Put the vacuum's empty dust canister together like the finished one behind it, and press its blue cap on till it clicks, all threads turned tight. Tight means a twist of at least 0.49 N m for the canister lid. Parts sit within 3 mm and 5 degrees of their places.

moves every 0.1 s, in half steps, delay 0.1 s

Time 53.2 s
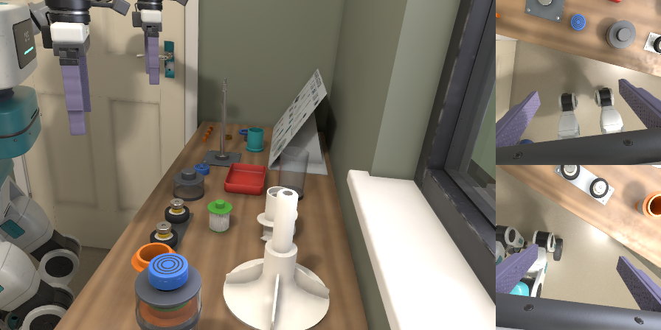C524 R425560422500600500529500404128e389512359 L437558515500600500529500404128e390502572

hold
R500494500 L500494500
R500482500e500482500 L500482500e500482500
R500464500e500464500 L500464500e500464500
R500454500e500454500 L500454500e499456498
R500452500e499454502 L500452500e499456498
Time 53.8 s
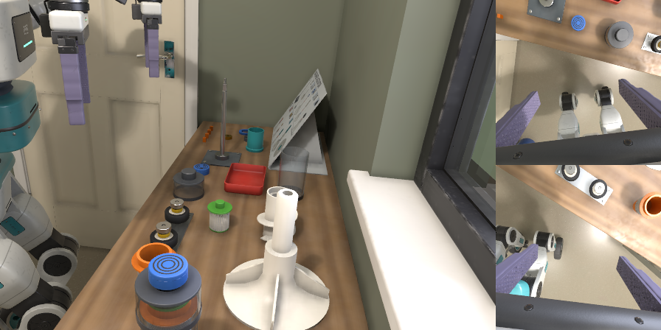C524 R425555422500600500529500404128e389508359 L437552516500600500529500404128e390498572

R500456500e500458500 L500458500e500460500
R500460500e500460500 L500460500e500460500
R500466500e500464500 L500464500e500462500
R500478500e501472498 L500478500e501468502
L500494500e501486504
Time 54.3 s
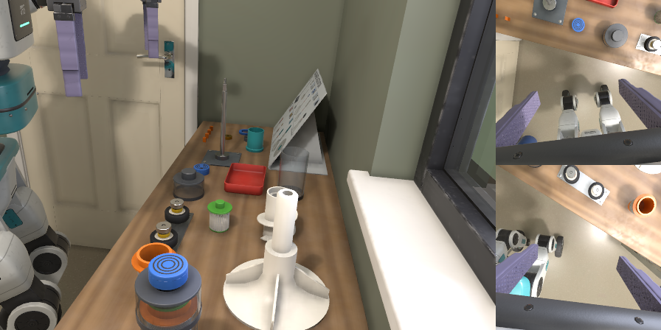C524 R426543422500600500529500404128e389496359 L437541515500600500529500404128e390486572

hold
hold
hold
hold
R515516500503504495500
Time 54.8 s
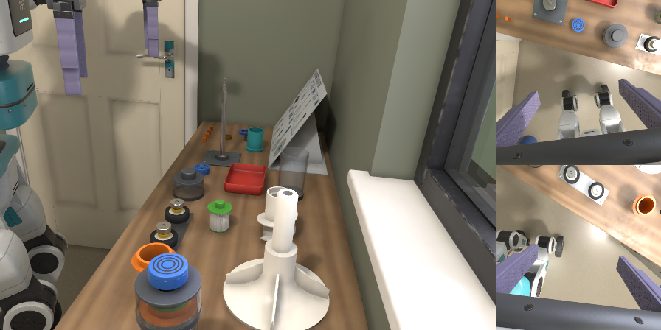C524 R425543422500600500529500404128e389495359 L437541516500600500529500404128e390485573

R529536499507510488494
R543552497512514482500
R553562496515518478490
R555568498517518477500
R557570497517518477494
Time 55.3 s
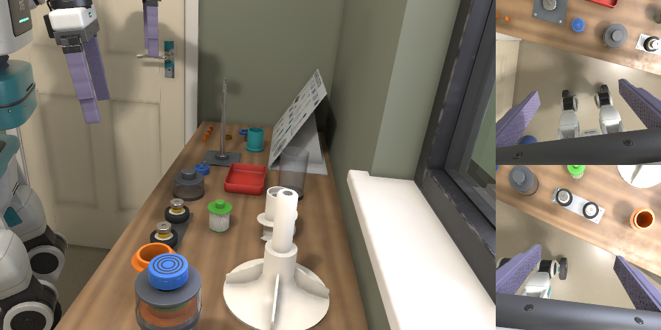C524 R436556421515598509518506402118e389511355 L437541515500600500529500404128e390485572

R560572492517520479500e480640509
R562572486518520481494e465624515
R563568473513520486500e460596515
R559564458509518496495
R552552439500516508500
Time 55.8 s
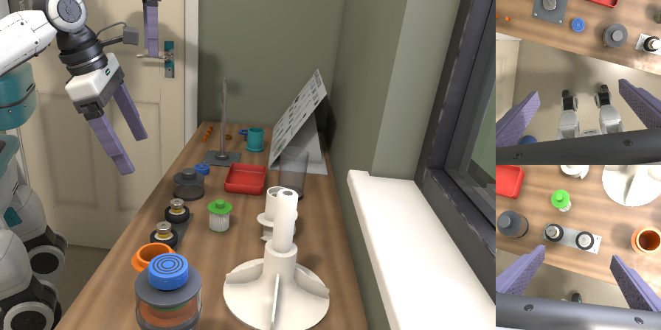C524 R453575417533592519501520402101e383546357 L437541516500600500529500404128e390485572

R546538422492514519497
R538526418488510524500 L500500500
R531520422488508524500
R523512436489506520500
R514506451490506515500
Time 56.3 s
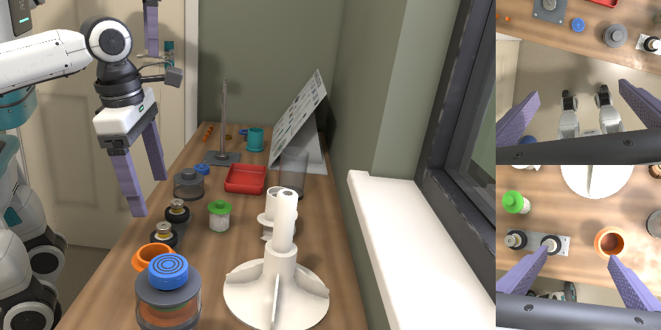C524 R463585396516598510488512401098e387537356 L437541515500600500529500404128e390485572

R510504460493504512500e515378496 Le501500502
R508506469494504510500e519372508
R510514468492504510500
R514524465493504512500
R511532472494506510500
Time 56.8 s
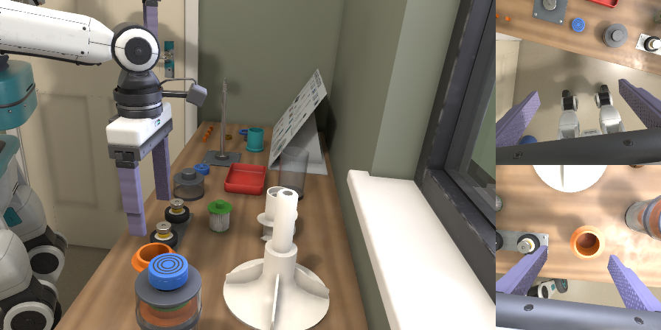C524 R466588385504600502483503401098e393508357 L437541516500600500529500404128e390485572

R506536484497506505500
R502524493
hold
R500502500
hold
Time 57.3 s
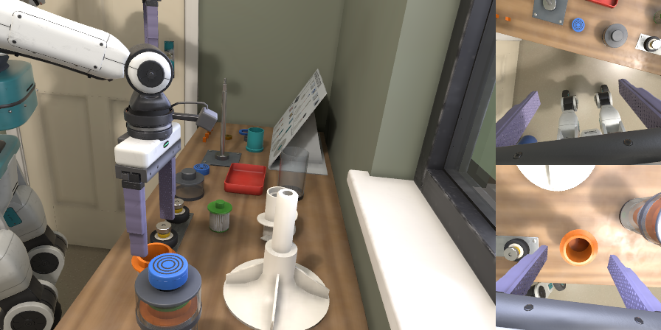C524 R467594382500600500480500402098e399503361 L437541515500600500529500404128e390485572

R499502498498500501489
R499512498
R498526499500500500483
R498534499
R499538498
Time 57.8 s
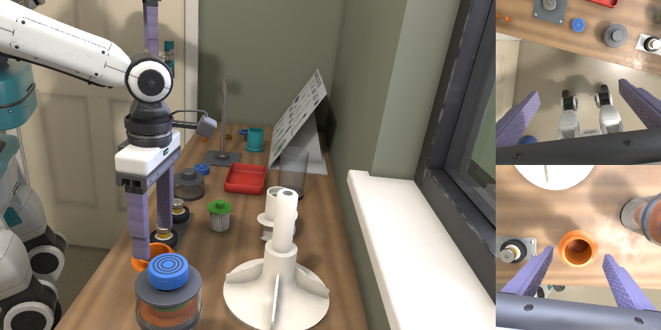C524 R467598382500600500480500402081e399503361 L437541516500600500529500404128e390485572

R500534500
R501528502
R500516500500500500500
R500504500
hold
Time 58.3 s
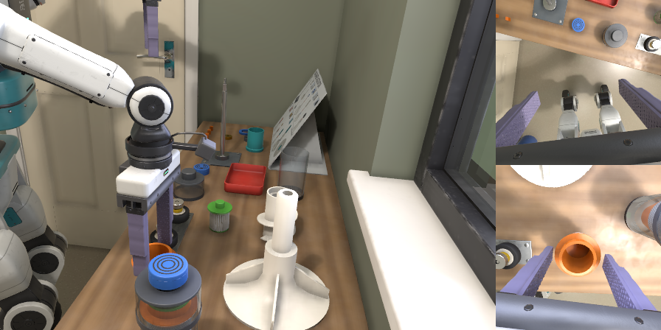C524 R467605382500600500480500402081e402504362 L437541515500600500529500404128e390485572

R500500500500500500472
R500500500
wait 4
R500500500500500500495
hold
hold
R486488493
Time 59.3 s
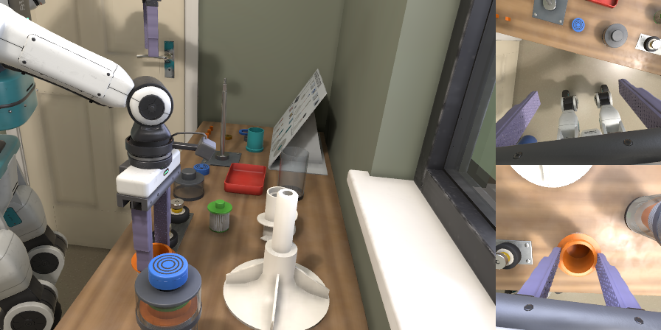C524 R467605382500600500480500402057e402504362 L437541515500600500529500404128e390485572

R472478489
R469476492
R473480493
R480486495e473530484
R485490498
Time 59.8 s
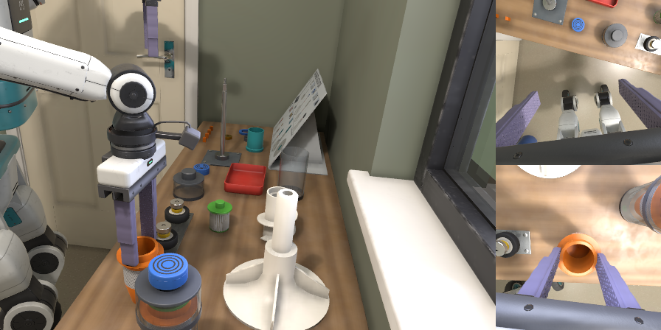C524 R461600380500600500480500402057e392512356 L437541515500600500529500404128e390485572

R484486496e491482498
R478480493e488454501
R466470488e477418506
R455466485
R457468485
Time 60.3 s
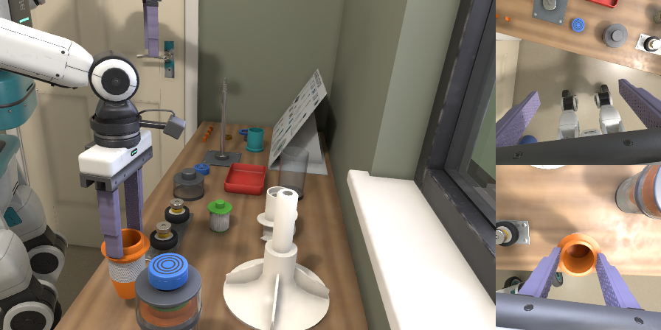C524 R455595378500600500480500402057e388503356 L437541515500600500529500404128e390485572

R468476488
R484488494
hold
R498500501
hold
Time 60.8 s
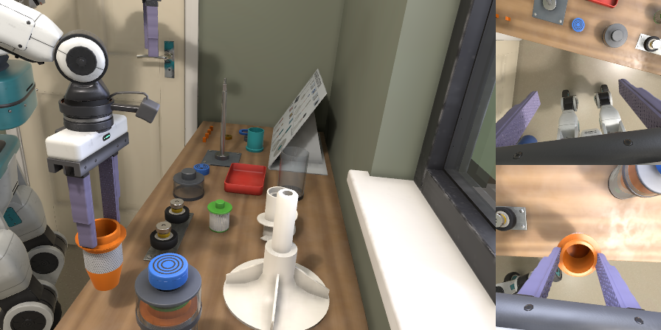C524 R448590376500600500480500402057e382492357 L437541515500600500529500404128e390485572

B501500500
B508500499
B521500498
B536500496
B548500495
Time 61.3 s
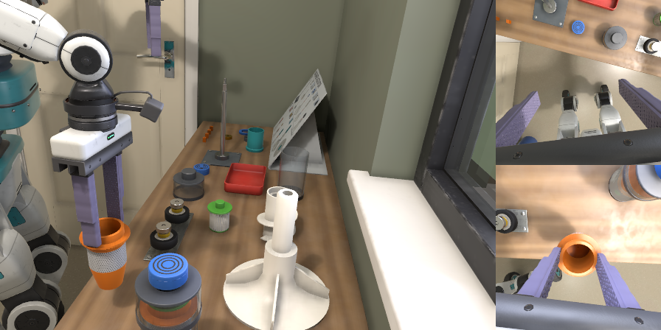C524 R451590377501600500480500402057e385491359 L441540516500600500529500404128e394484573

B555500494
B556500494
B552499495
B545499496
B534500496
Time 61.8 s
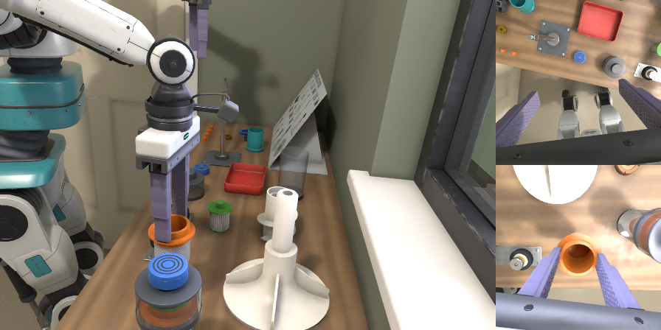C524 R477590383500600500478500403057e410491366 L470541522500600500527500404128e424485580

B519500497
hold
hold
hold
hold
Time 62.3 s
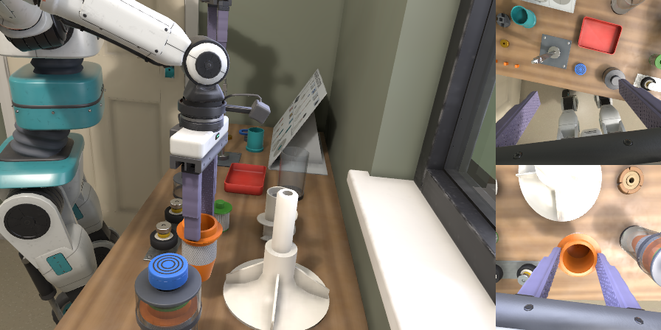C524 R485590384500600500477500403057e419492368 L479541524500600500526500404128e434485582

hold
hold
hold
R501474504502496499500
R508446512506494498500
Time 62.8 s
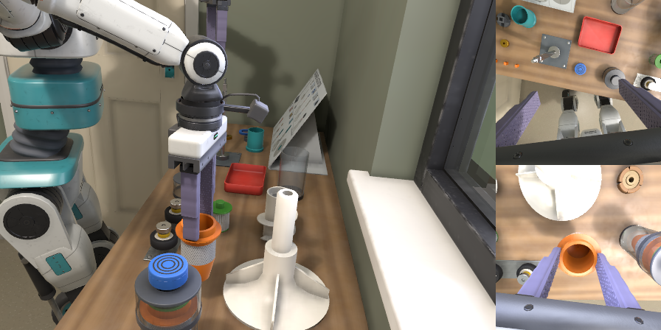C524 R485589384500600500477500403057e419491368 L479541524500600500526500404128e434485582

R519430534515492495500
R529430554522490491500
R538444566528490490500
R541462573534492488500
R544478577535494485500
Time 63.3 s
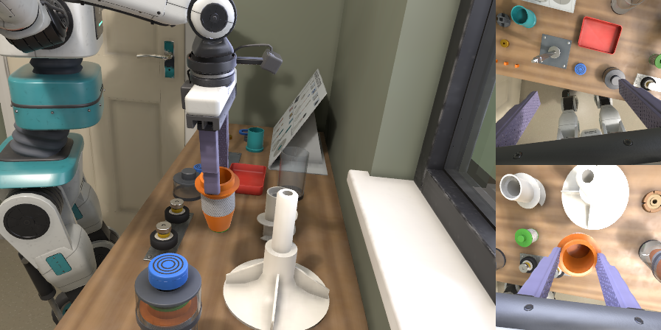C524 R492572397507598519486520403057e416492367 L479541524500600500526500404128e434485582

R544484579535496485500
R547488582535496485500
R550490583533496486500
R556492582530496487500
R557492581526496488500
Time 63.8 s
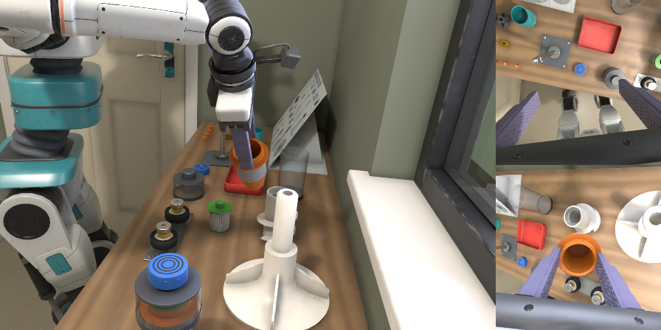C524 R506569419518585550495551414057e421506364 L479541524500600500526500404128e434485582

R557494573518496490500
R559494566511498495500
R564498562503498497500
R569502563496496499500
R570500567484496503500
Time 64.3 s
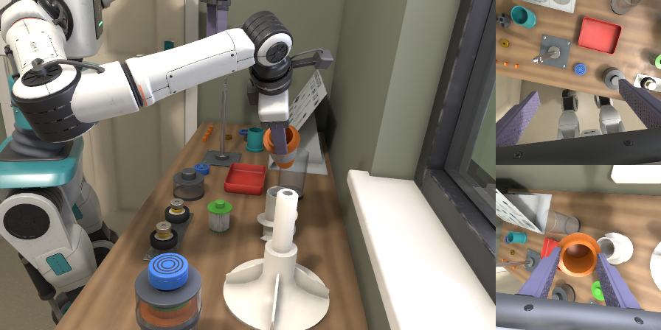C524 R523567438520578560502561420057e439537373 L479541524500600500526500404128e434485582

R565498572476496505500
R553492580471498507500
R538486585467498508500
R524480589467496508500
R513478592467496508500
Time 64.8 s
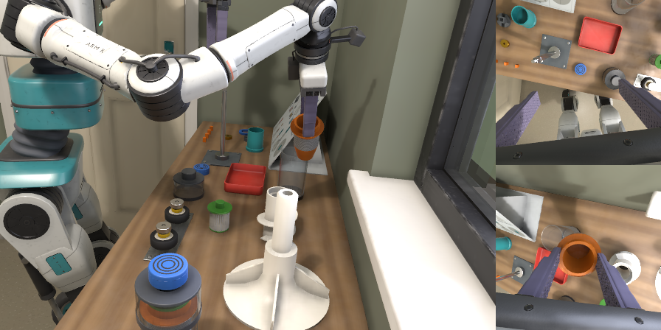C524 R538565460511592538501538408057e467537400 L479541524500600500526500404128e434484582

R503478595464496506500
R499480594464496506500e532428622
R498490590469496507500e519434628
R497504580473496508500
R496522556481496506500
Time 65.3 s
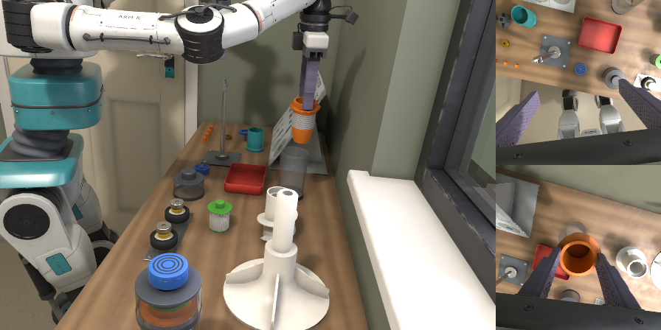C524 R539561485502600507503507400057e479519435 L479541524500600500526500404128e434485582

R498532528490498501500
R500524508498498499500
hold
R500500500
hold
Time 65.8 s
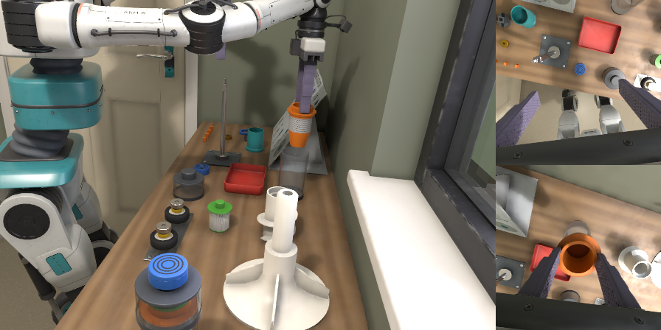C524 R538566490501600500505500400057e478517449 L479541524500600500526500404128e434485582

R501504502
R496524501499500498500
R494548502501500496500
R496570501502500493500
R498582501502500491500
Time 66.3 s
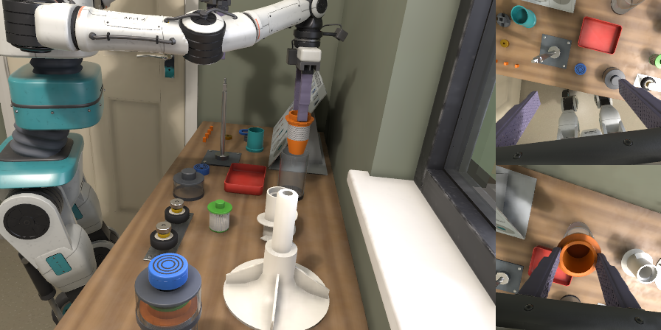C524 R538573491503600500505500400057e479522446 L479541524500600500526500404128e434485582

R500578500500500494500
R500564500501500496500
R500542500
R499526498
R500514500
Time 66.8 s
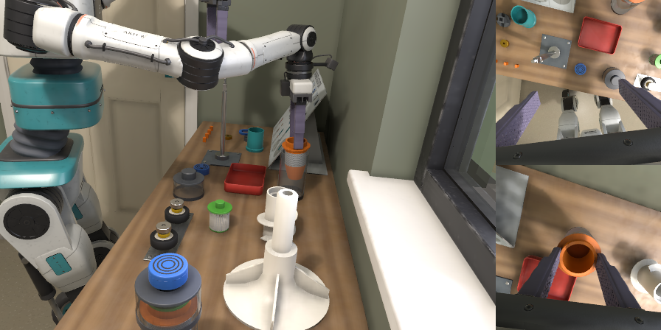C524 R538591491508600501505500400057e478533440 L479541524500600500526500404128e434485582

R498510499
R495504497
R494502495
R494502502
R496502507
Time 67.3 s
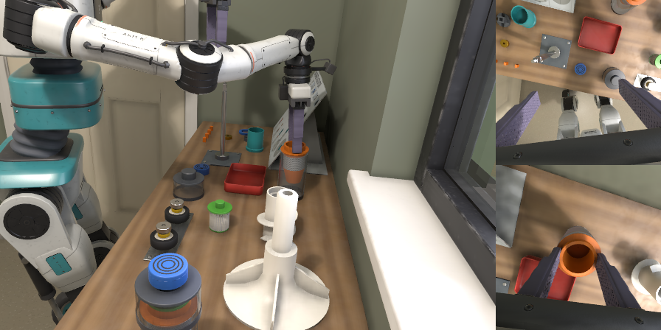C524 R537593490508600501505500400057e478535438 L479541524500600500526500404128e434485582

R499502504498500501500
R502504499499500502500
R504506499498500509500
R504508499500500515500
hold
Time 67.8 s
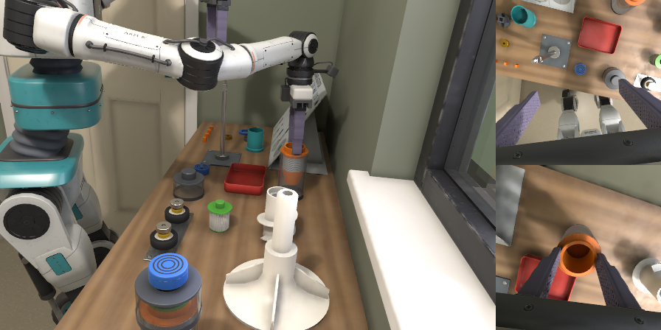C524 R537594491503600500505499400057e478534442 L479541524500600500526500404128e434485582

R501502502501500502500
hold
hold
R500502500500500500523
hold
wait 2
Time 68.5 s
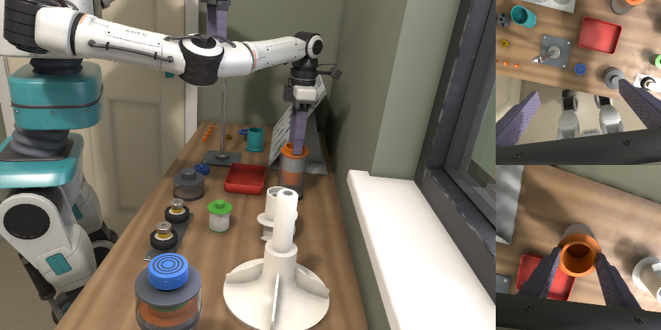C524 R537594491500600499505499400057e478532445 L479541524500600500526500404128e434485582

hold
hold
R500496500
R497476497500496500500
R491456490500490500500
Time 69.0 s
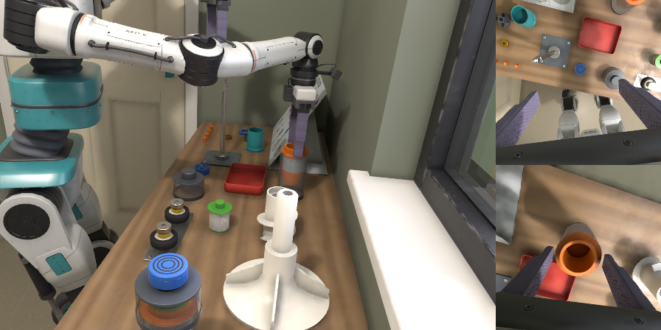C524 R537594491500600499505499400080e478533445 L479541524500600500526500404128e434485582

R473456473501484502500
R455470453501482502500e497518420
R441492436500482500500e490524397
R431510429500482500500e483516388
R426520428501482502500
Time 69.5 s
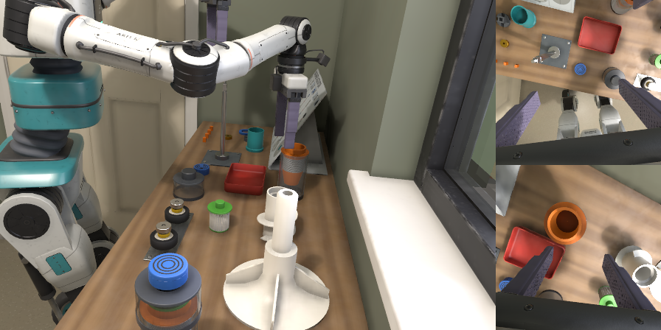C524 R526586479501600500521499402080e477534428 L479541524500600500526500404128e434485582

R426522428501482504500
R428520426499484504500
R428520426499484502500
R426520428499482502500
R429522429499482502500
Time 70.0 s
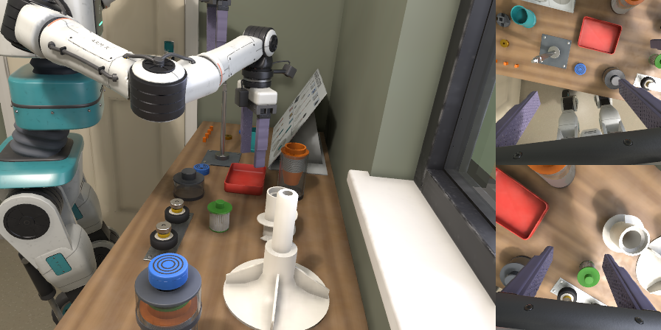C524 R506591460501600500537500407080e467537400 L479541524500600500526500404128e434485582

R434530434501482502500
R443538442501482502500
R463542461499486502500
R482540482499490502500
R494526495
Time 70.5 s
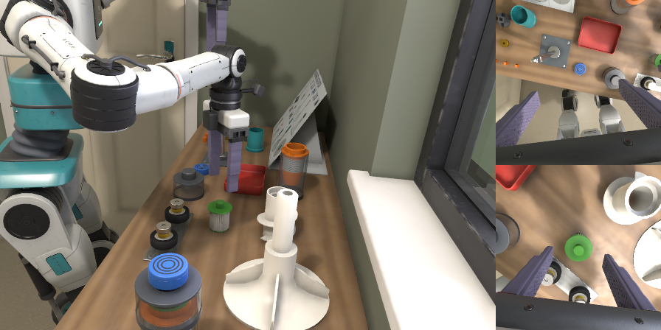C524 R491601445500600500551500414080e452537382 L479541524500600500526500404128e434485582

hold
R500500500
hold
R500502500500500500476
R500514500
R499528498502500499465
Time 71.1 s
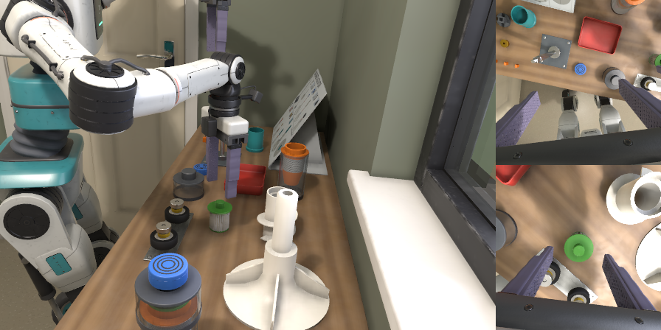C524 R491603445500600500552500414080e451537381 L479541524500600500526500404128e434485582

R499536498
R500536500500500500466
R500532500
R500526500
R499514498
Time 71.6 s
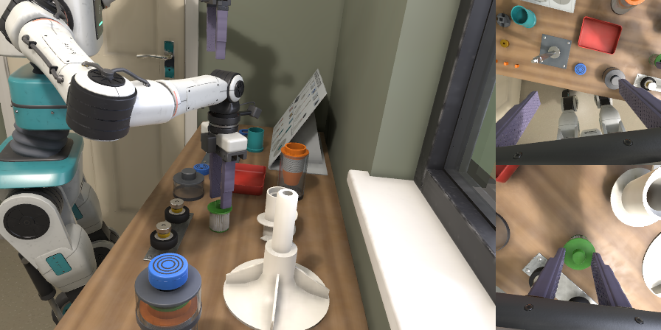C524 R491613445500600500552500415043e450540381 L479541524500600500526500404128e434485582

R500504500
hold
R500500500500500500473
hold
R500500500
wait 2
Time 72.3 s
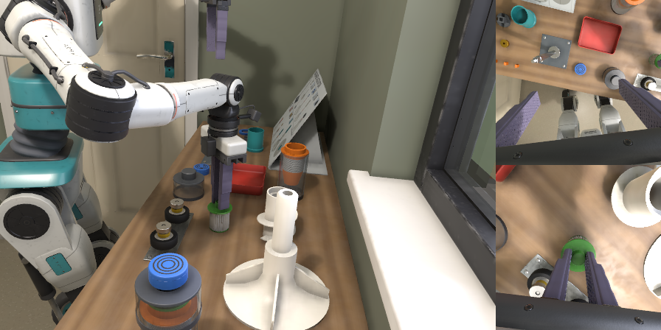C524 R491614445500600500552500415021e450540381 L479541524500600500526500404128e434485582

hold
R500500500500500500495
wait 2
R501474502500504500500
R503444503500508500500
R508418506500512500500
R512404513500514500500
R524404526500516500500
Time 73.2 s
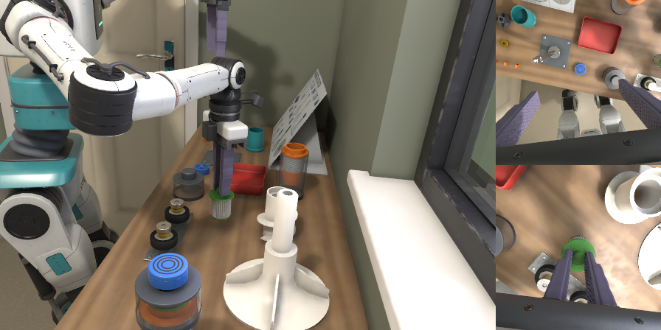C524 R492603445500600500547500412020e451538382 L479541524500600500526500404128e434485582

R539414539501518502500
R554436555501518502500
R566454568500516500500e562474575
R572464573499514498500e559454578
R572462573499514498500e549458579
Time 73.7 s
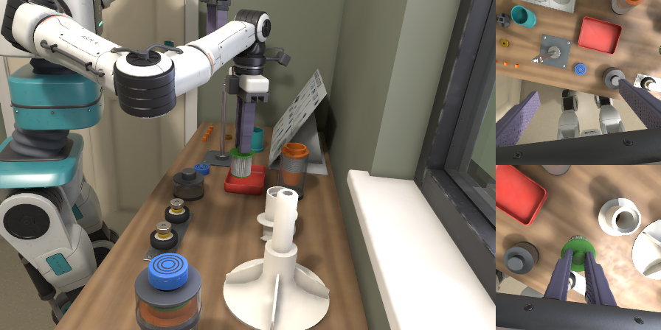C524 R504582458499600500532501405020e465533396 L479541524500600500526500404128e434485582

R569464571499514498500e542460584
R571466571501516498500e537458589
R574464572501516498500e529462596
R572466573501514498500
R566476568501514496500
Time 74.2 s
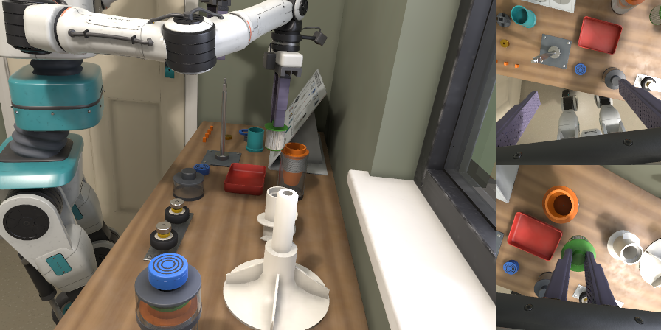C524 R524571477499600500518501402020e477521421 L479541524500600500526500404128e434485582

R559492558499514496500
R541514538499512498500
R525530520501510498500
R512526507501506498500
hold
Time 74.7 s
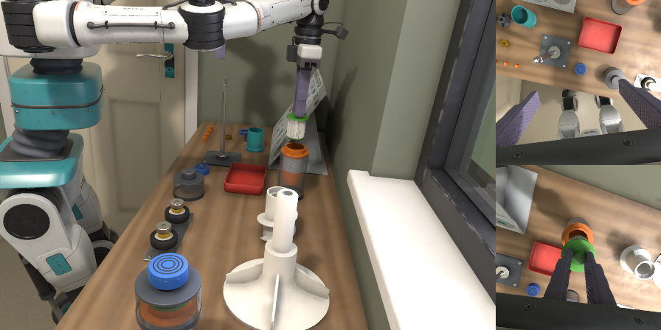C524 R537571490500600500506500400020e479516444 L479541524500600500526500404128e434485582

R500502500
hold
hold
hold
R501518502
R503538503
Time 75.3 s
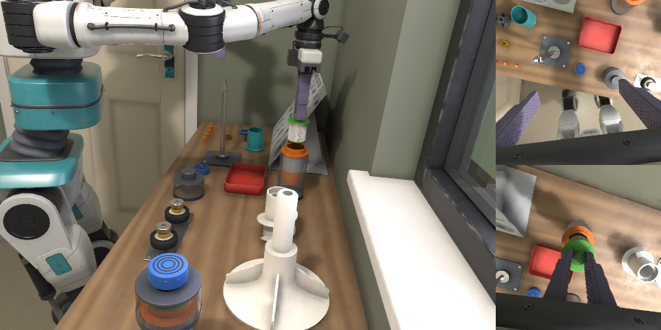C524 R537572491500600500505500400020e479517444 L479541524500600500526500404128e434485582

R503554503
R501558502
R500550500
R500538500
R498528501
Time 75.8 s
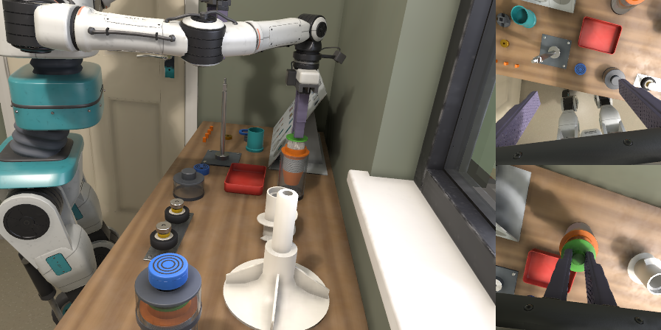C524 R538585491500600500505500400020e479523444 L479541524500600500526500404128e434485582

R500520500
R500512500
hold
hold
R500502500500500500522
hold
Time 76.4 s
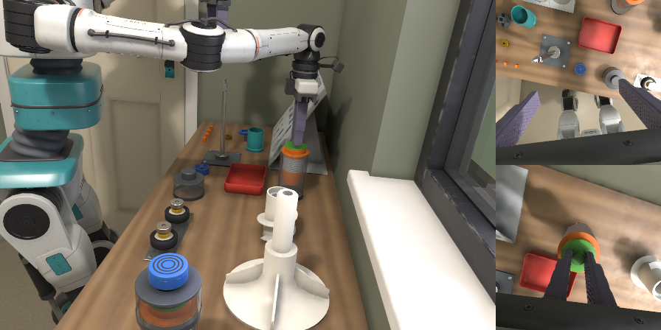C524 R538590491500600500505500400020e479526444 L479541524500600500526500404128e434485582

hold
hold
hold
hold
R498486499
R491462492500504500500
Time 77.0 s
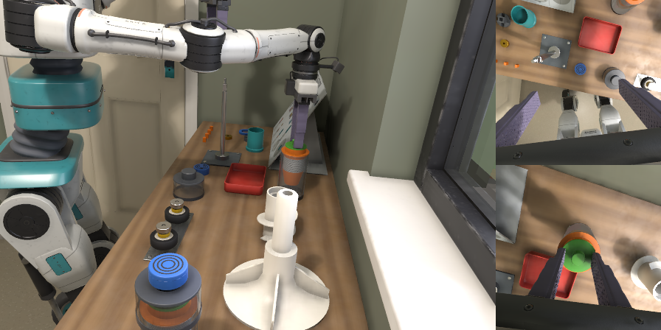C524 R538590491500600500505500400042e479526444 L479541524500600500526500404128e434485582

R477454478500506500509
R456464459500508500500
R438484445501508502517
R425506439501508502500
R418520441501508502525
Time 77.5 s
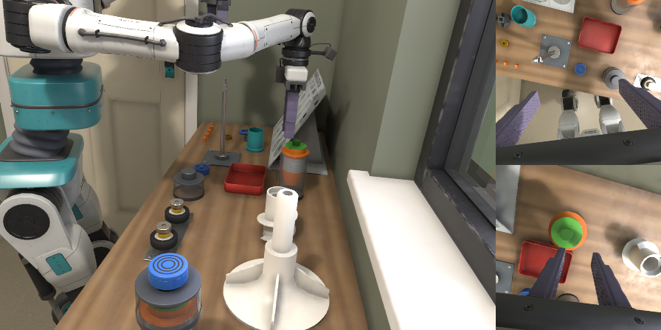C524 R528582483501600500499500400043e478524427 L479541524500600500526500404128e434485582

R409524448499508502500
R403526460499508502507
R399528476501508502500
R398528495501508504504
R397526512499508504500
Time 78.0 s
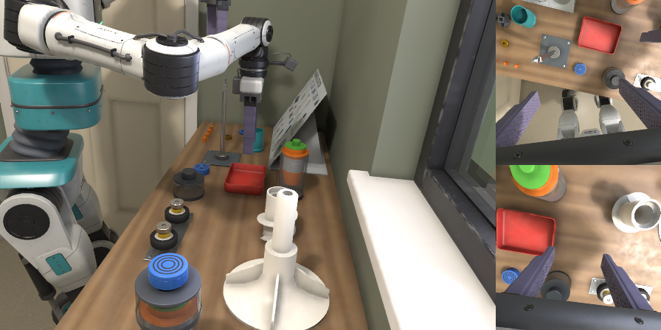C524 R503588471502600500492501400075e470530403 L479541524500600500526500404128e434485582

R400526528499508502500
R404524541499508502500
R409530546501508502500
R418538545501508502500
R436542538501506502500
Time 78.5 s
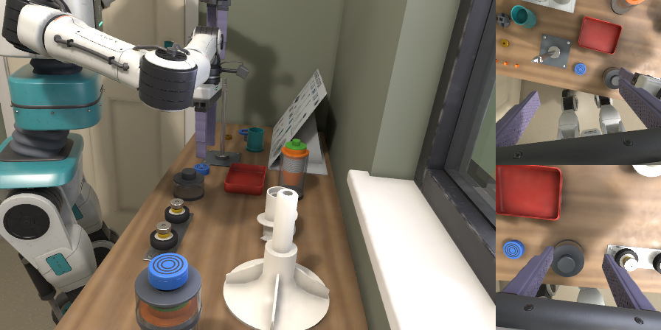C524 R476595479501600500484500401079e470535405 L479541524500600500526500404128e434485582

R465544523501504502500
R484534509
R495514504501502502500
hold
R500500500
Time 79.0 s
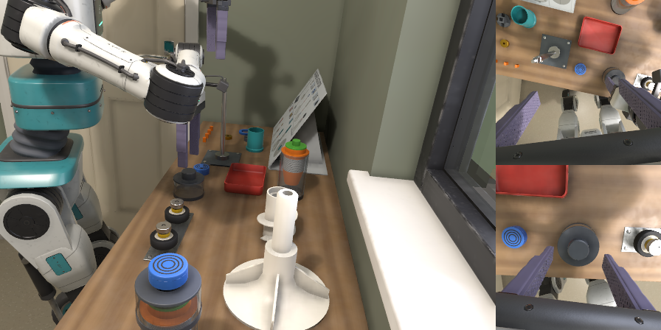C524 R467604485500600500480500402079e471541410 L479541524500600500526500404128e434485582

hold
R499510498500500500489
R499524498
R499534498500498500483
R502536499
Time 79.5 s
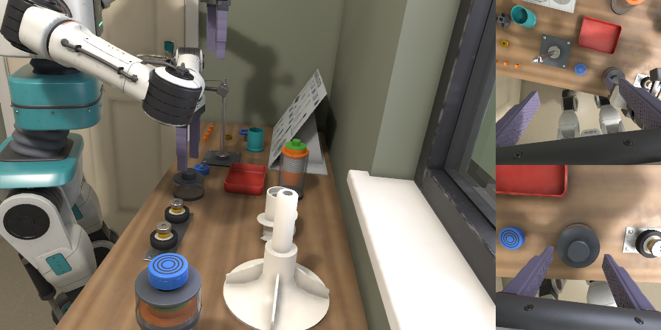C524 R467608485499600500480500402079e470543410 L479541524500600500526500404128e434485582

R502534499501500498487
R500532500
R500522500500500500500
hold
hold
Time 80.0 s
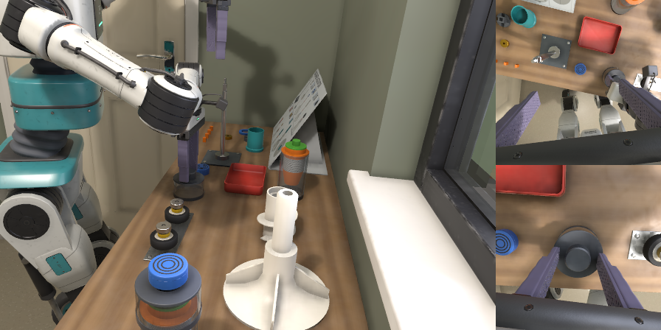C524 R467616485500600500480500402061e469546410 L479541524500600500526500404128e434485582

R500500500500500500465
hold
hold
R499500498
hold
hold
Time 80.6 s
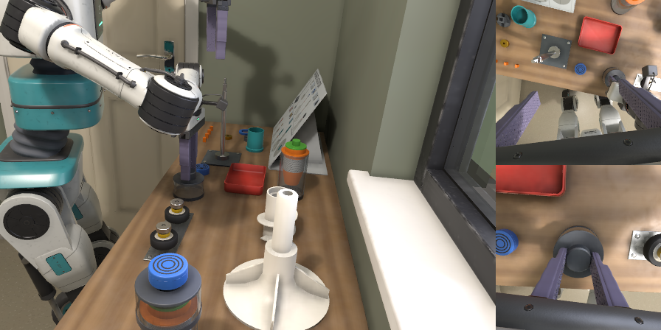C524 R467616485500600500480500402038e469546410 L479541524500600500526500404128e434485582

hold
R507474494500494500500
R514450485501488498500
R532440468503484495500
R549440448503482495500 L501502498499500498496
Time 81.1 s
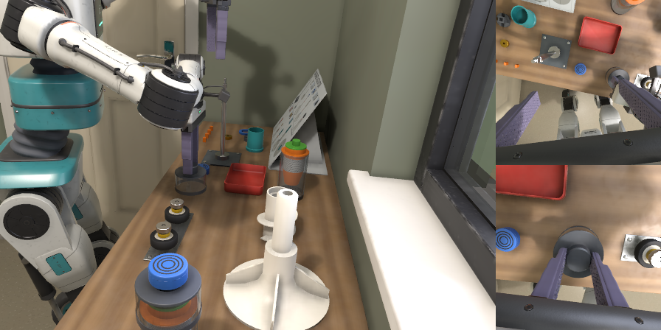C524 R469609482501600501487501401038e469543408 L479541524500600500526500404128e434485582

R563446437505482494500 L516508489498506492500
R570454435504482493500 L534518481494512487491
R578452446502482493500 L548530473492516479500
R582444461502484493500 L557538466490518474497
R582438480501484496500 L559544466489520470500
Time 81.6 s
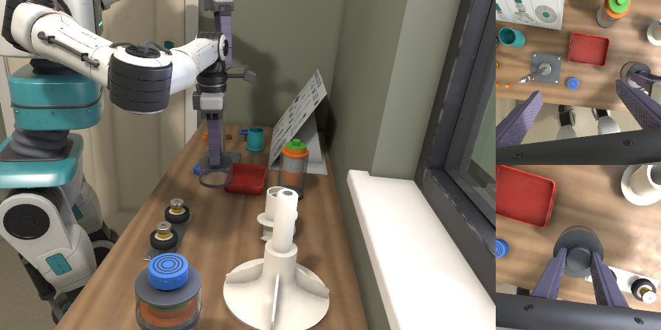C524 R488594466507600505504505400038e462532391 L488546519512599494516492402116e435487582

R579434499499484496500 L555548469491520469497
R578432516498486499500 L553554474493520469500e503528518
R577432527498486499500 L549558475492520467500
R578438537498486499500 L543560477494520466500
R578444544496486501500 L541560475495518468497
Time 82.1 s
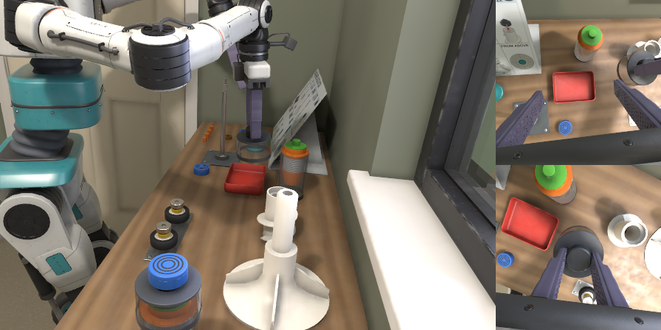C524 R510575469507600506519505402038e468525399 L502561510538591482493483402113e437496586

R578454552494486502500 L539560478497518468500
R575464557494488502500 L538562480496518466500
R570476559496488501500 L534564481498516465500e506550507
R563486556496488501500 L532564482498514465500e507558502
R555500551496490501500 L532564480500514465500e506574500
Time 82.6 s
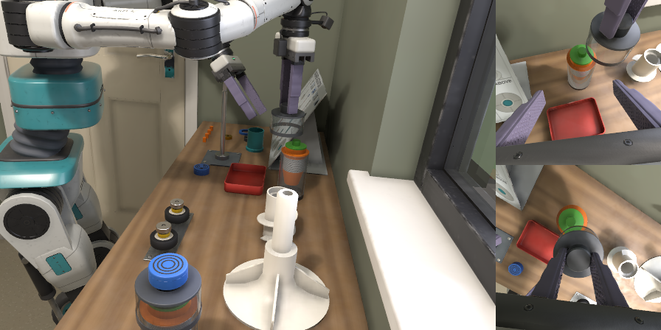C524 R530565483502600503531502405038e478517426 L513578504561574471472486405110e439509589

R546510543496492501500 L532566482500514465500e501586502
R534524530498492501500 L530568483500514466500
R522532517498492499500 L529570485503510468500
R510524505 L520562490501506477500
R502510501 L513548494500504485500
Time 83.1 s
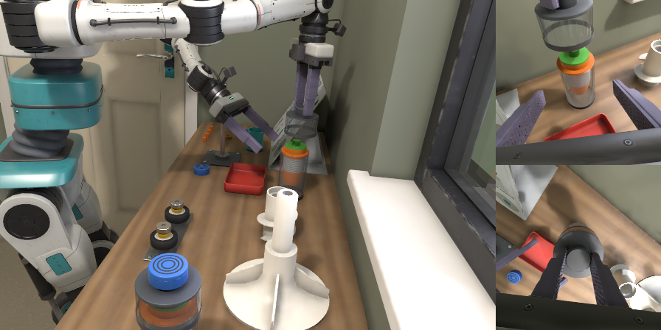C524 R539570492500600500539500408038e478514450 L520597499576554463457498410110e439533588

L506524500
L502508501
hold
hold
R493502498502492499500 L515510494
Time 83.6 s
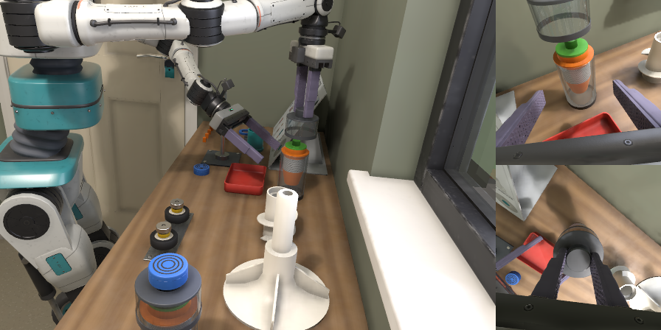C524 R540570492500600500539500408038e478514450 L522602499578550462456500410110e437542587

R486506496503486495500 L533520484502498499500e513508465
R483510492507488488500 L544528479e515512454
R481512491509490483500 L548530478e512518450
R483520492512494484500 L548532479e511518447
R486532496509498487500 L546528480e511516445
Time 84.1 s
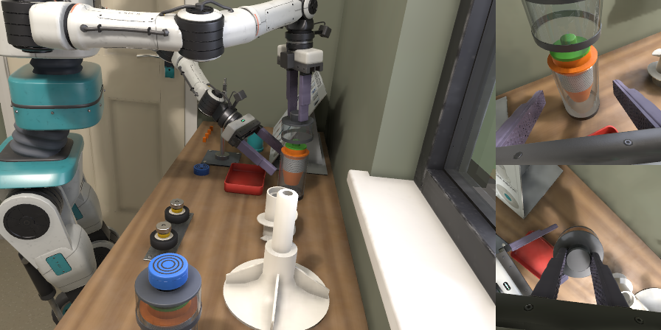C524 R536573490511599506548500412038e479519434 L532608494578550463457500410110e440545578

R491532498504500493500 L539524482e507512452
R496524499 L530518487e504510459
R500518500 L519510492499500498500e503506474
R501516502 Le502502491
R506512505
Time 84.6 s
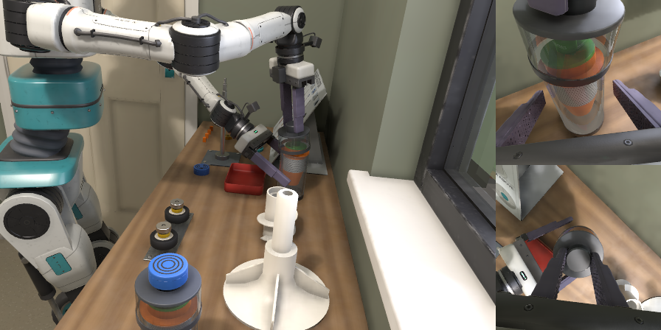C524 R534580490516598508548500412038e478524425 L540614490578549462456500410110e441548565

R512506507
R514504506498500507500
R515508508494500514500
R513510509491500517500
R511512507490500515500
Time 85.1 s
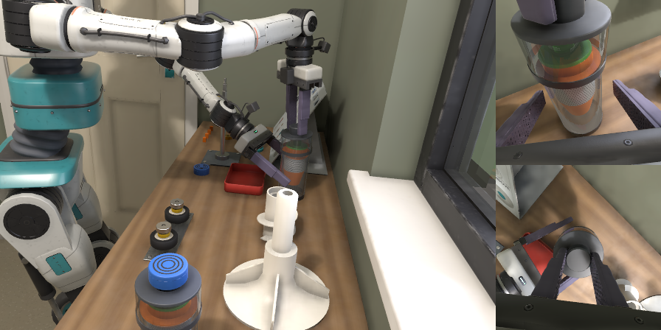C524 R537581491507600504547500412038e479523434 L540613490578549462457501410110e441548565

R506514505495500510500
R501518502499500504500
R498518501 L500502500500500500460
L502502499500500500460
L502502499501500502460
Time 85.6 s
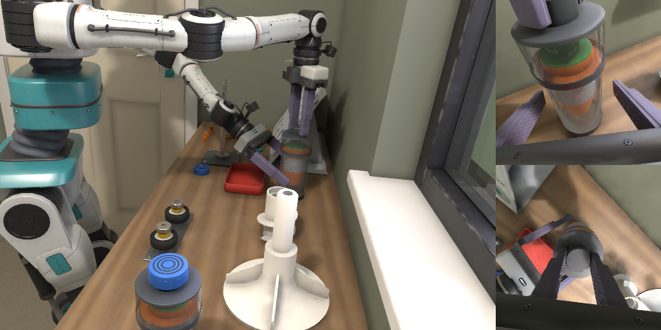C524 R538582491501600499548499412038e479521446 L540613490579549462457501410110e441548565

L502502499501500502461
L502502499500500500500
R498518501
hold
hold
hold
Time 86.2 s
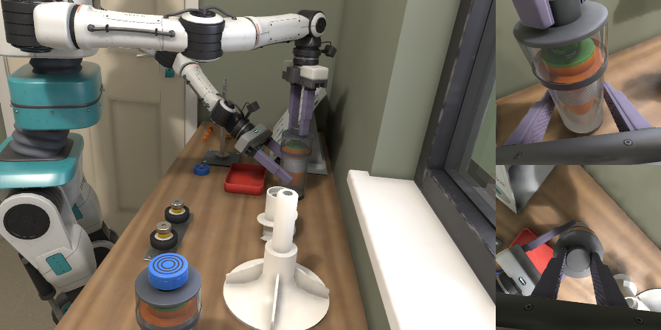C524 R538582491501600499548498412038e479521446 L540613490579550463457501410075e441548565

hold
R500500500 L499502496500502500535
R500482500
R503456503
R506442505
R508450506 L501498502
R507468504
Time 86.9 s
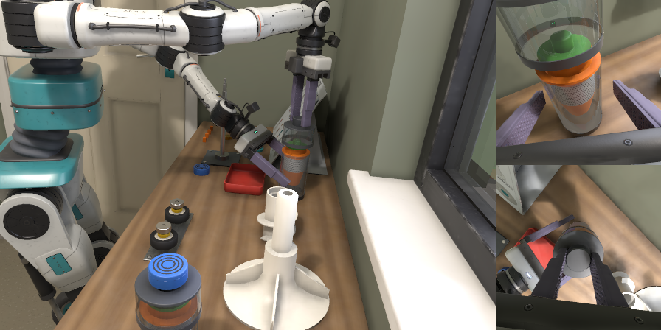C524 R538574492500600501547501412038e479517447 L540614490578550462456501410110e441548565

R504484501
hold
hold
hold
R494506495503498495500 L502500501498498501500
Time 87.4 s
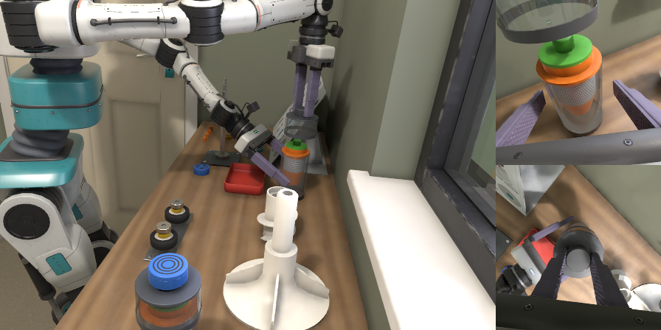C524 R540570492500600500547500412038e478514451 L540613490578550462456501410110e441548565

R485512490505496490500 L505502503
R481514487510496485500 L504502501
R483518491511498482500
R486526496511500486500
R491532498506500492500
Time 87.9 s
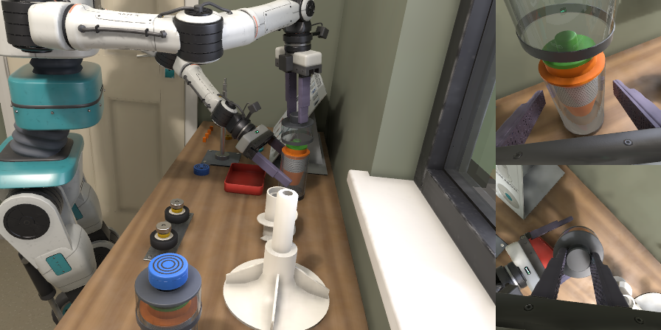C524 R536574490513599507549500413038e479519431 L541614490578549462457500410110e441548565

R496528499
R498518501
R500516500500500500500
R502516499
R507510504
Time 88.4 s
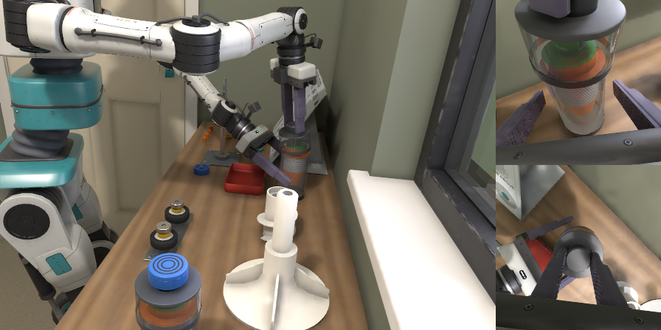C524 R535580490516598509549500413038e478524426 L541614490578549463457500410110e441548565

R513504509
R513504509494500508500
R512506507490500515500
R511508507491500517500
R508510506491500517500
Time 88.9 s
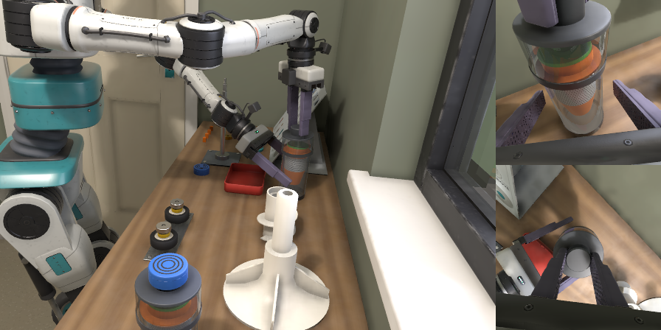C524 R538582491507600504549500413038e479523435 L541614490578549463457500410110e441548565

R502510501
R498510501498500501500
R499510496
R501510496499500502500
hold
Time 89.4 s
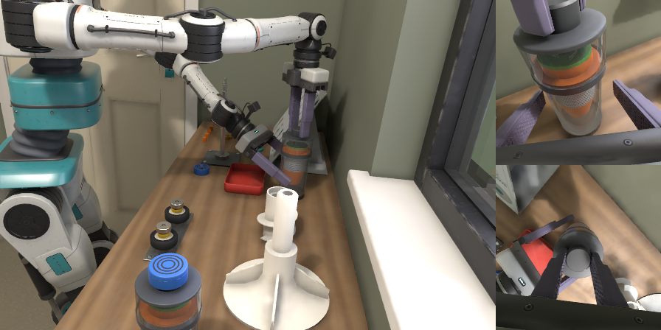C524 R538584492501600501550500413038e479522445 L540613490578549462457500410110e441548565

L500502500501500502460
L500500500501500502460
L502500499500500500460
L502502501500500500460
L500500500500500500476
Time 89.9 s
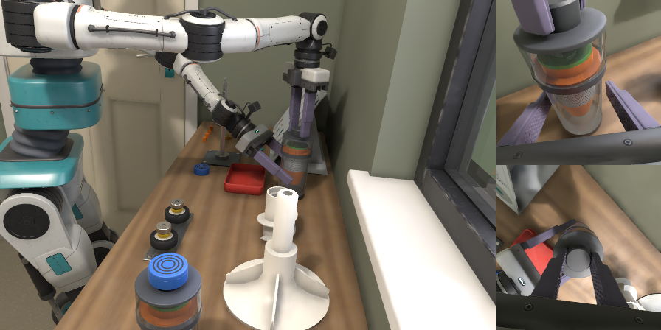C524 R538584492501600501550500413038e479521446 L541614491578550463457500410077e442547565

R499510498 L498500494
hold
hold
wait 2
R499510498501546502500
R499510498501592502500
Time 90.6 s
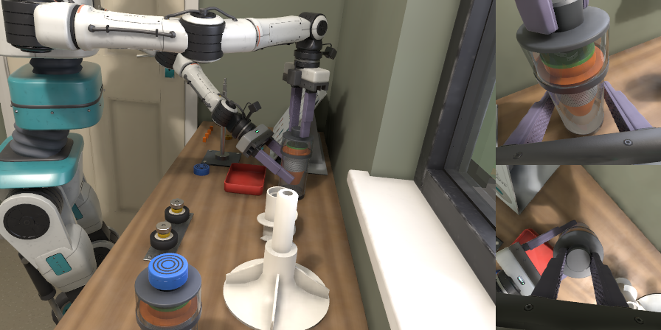C524 R538584492501600501550500413038e479521446 L541614491578550463457500409075e442548565

R499510498501608502500
R499510498501608502500
R499510498501608502500
R499508498501610502500
R499508498502610501500
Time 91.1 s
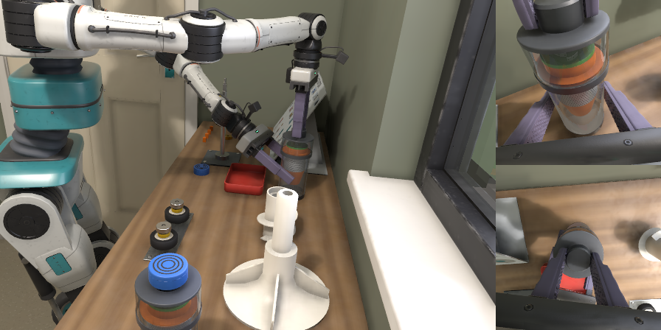C524 R538584492501600500459500409038e479522446 L541614491578550463457501410075e442547565

R499508498502610501500
R500508500502610501500
R500508500502608499500
R500508500502608499500
R502508499502610499500
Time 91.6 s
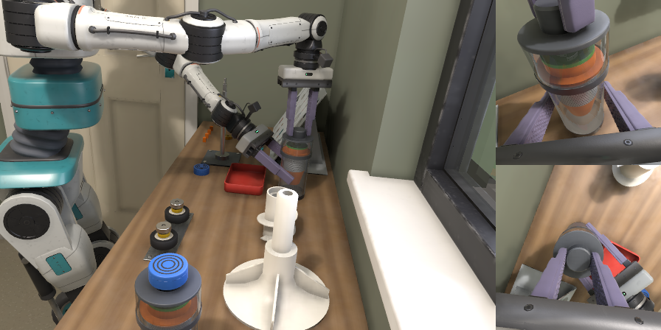C524 R538584492500600499401500488038e479522447 L541614491579550463457501410075e441548565

R502506499502610499500 L499500496498498501500
R502506499502608499500 L499500498498496501500
R502506499501608498500 L499500498498494501500
R502506499501610498500 L499500498498492501500
R502506499501610498500 L499500498499490502500
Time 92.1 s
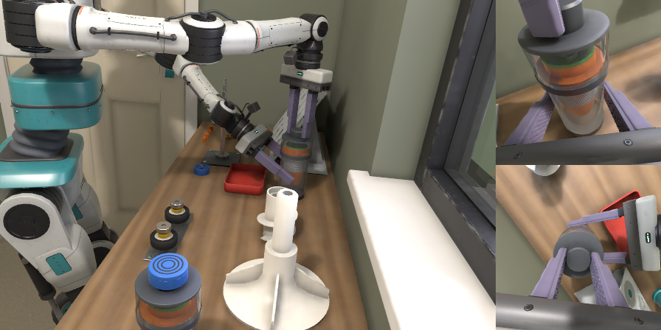C524 R538584492499600499438500579038e478523448 L541614491580549465459501409075e441548565

R502506499501610498500e503512495 L499500498499486502500
R502504501501608498500 L500500500498486501500
R502504501499608498500 L500500500498486501500
R502504499499610498500 L500500500499486502500
R502504499499610498500 L499500498499486502500
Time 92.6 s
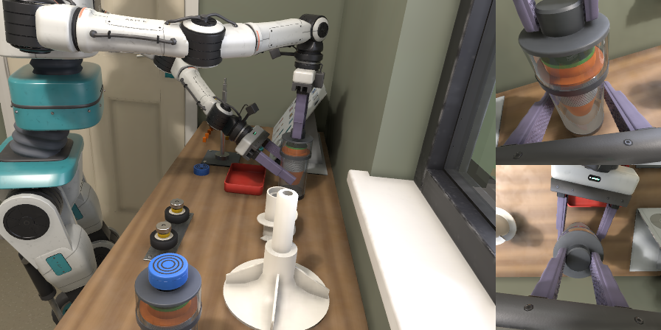C524 R538584492499600500536501593038e478524448 L541614491583549474471500404075e441551562

R502504499499608498500 L499500498501486502500
R502504499499608498500 L500500500501486502500
R502504499499610498500 L500500500500486500500
R500504500499610498500 L498500501500488500500
R500504500500608500500 L498500501501490502500
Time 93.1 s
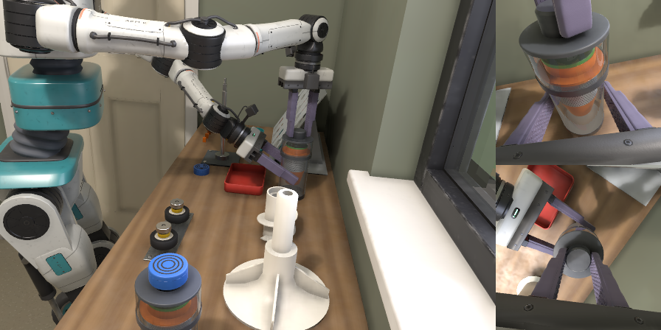C524 R538585492500600500598500518038e478525447 L541614491586549485483499401075e440552556

R502502499500604500500e497512503 L500500500501492502500
R500502500500584500500 L500500500502494499500
R500502500500558500500
R500502500502534499500 L500500500502494499500
hold
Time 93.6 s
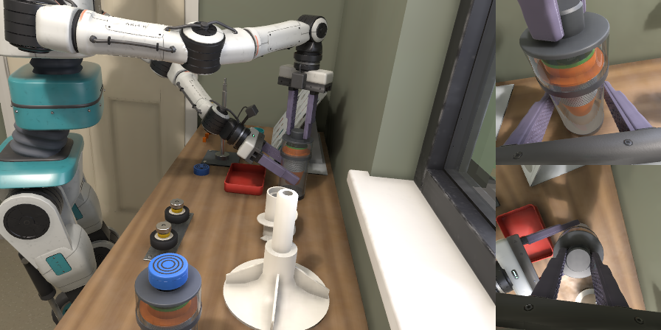C524 R538585492500600500581500441038e478527448 L541614491586550489488499401075e440553554

hold
hold
R501502502501508502519 L500500500500496500535
hold
hold
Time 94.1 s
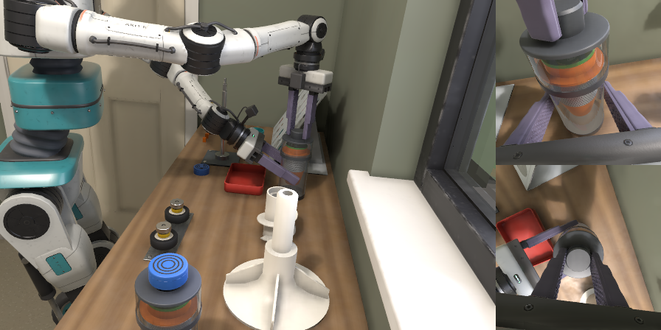C524 R538585492500600500578500438038e478527447 L541614491586550489488499401075e440553554

hold
hold
hold
hold
R502500499500500500500
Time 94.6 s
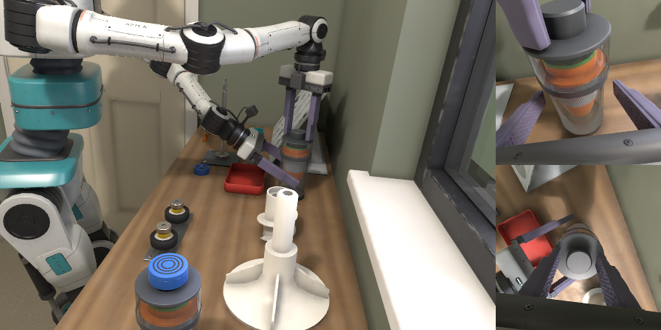C524 R538585492500600500577500436057e478527448 L541614491586550490489499401110e440553553

L487494504
L466480506
L444464508e505484553
L426452510501500502500e504478562
L417444514501500504500e500476565
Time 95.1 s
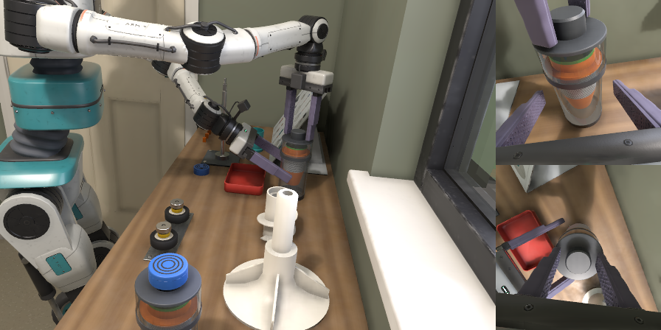C524 R539585492500600500577501436057e478527448 L534609492586550491490499401110e440551560

L415440517501498504500e500474556
L421434521502498508500e500468550
L431428529502500512500e500458550
R498486501500488500500 L451422538501500516500e501446552
R496460499500468500500 L473418548502498522500e502432548
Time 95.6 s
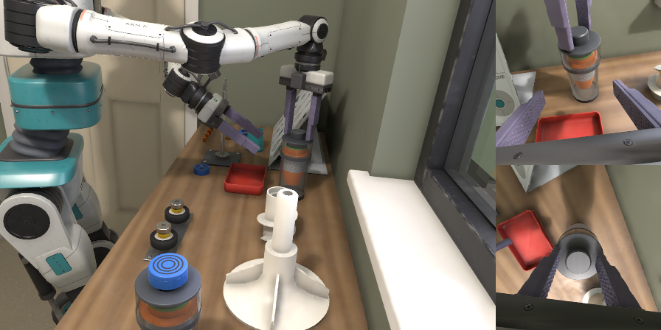C524 R538585492500600500577501436057e478527448 L512591498583555492490500401110e441543576

R491432498499446498500 L489412553503500524500
R484414501501424498500 L496410556503500524500
R469412501503412495503 L498410557504500520500
R454420501506410492500e503472441 L499410554503500516500e492468517
R437440500506416492507 L499412554502500514500
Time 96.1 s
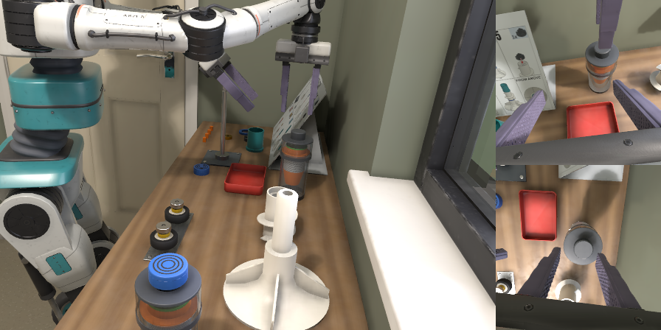C524 R534567492502600502599498488057e479520443 L508567512570571493490500401110e439525589

R421466501505422490500 L498414557502500512500
R411488503509432487504e490490411 L500412556501500510500e478418530
R405504503509442487500 L501412552501498510500e480416523
R399516503509448487504 L499422544501498510500
R397524506508450485500 L500446534500500508500
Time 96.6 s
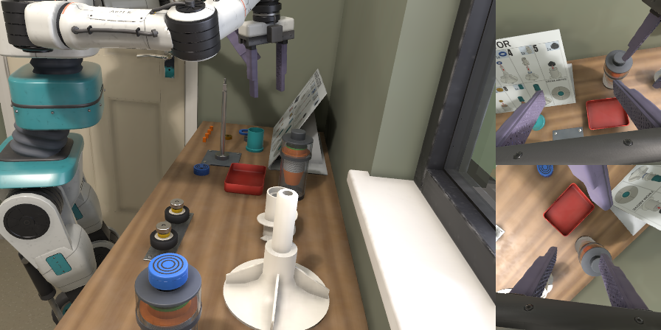C524 R513558493511599512582484555068e477517420 L508543528562578494490501400110e435510597

R398530509506450484505 L501468523
R397534512501452483500
R401542517497454484506 L501498502
R409552523494456485500
R422564534490456486504
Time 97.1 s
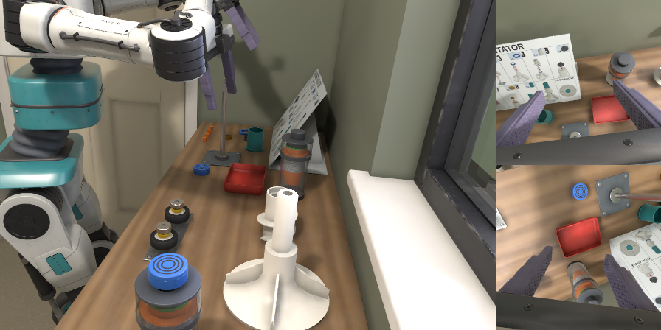C524 R485566496520596521544472585083e474524410 L507534533559581494490500401110e433506598

R438576544483456492500
R459582550479456500500
R479586556477458507500
R494586558477458513500
R503588558478458517500
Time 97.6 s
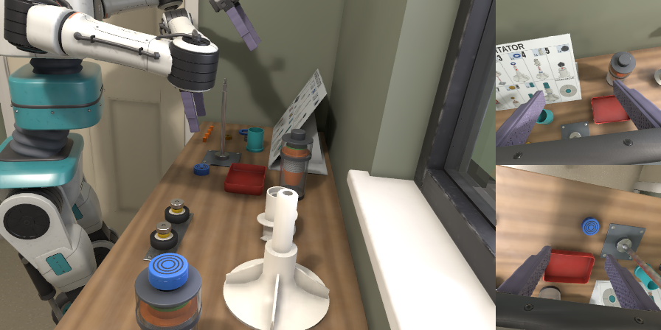C524 R470588508517598513503486599087e477532427 L508534533559581495490501400110e433506598

R509590552482460516500
R508592541488462514500
R506582527492468509500
R504564513497476503500
R504540505501484502500
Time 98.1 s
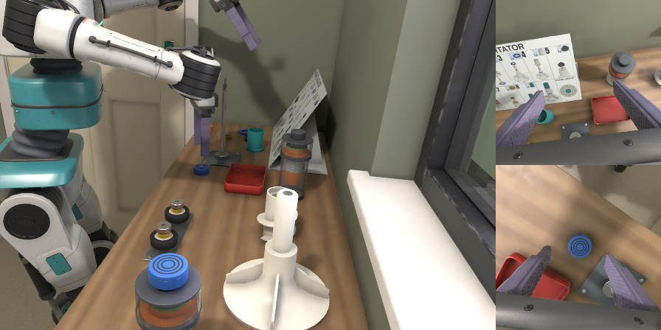C524 R472612520501600499467501594087e476541446 L508534533559581495490501400110e433506598

R502516501
hold
hold
R498516499502500499490
R498532499502498499484
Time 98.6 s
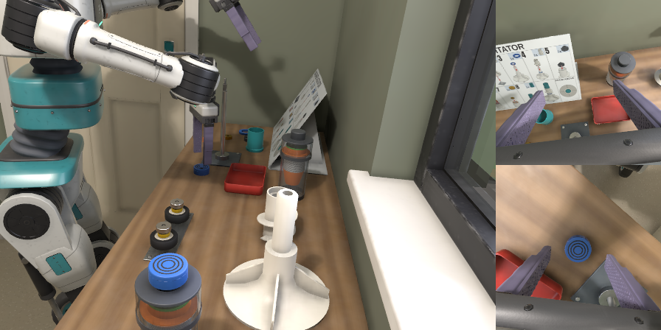C524 R472617521500600499460501592087e475543447 L508534533559581494490500401110e433506598

R498536499500496500500
R498536501500496500483
R498532501
R500526500
R500514500
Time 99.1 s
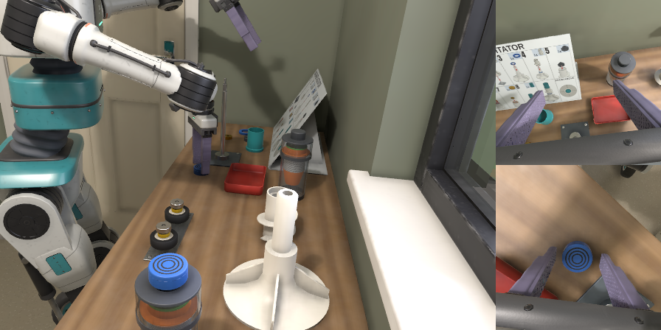C524 R471627521500600500458500591070e473547447 L508534533559581494490500400110e433506598

hold
R500500500
R500500500500500500465
hold
hold
hold
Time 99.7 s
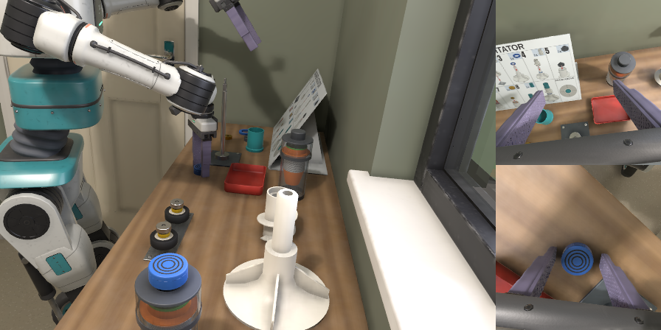C524 R471629521500600500458500591062e473548447 L508534533559581494490500401110e433506598

hold
hold
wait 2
R503474495500498500500
R509446487500496500500
R519430467500494500500e518456463
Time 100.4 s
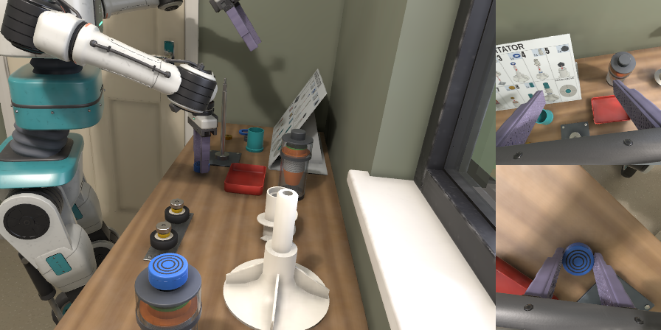C524 R472624520500600500457500590048e474547446 L508534533559581494490500401110e433506598

R531424449500494500500
R543430433500494500500
R549440425499492502500
R555444425498492501500
R560444430498494501500
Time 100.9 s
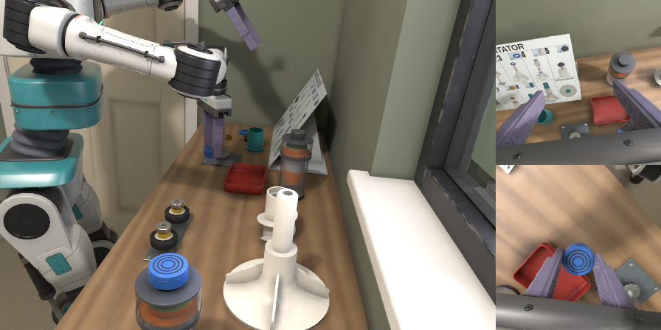C524 R482606503500600501451499587048e477536430 L508534533559581494490500401110e433506598

R567444438498494501500
R575442451500492500500
R580440461500492500500
R584440473500494500500
R587442484498494499500
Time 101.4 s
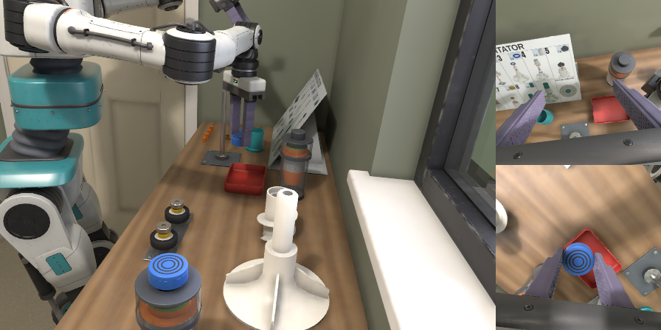C524 R502589489500600501445499584048e476526418 L508534533559581494490500401110e433506598

R591444496499494498500
R594446507499494498500
R592450514499492498500
R585462519499492498500
R576476517499494496500
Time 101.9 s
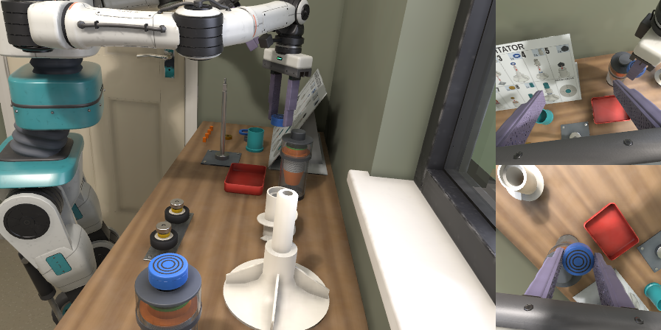C524 R527574489499600501440498580048e479518430 L508534533559581495490501400110e433506598

R556502513499494496500
R536522508499494496500
R518520505
hold
hold
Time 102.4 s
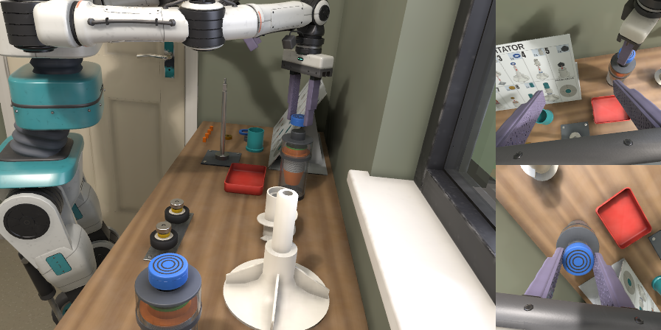C524 R538575491500600500436500577047e479516446 L508534533559581494490500401110e433506598

hold
R499516498
R499530496
R501532496
R502524499
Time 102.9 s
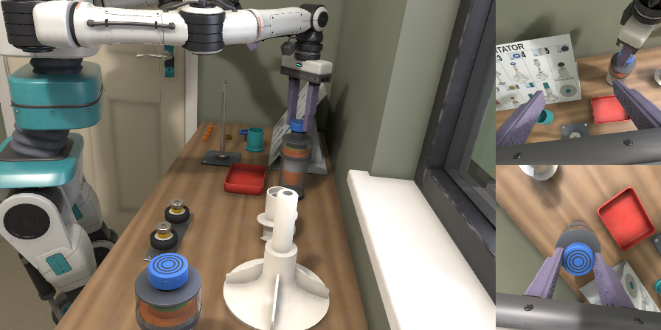C524 R538580491500600500436500577047e479518444 L508534533559581494490500401110e433506598

R501514502
hold
R500500500
hold
R500502500
R500510500
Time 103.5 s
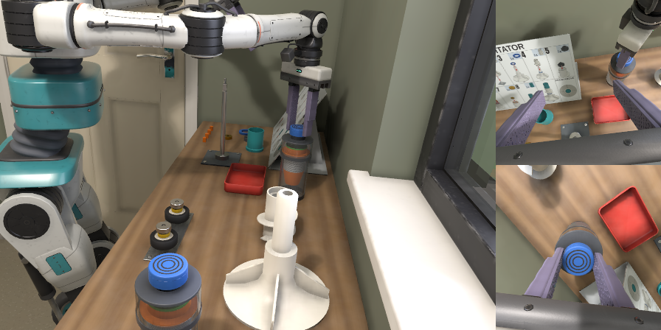C524 R538582491500600500436500577047e479519444 L508534533559581494490500401110e433506598

R500520500
R500526500
R500536500
R500546500
R500554500
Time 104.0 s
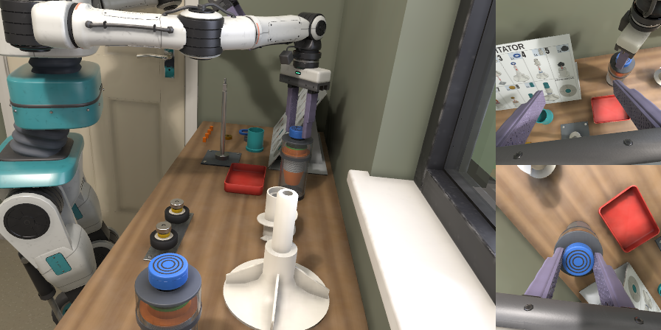C524 R538584491501600501436500577048e479520444 L507534532559580494490500401110e433506598

R499556498 L507504502501500502500
hold
R499542498
hold
R499536498
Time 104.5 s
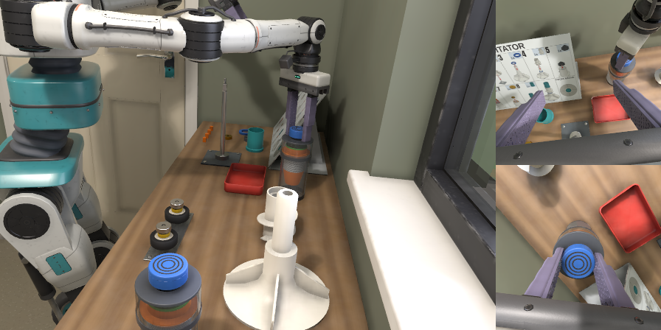C524 R538586491502600501436500577047e479521444 L507534533559581495490501401110e433506598

R499524498
R499512498
R499502498
R498492499
R498492499
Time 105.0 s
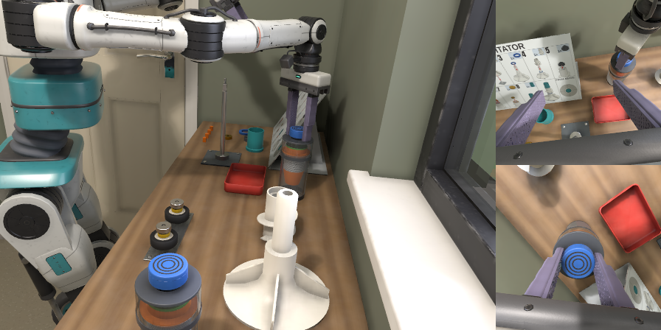C524 R538586491501600501436500577047e479521444 L508534533559581495490501400110e433506598

hold
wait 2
R500500500
R500502500500500500523
R500502500
hold
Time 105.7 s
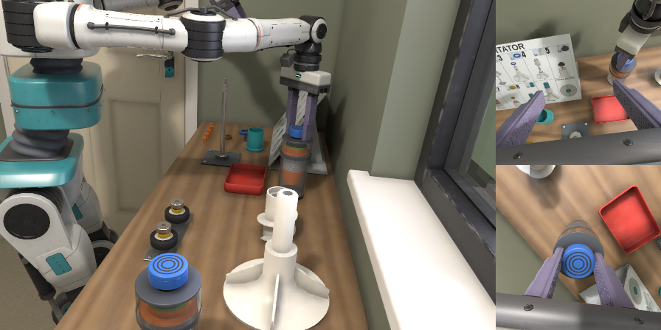C524 R538585491500600500436500577047e479521444 L508534533559581495490501401110e433506598

hold
hold
hold
hold
hold
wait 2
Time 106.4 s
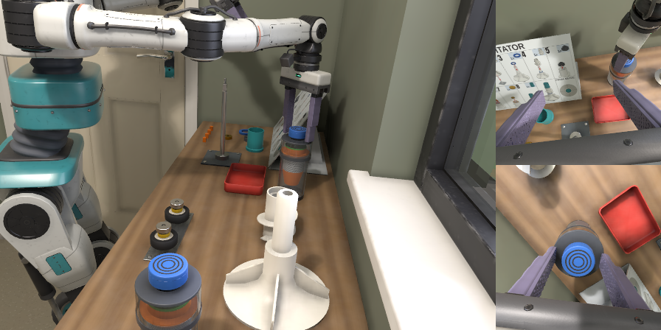C524 R538585491500600500436500577070e479521444 L507534533559581495490501401110e433506598

R500498500
R500480508
R501460518
R503450537 L500500500
R503452551
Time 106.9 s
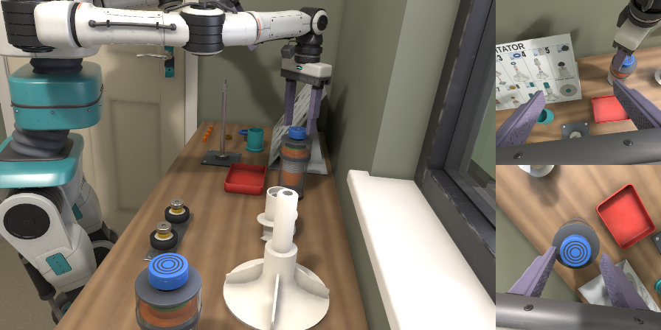C524 R538579494500600500436500577070e479518447 L508534533559581495490501401110e433506598

R495462547500500500500
R487474527
R488484495
R491486469
R500472452
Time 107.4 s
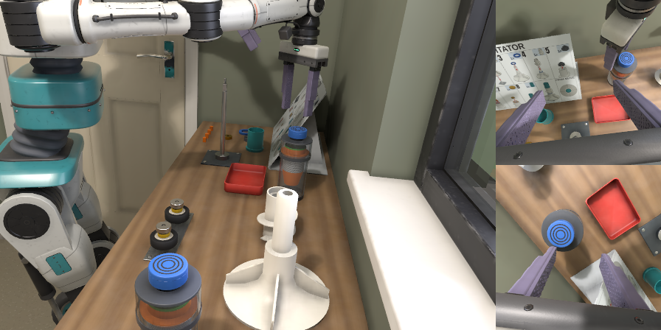C524 R536571500500600500436500577070e477513456 L508534533559581495490501401110e433506597

R512456448
R513454465
R506462484
R501478496
hold
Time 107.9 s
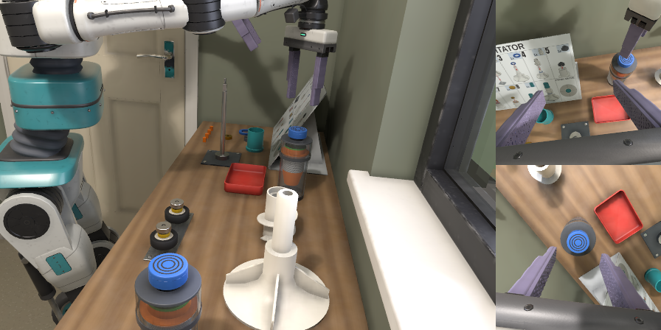C524 R538561491500600501436500577070e478508448 L508534533559581495490501401110e433506598

R500500500
hold
hold
hold
hold
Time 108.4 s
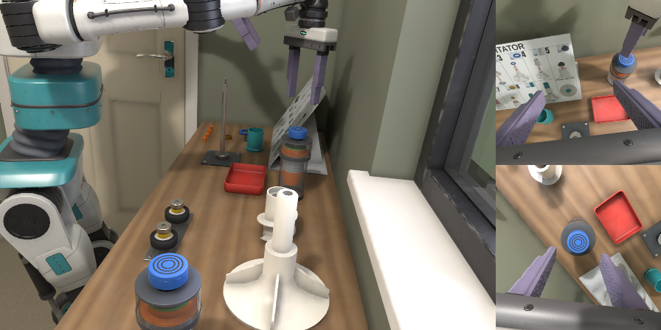C524 R538560491500600500436500577070e478508448 L508534533559581495490501401110e433506598

hold
hold
hold
hold
hold
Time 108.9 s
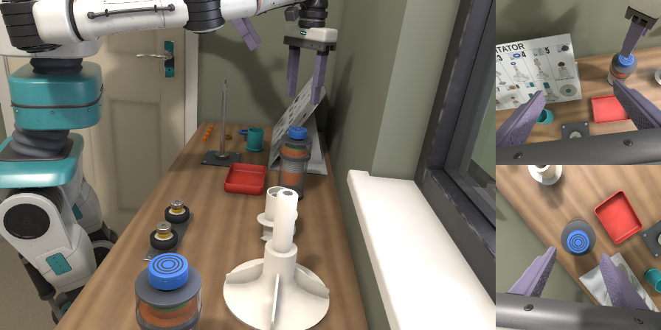C524 R538560491500600500436500577070e478508448 L508534533559581495490501401110e433506598

done
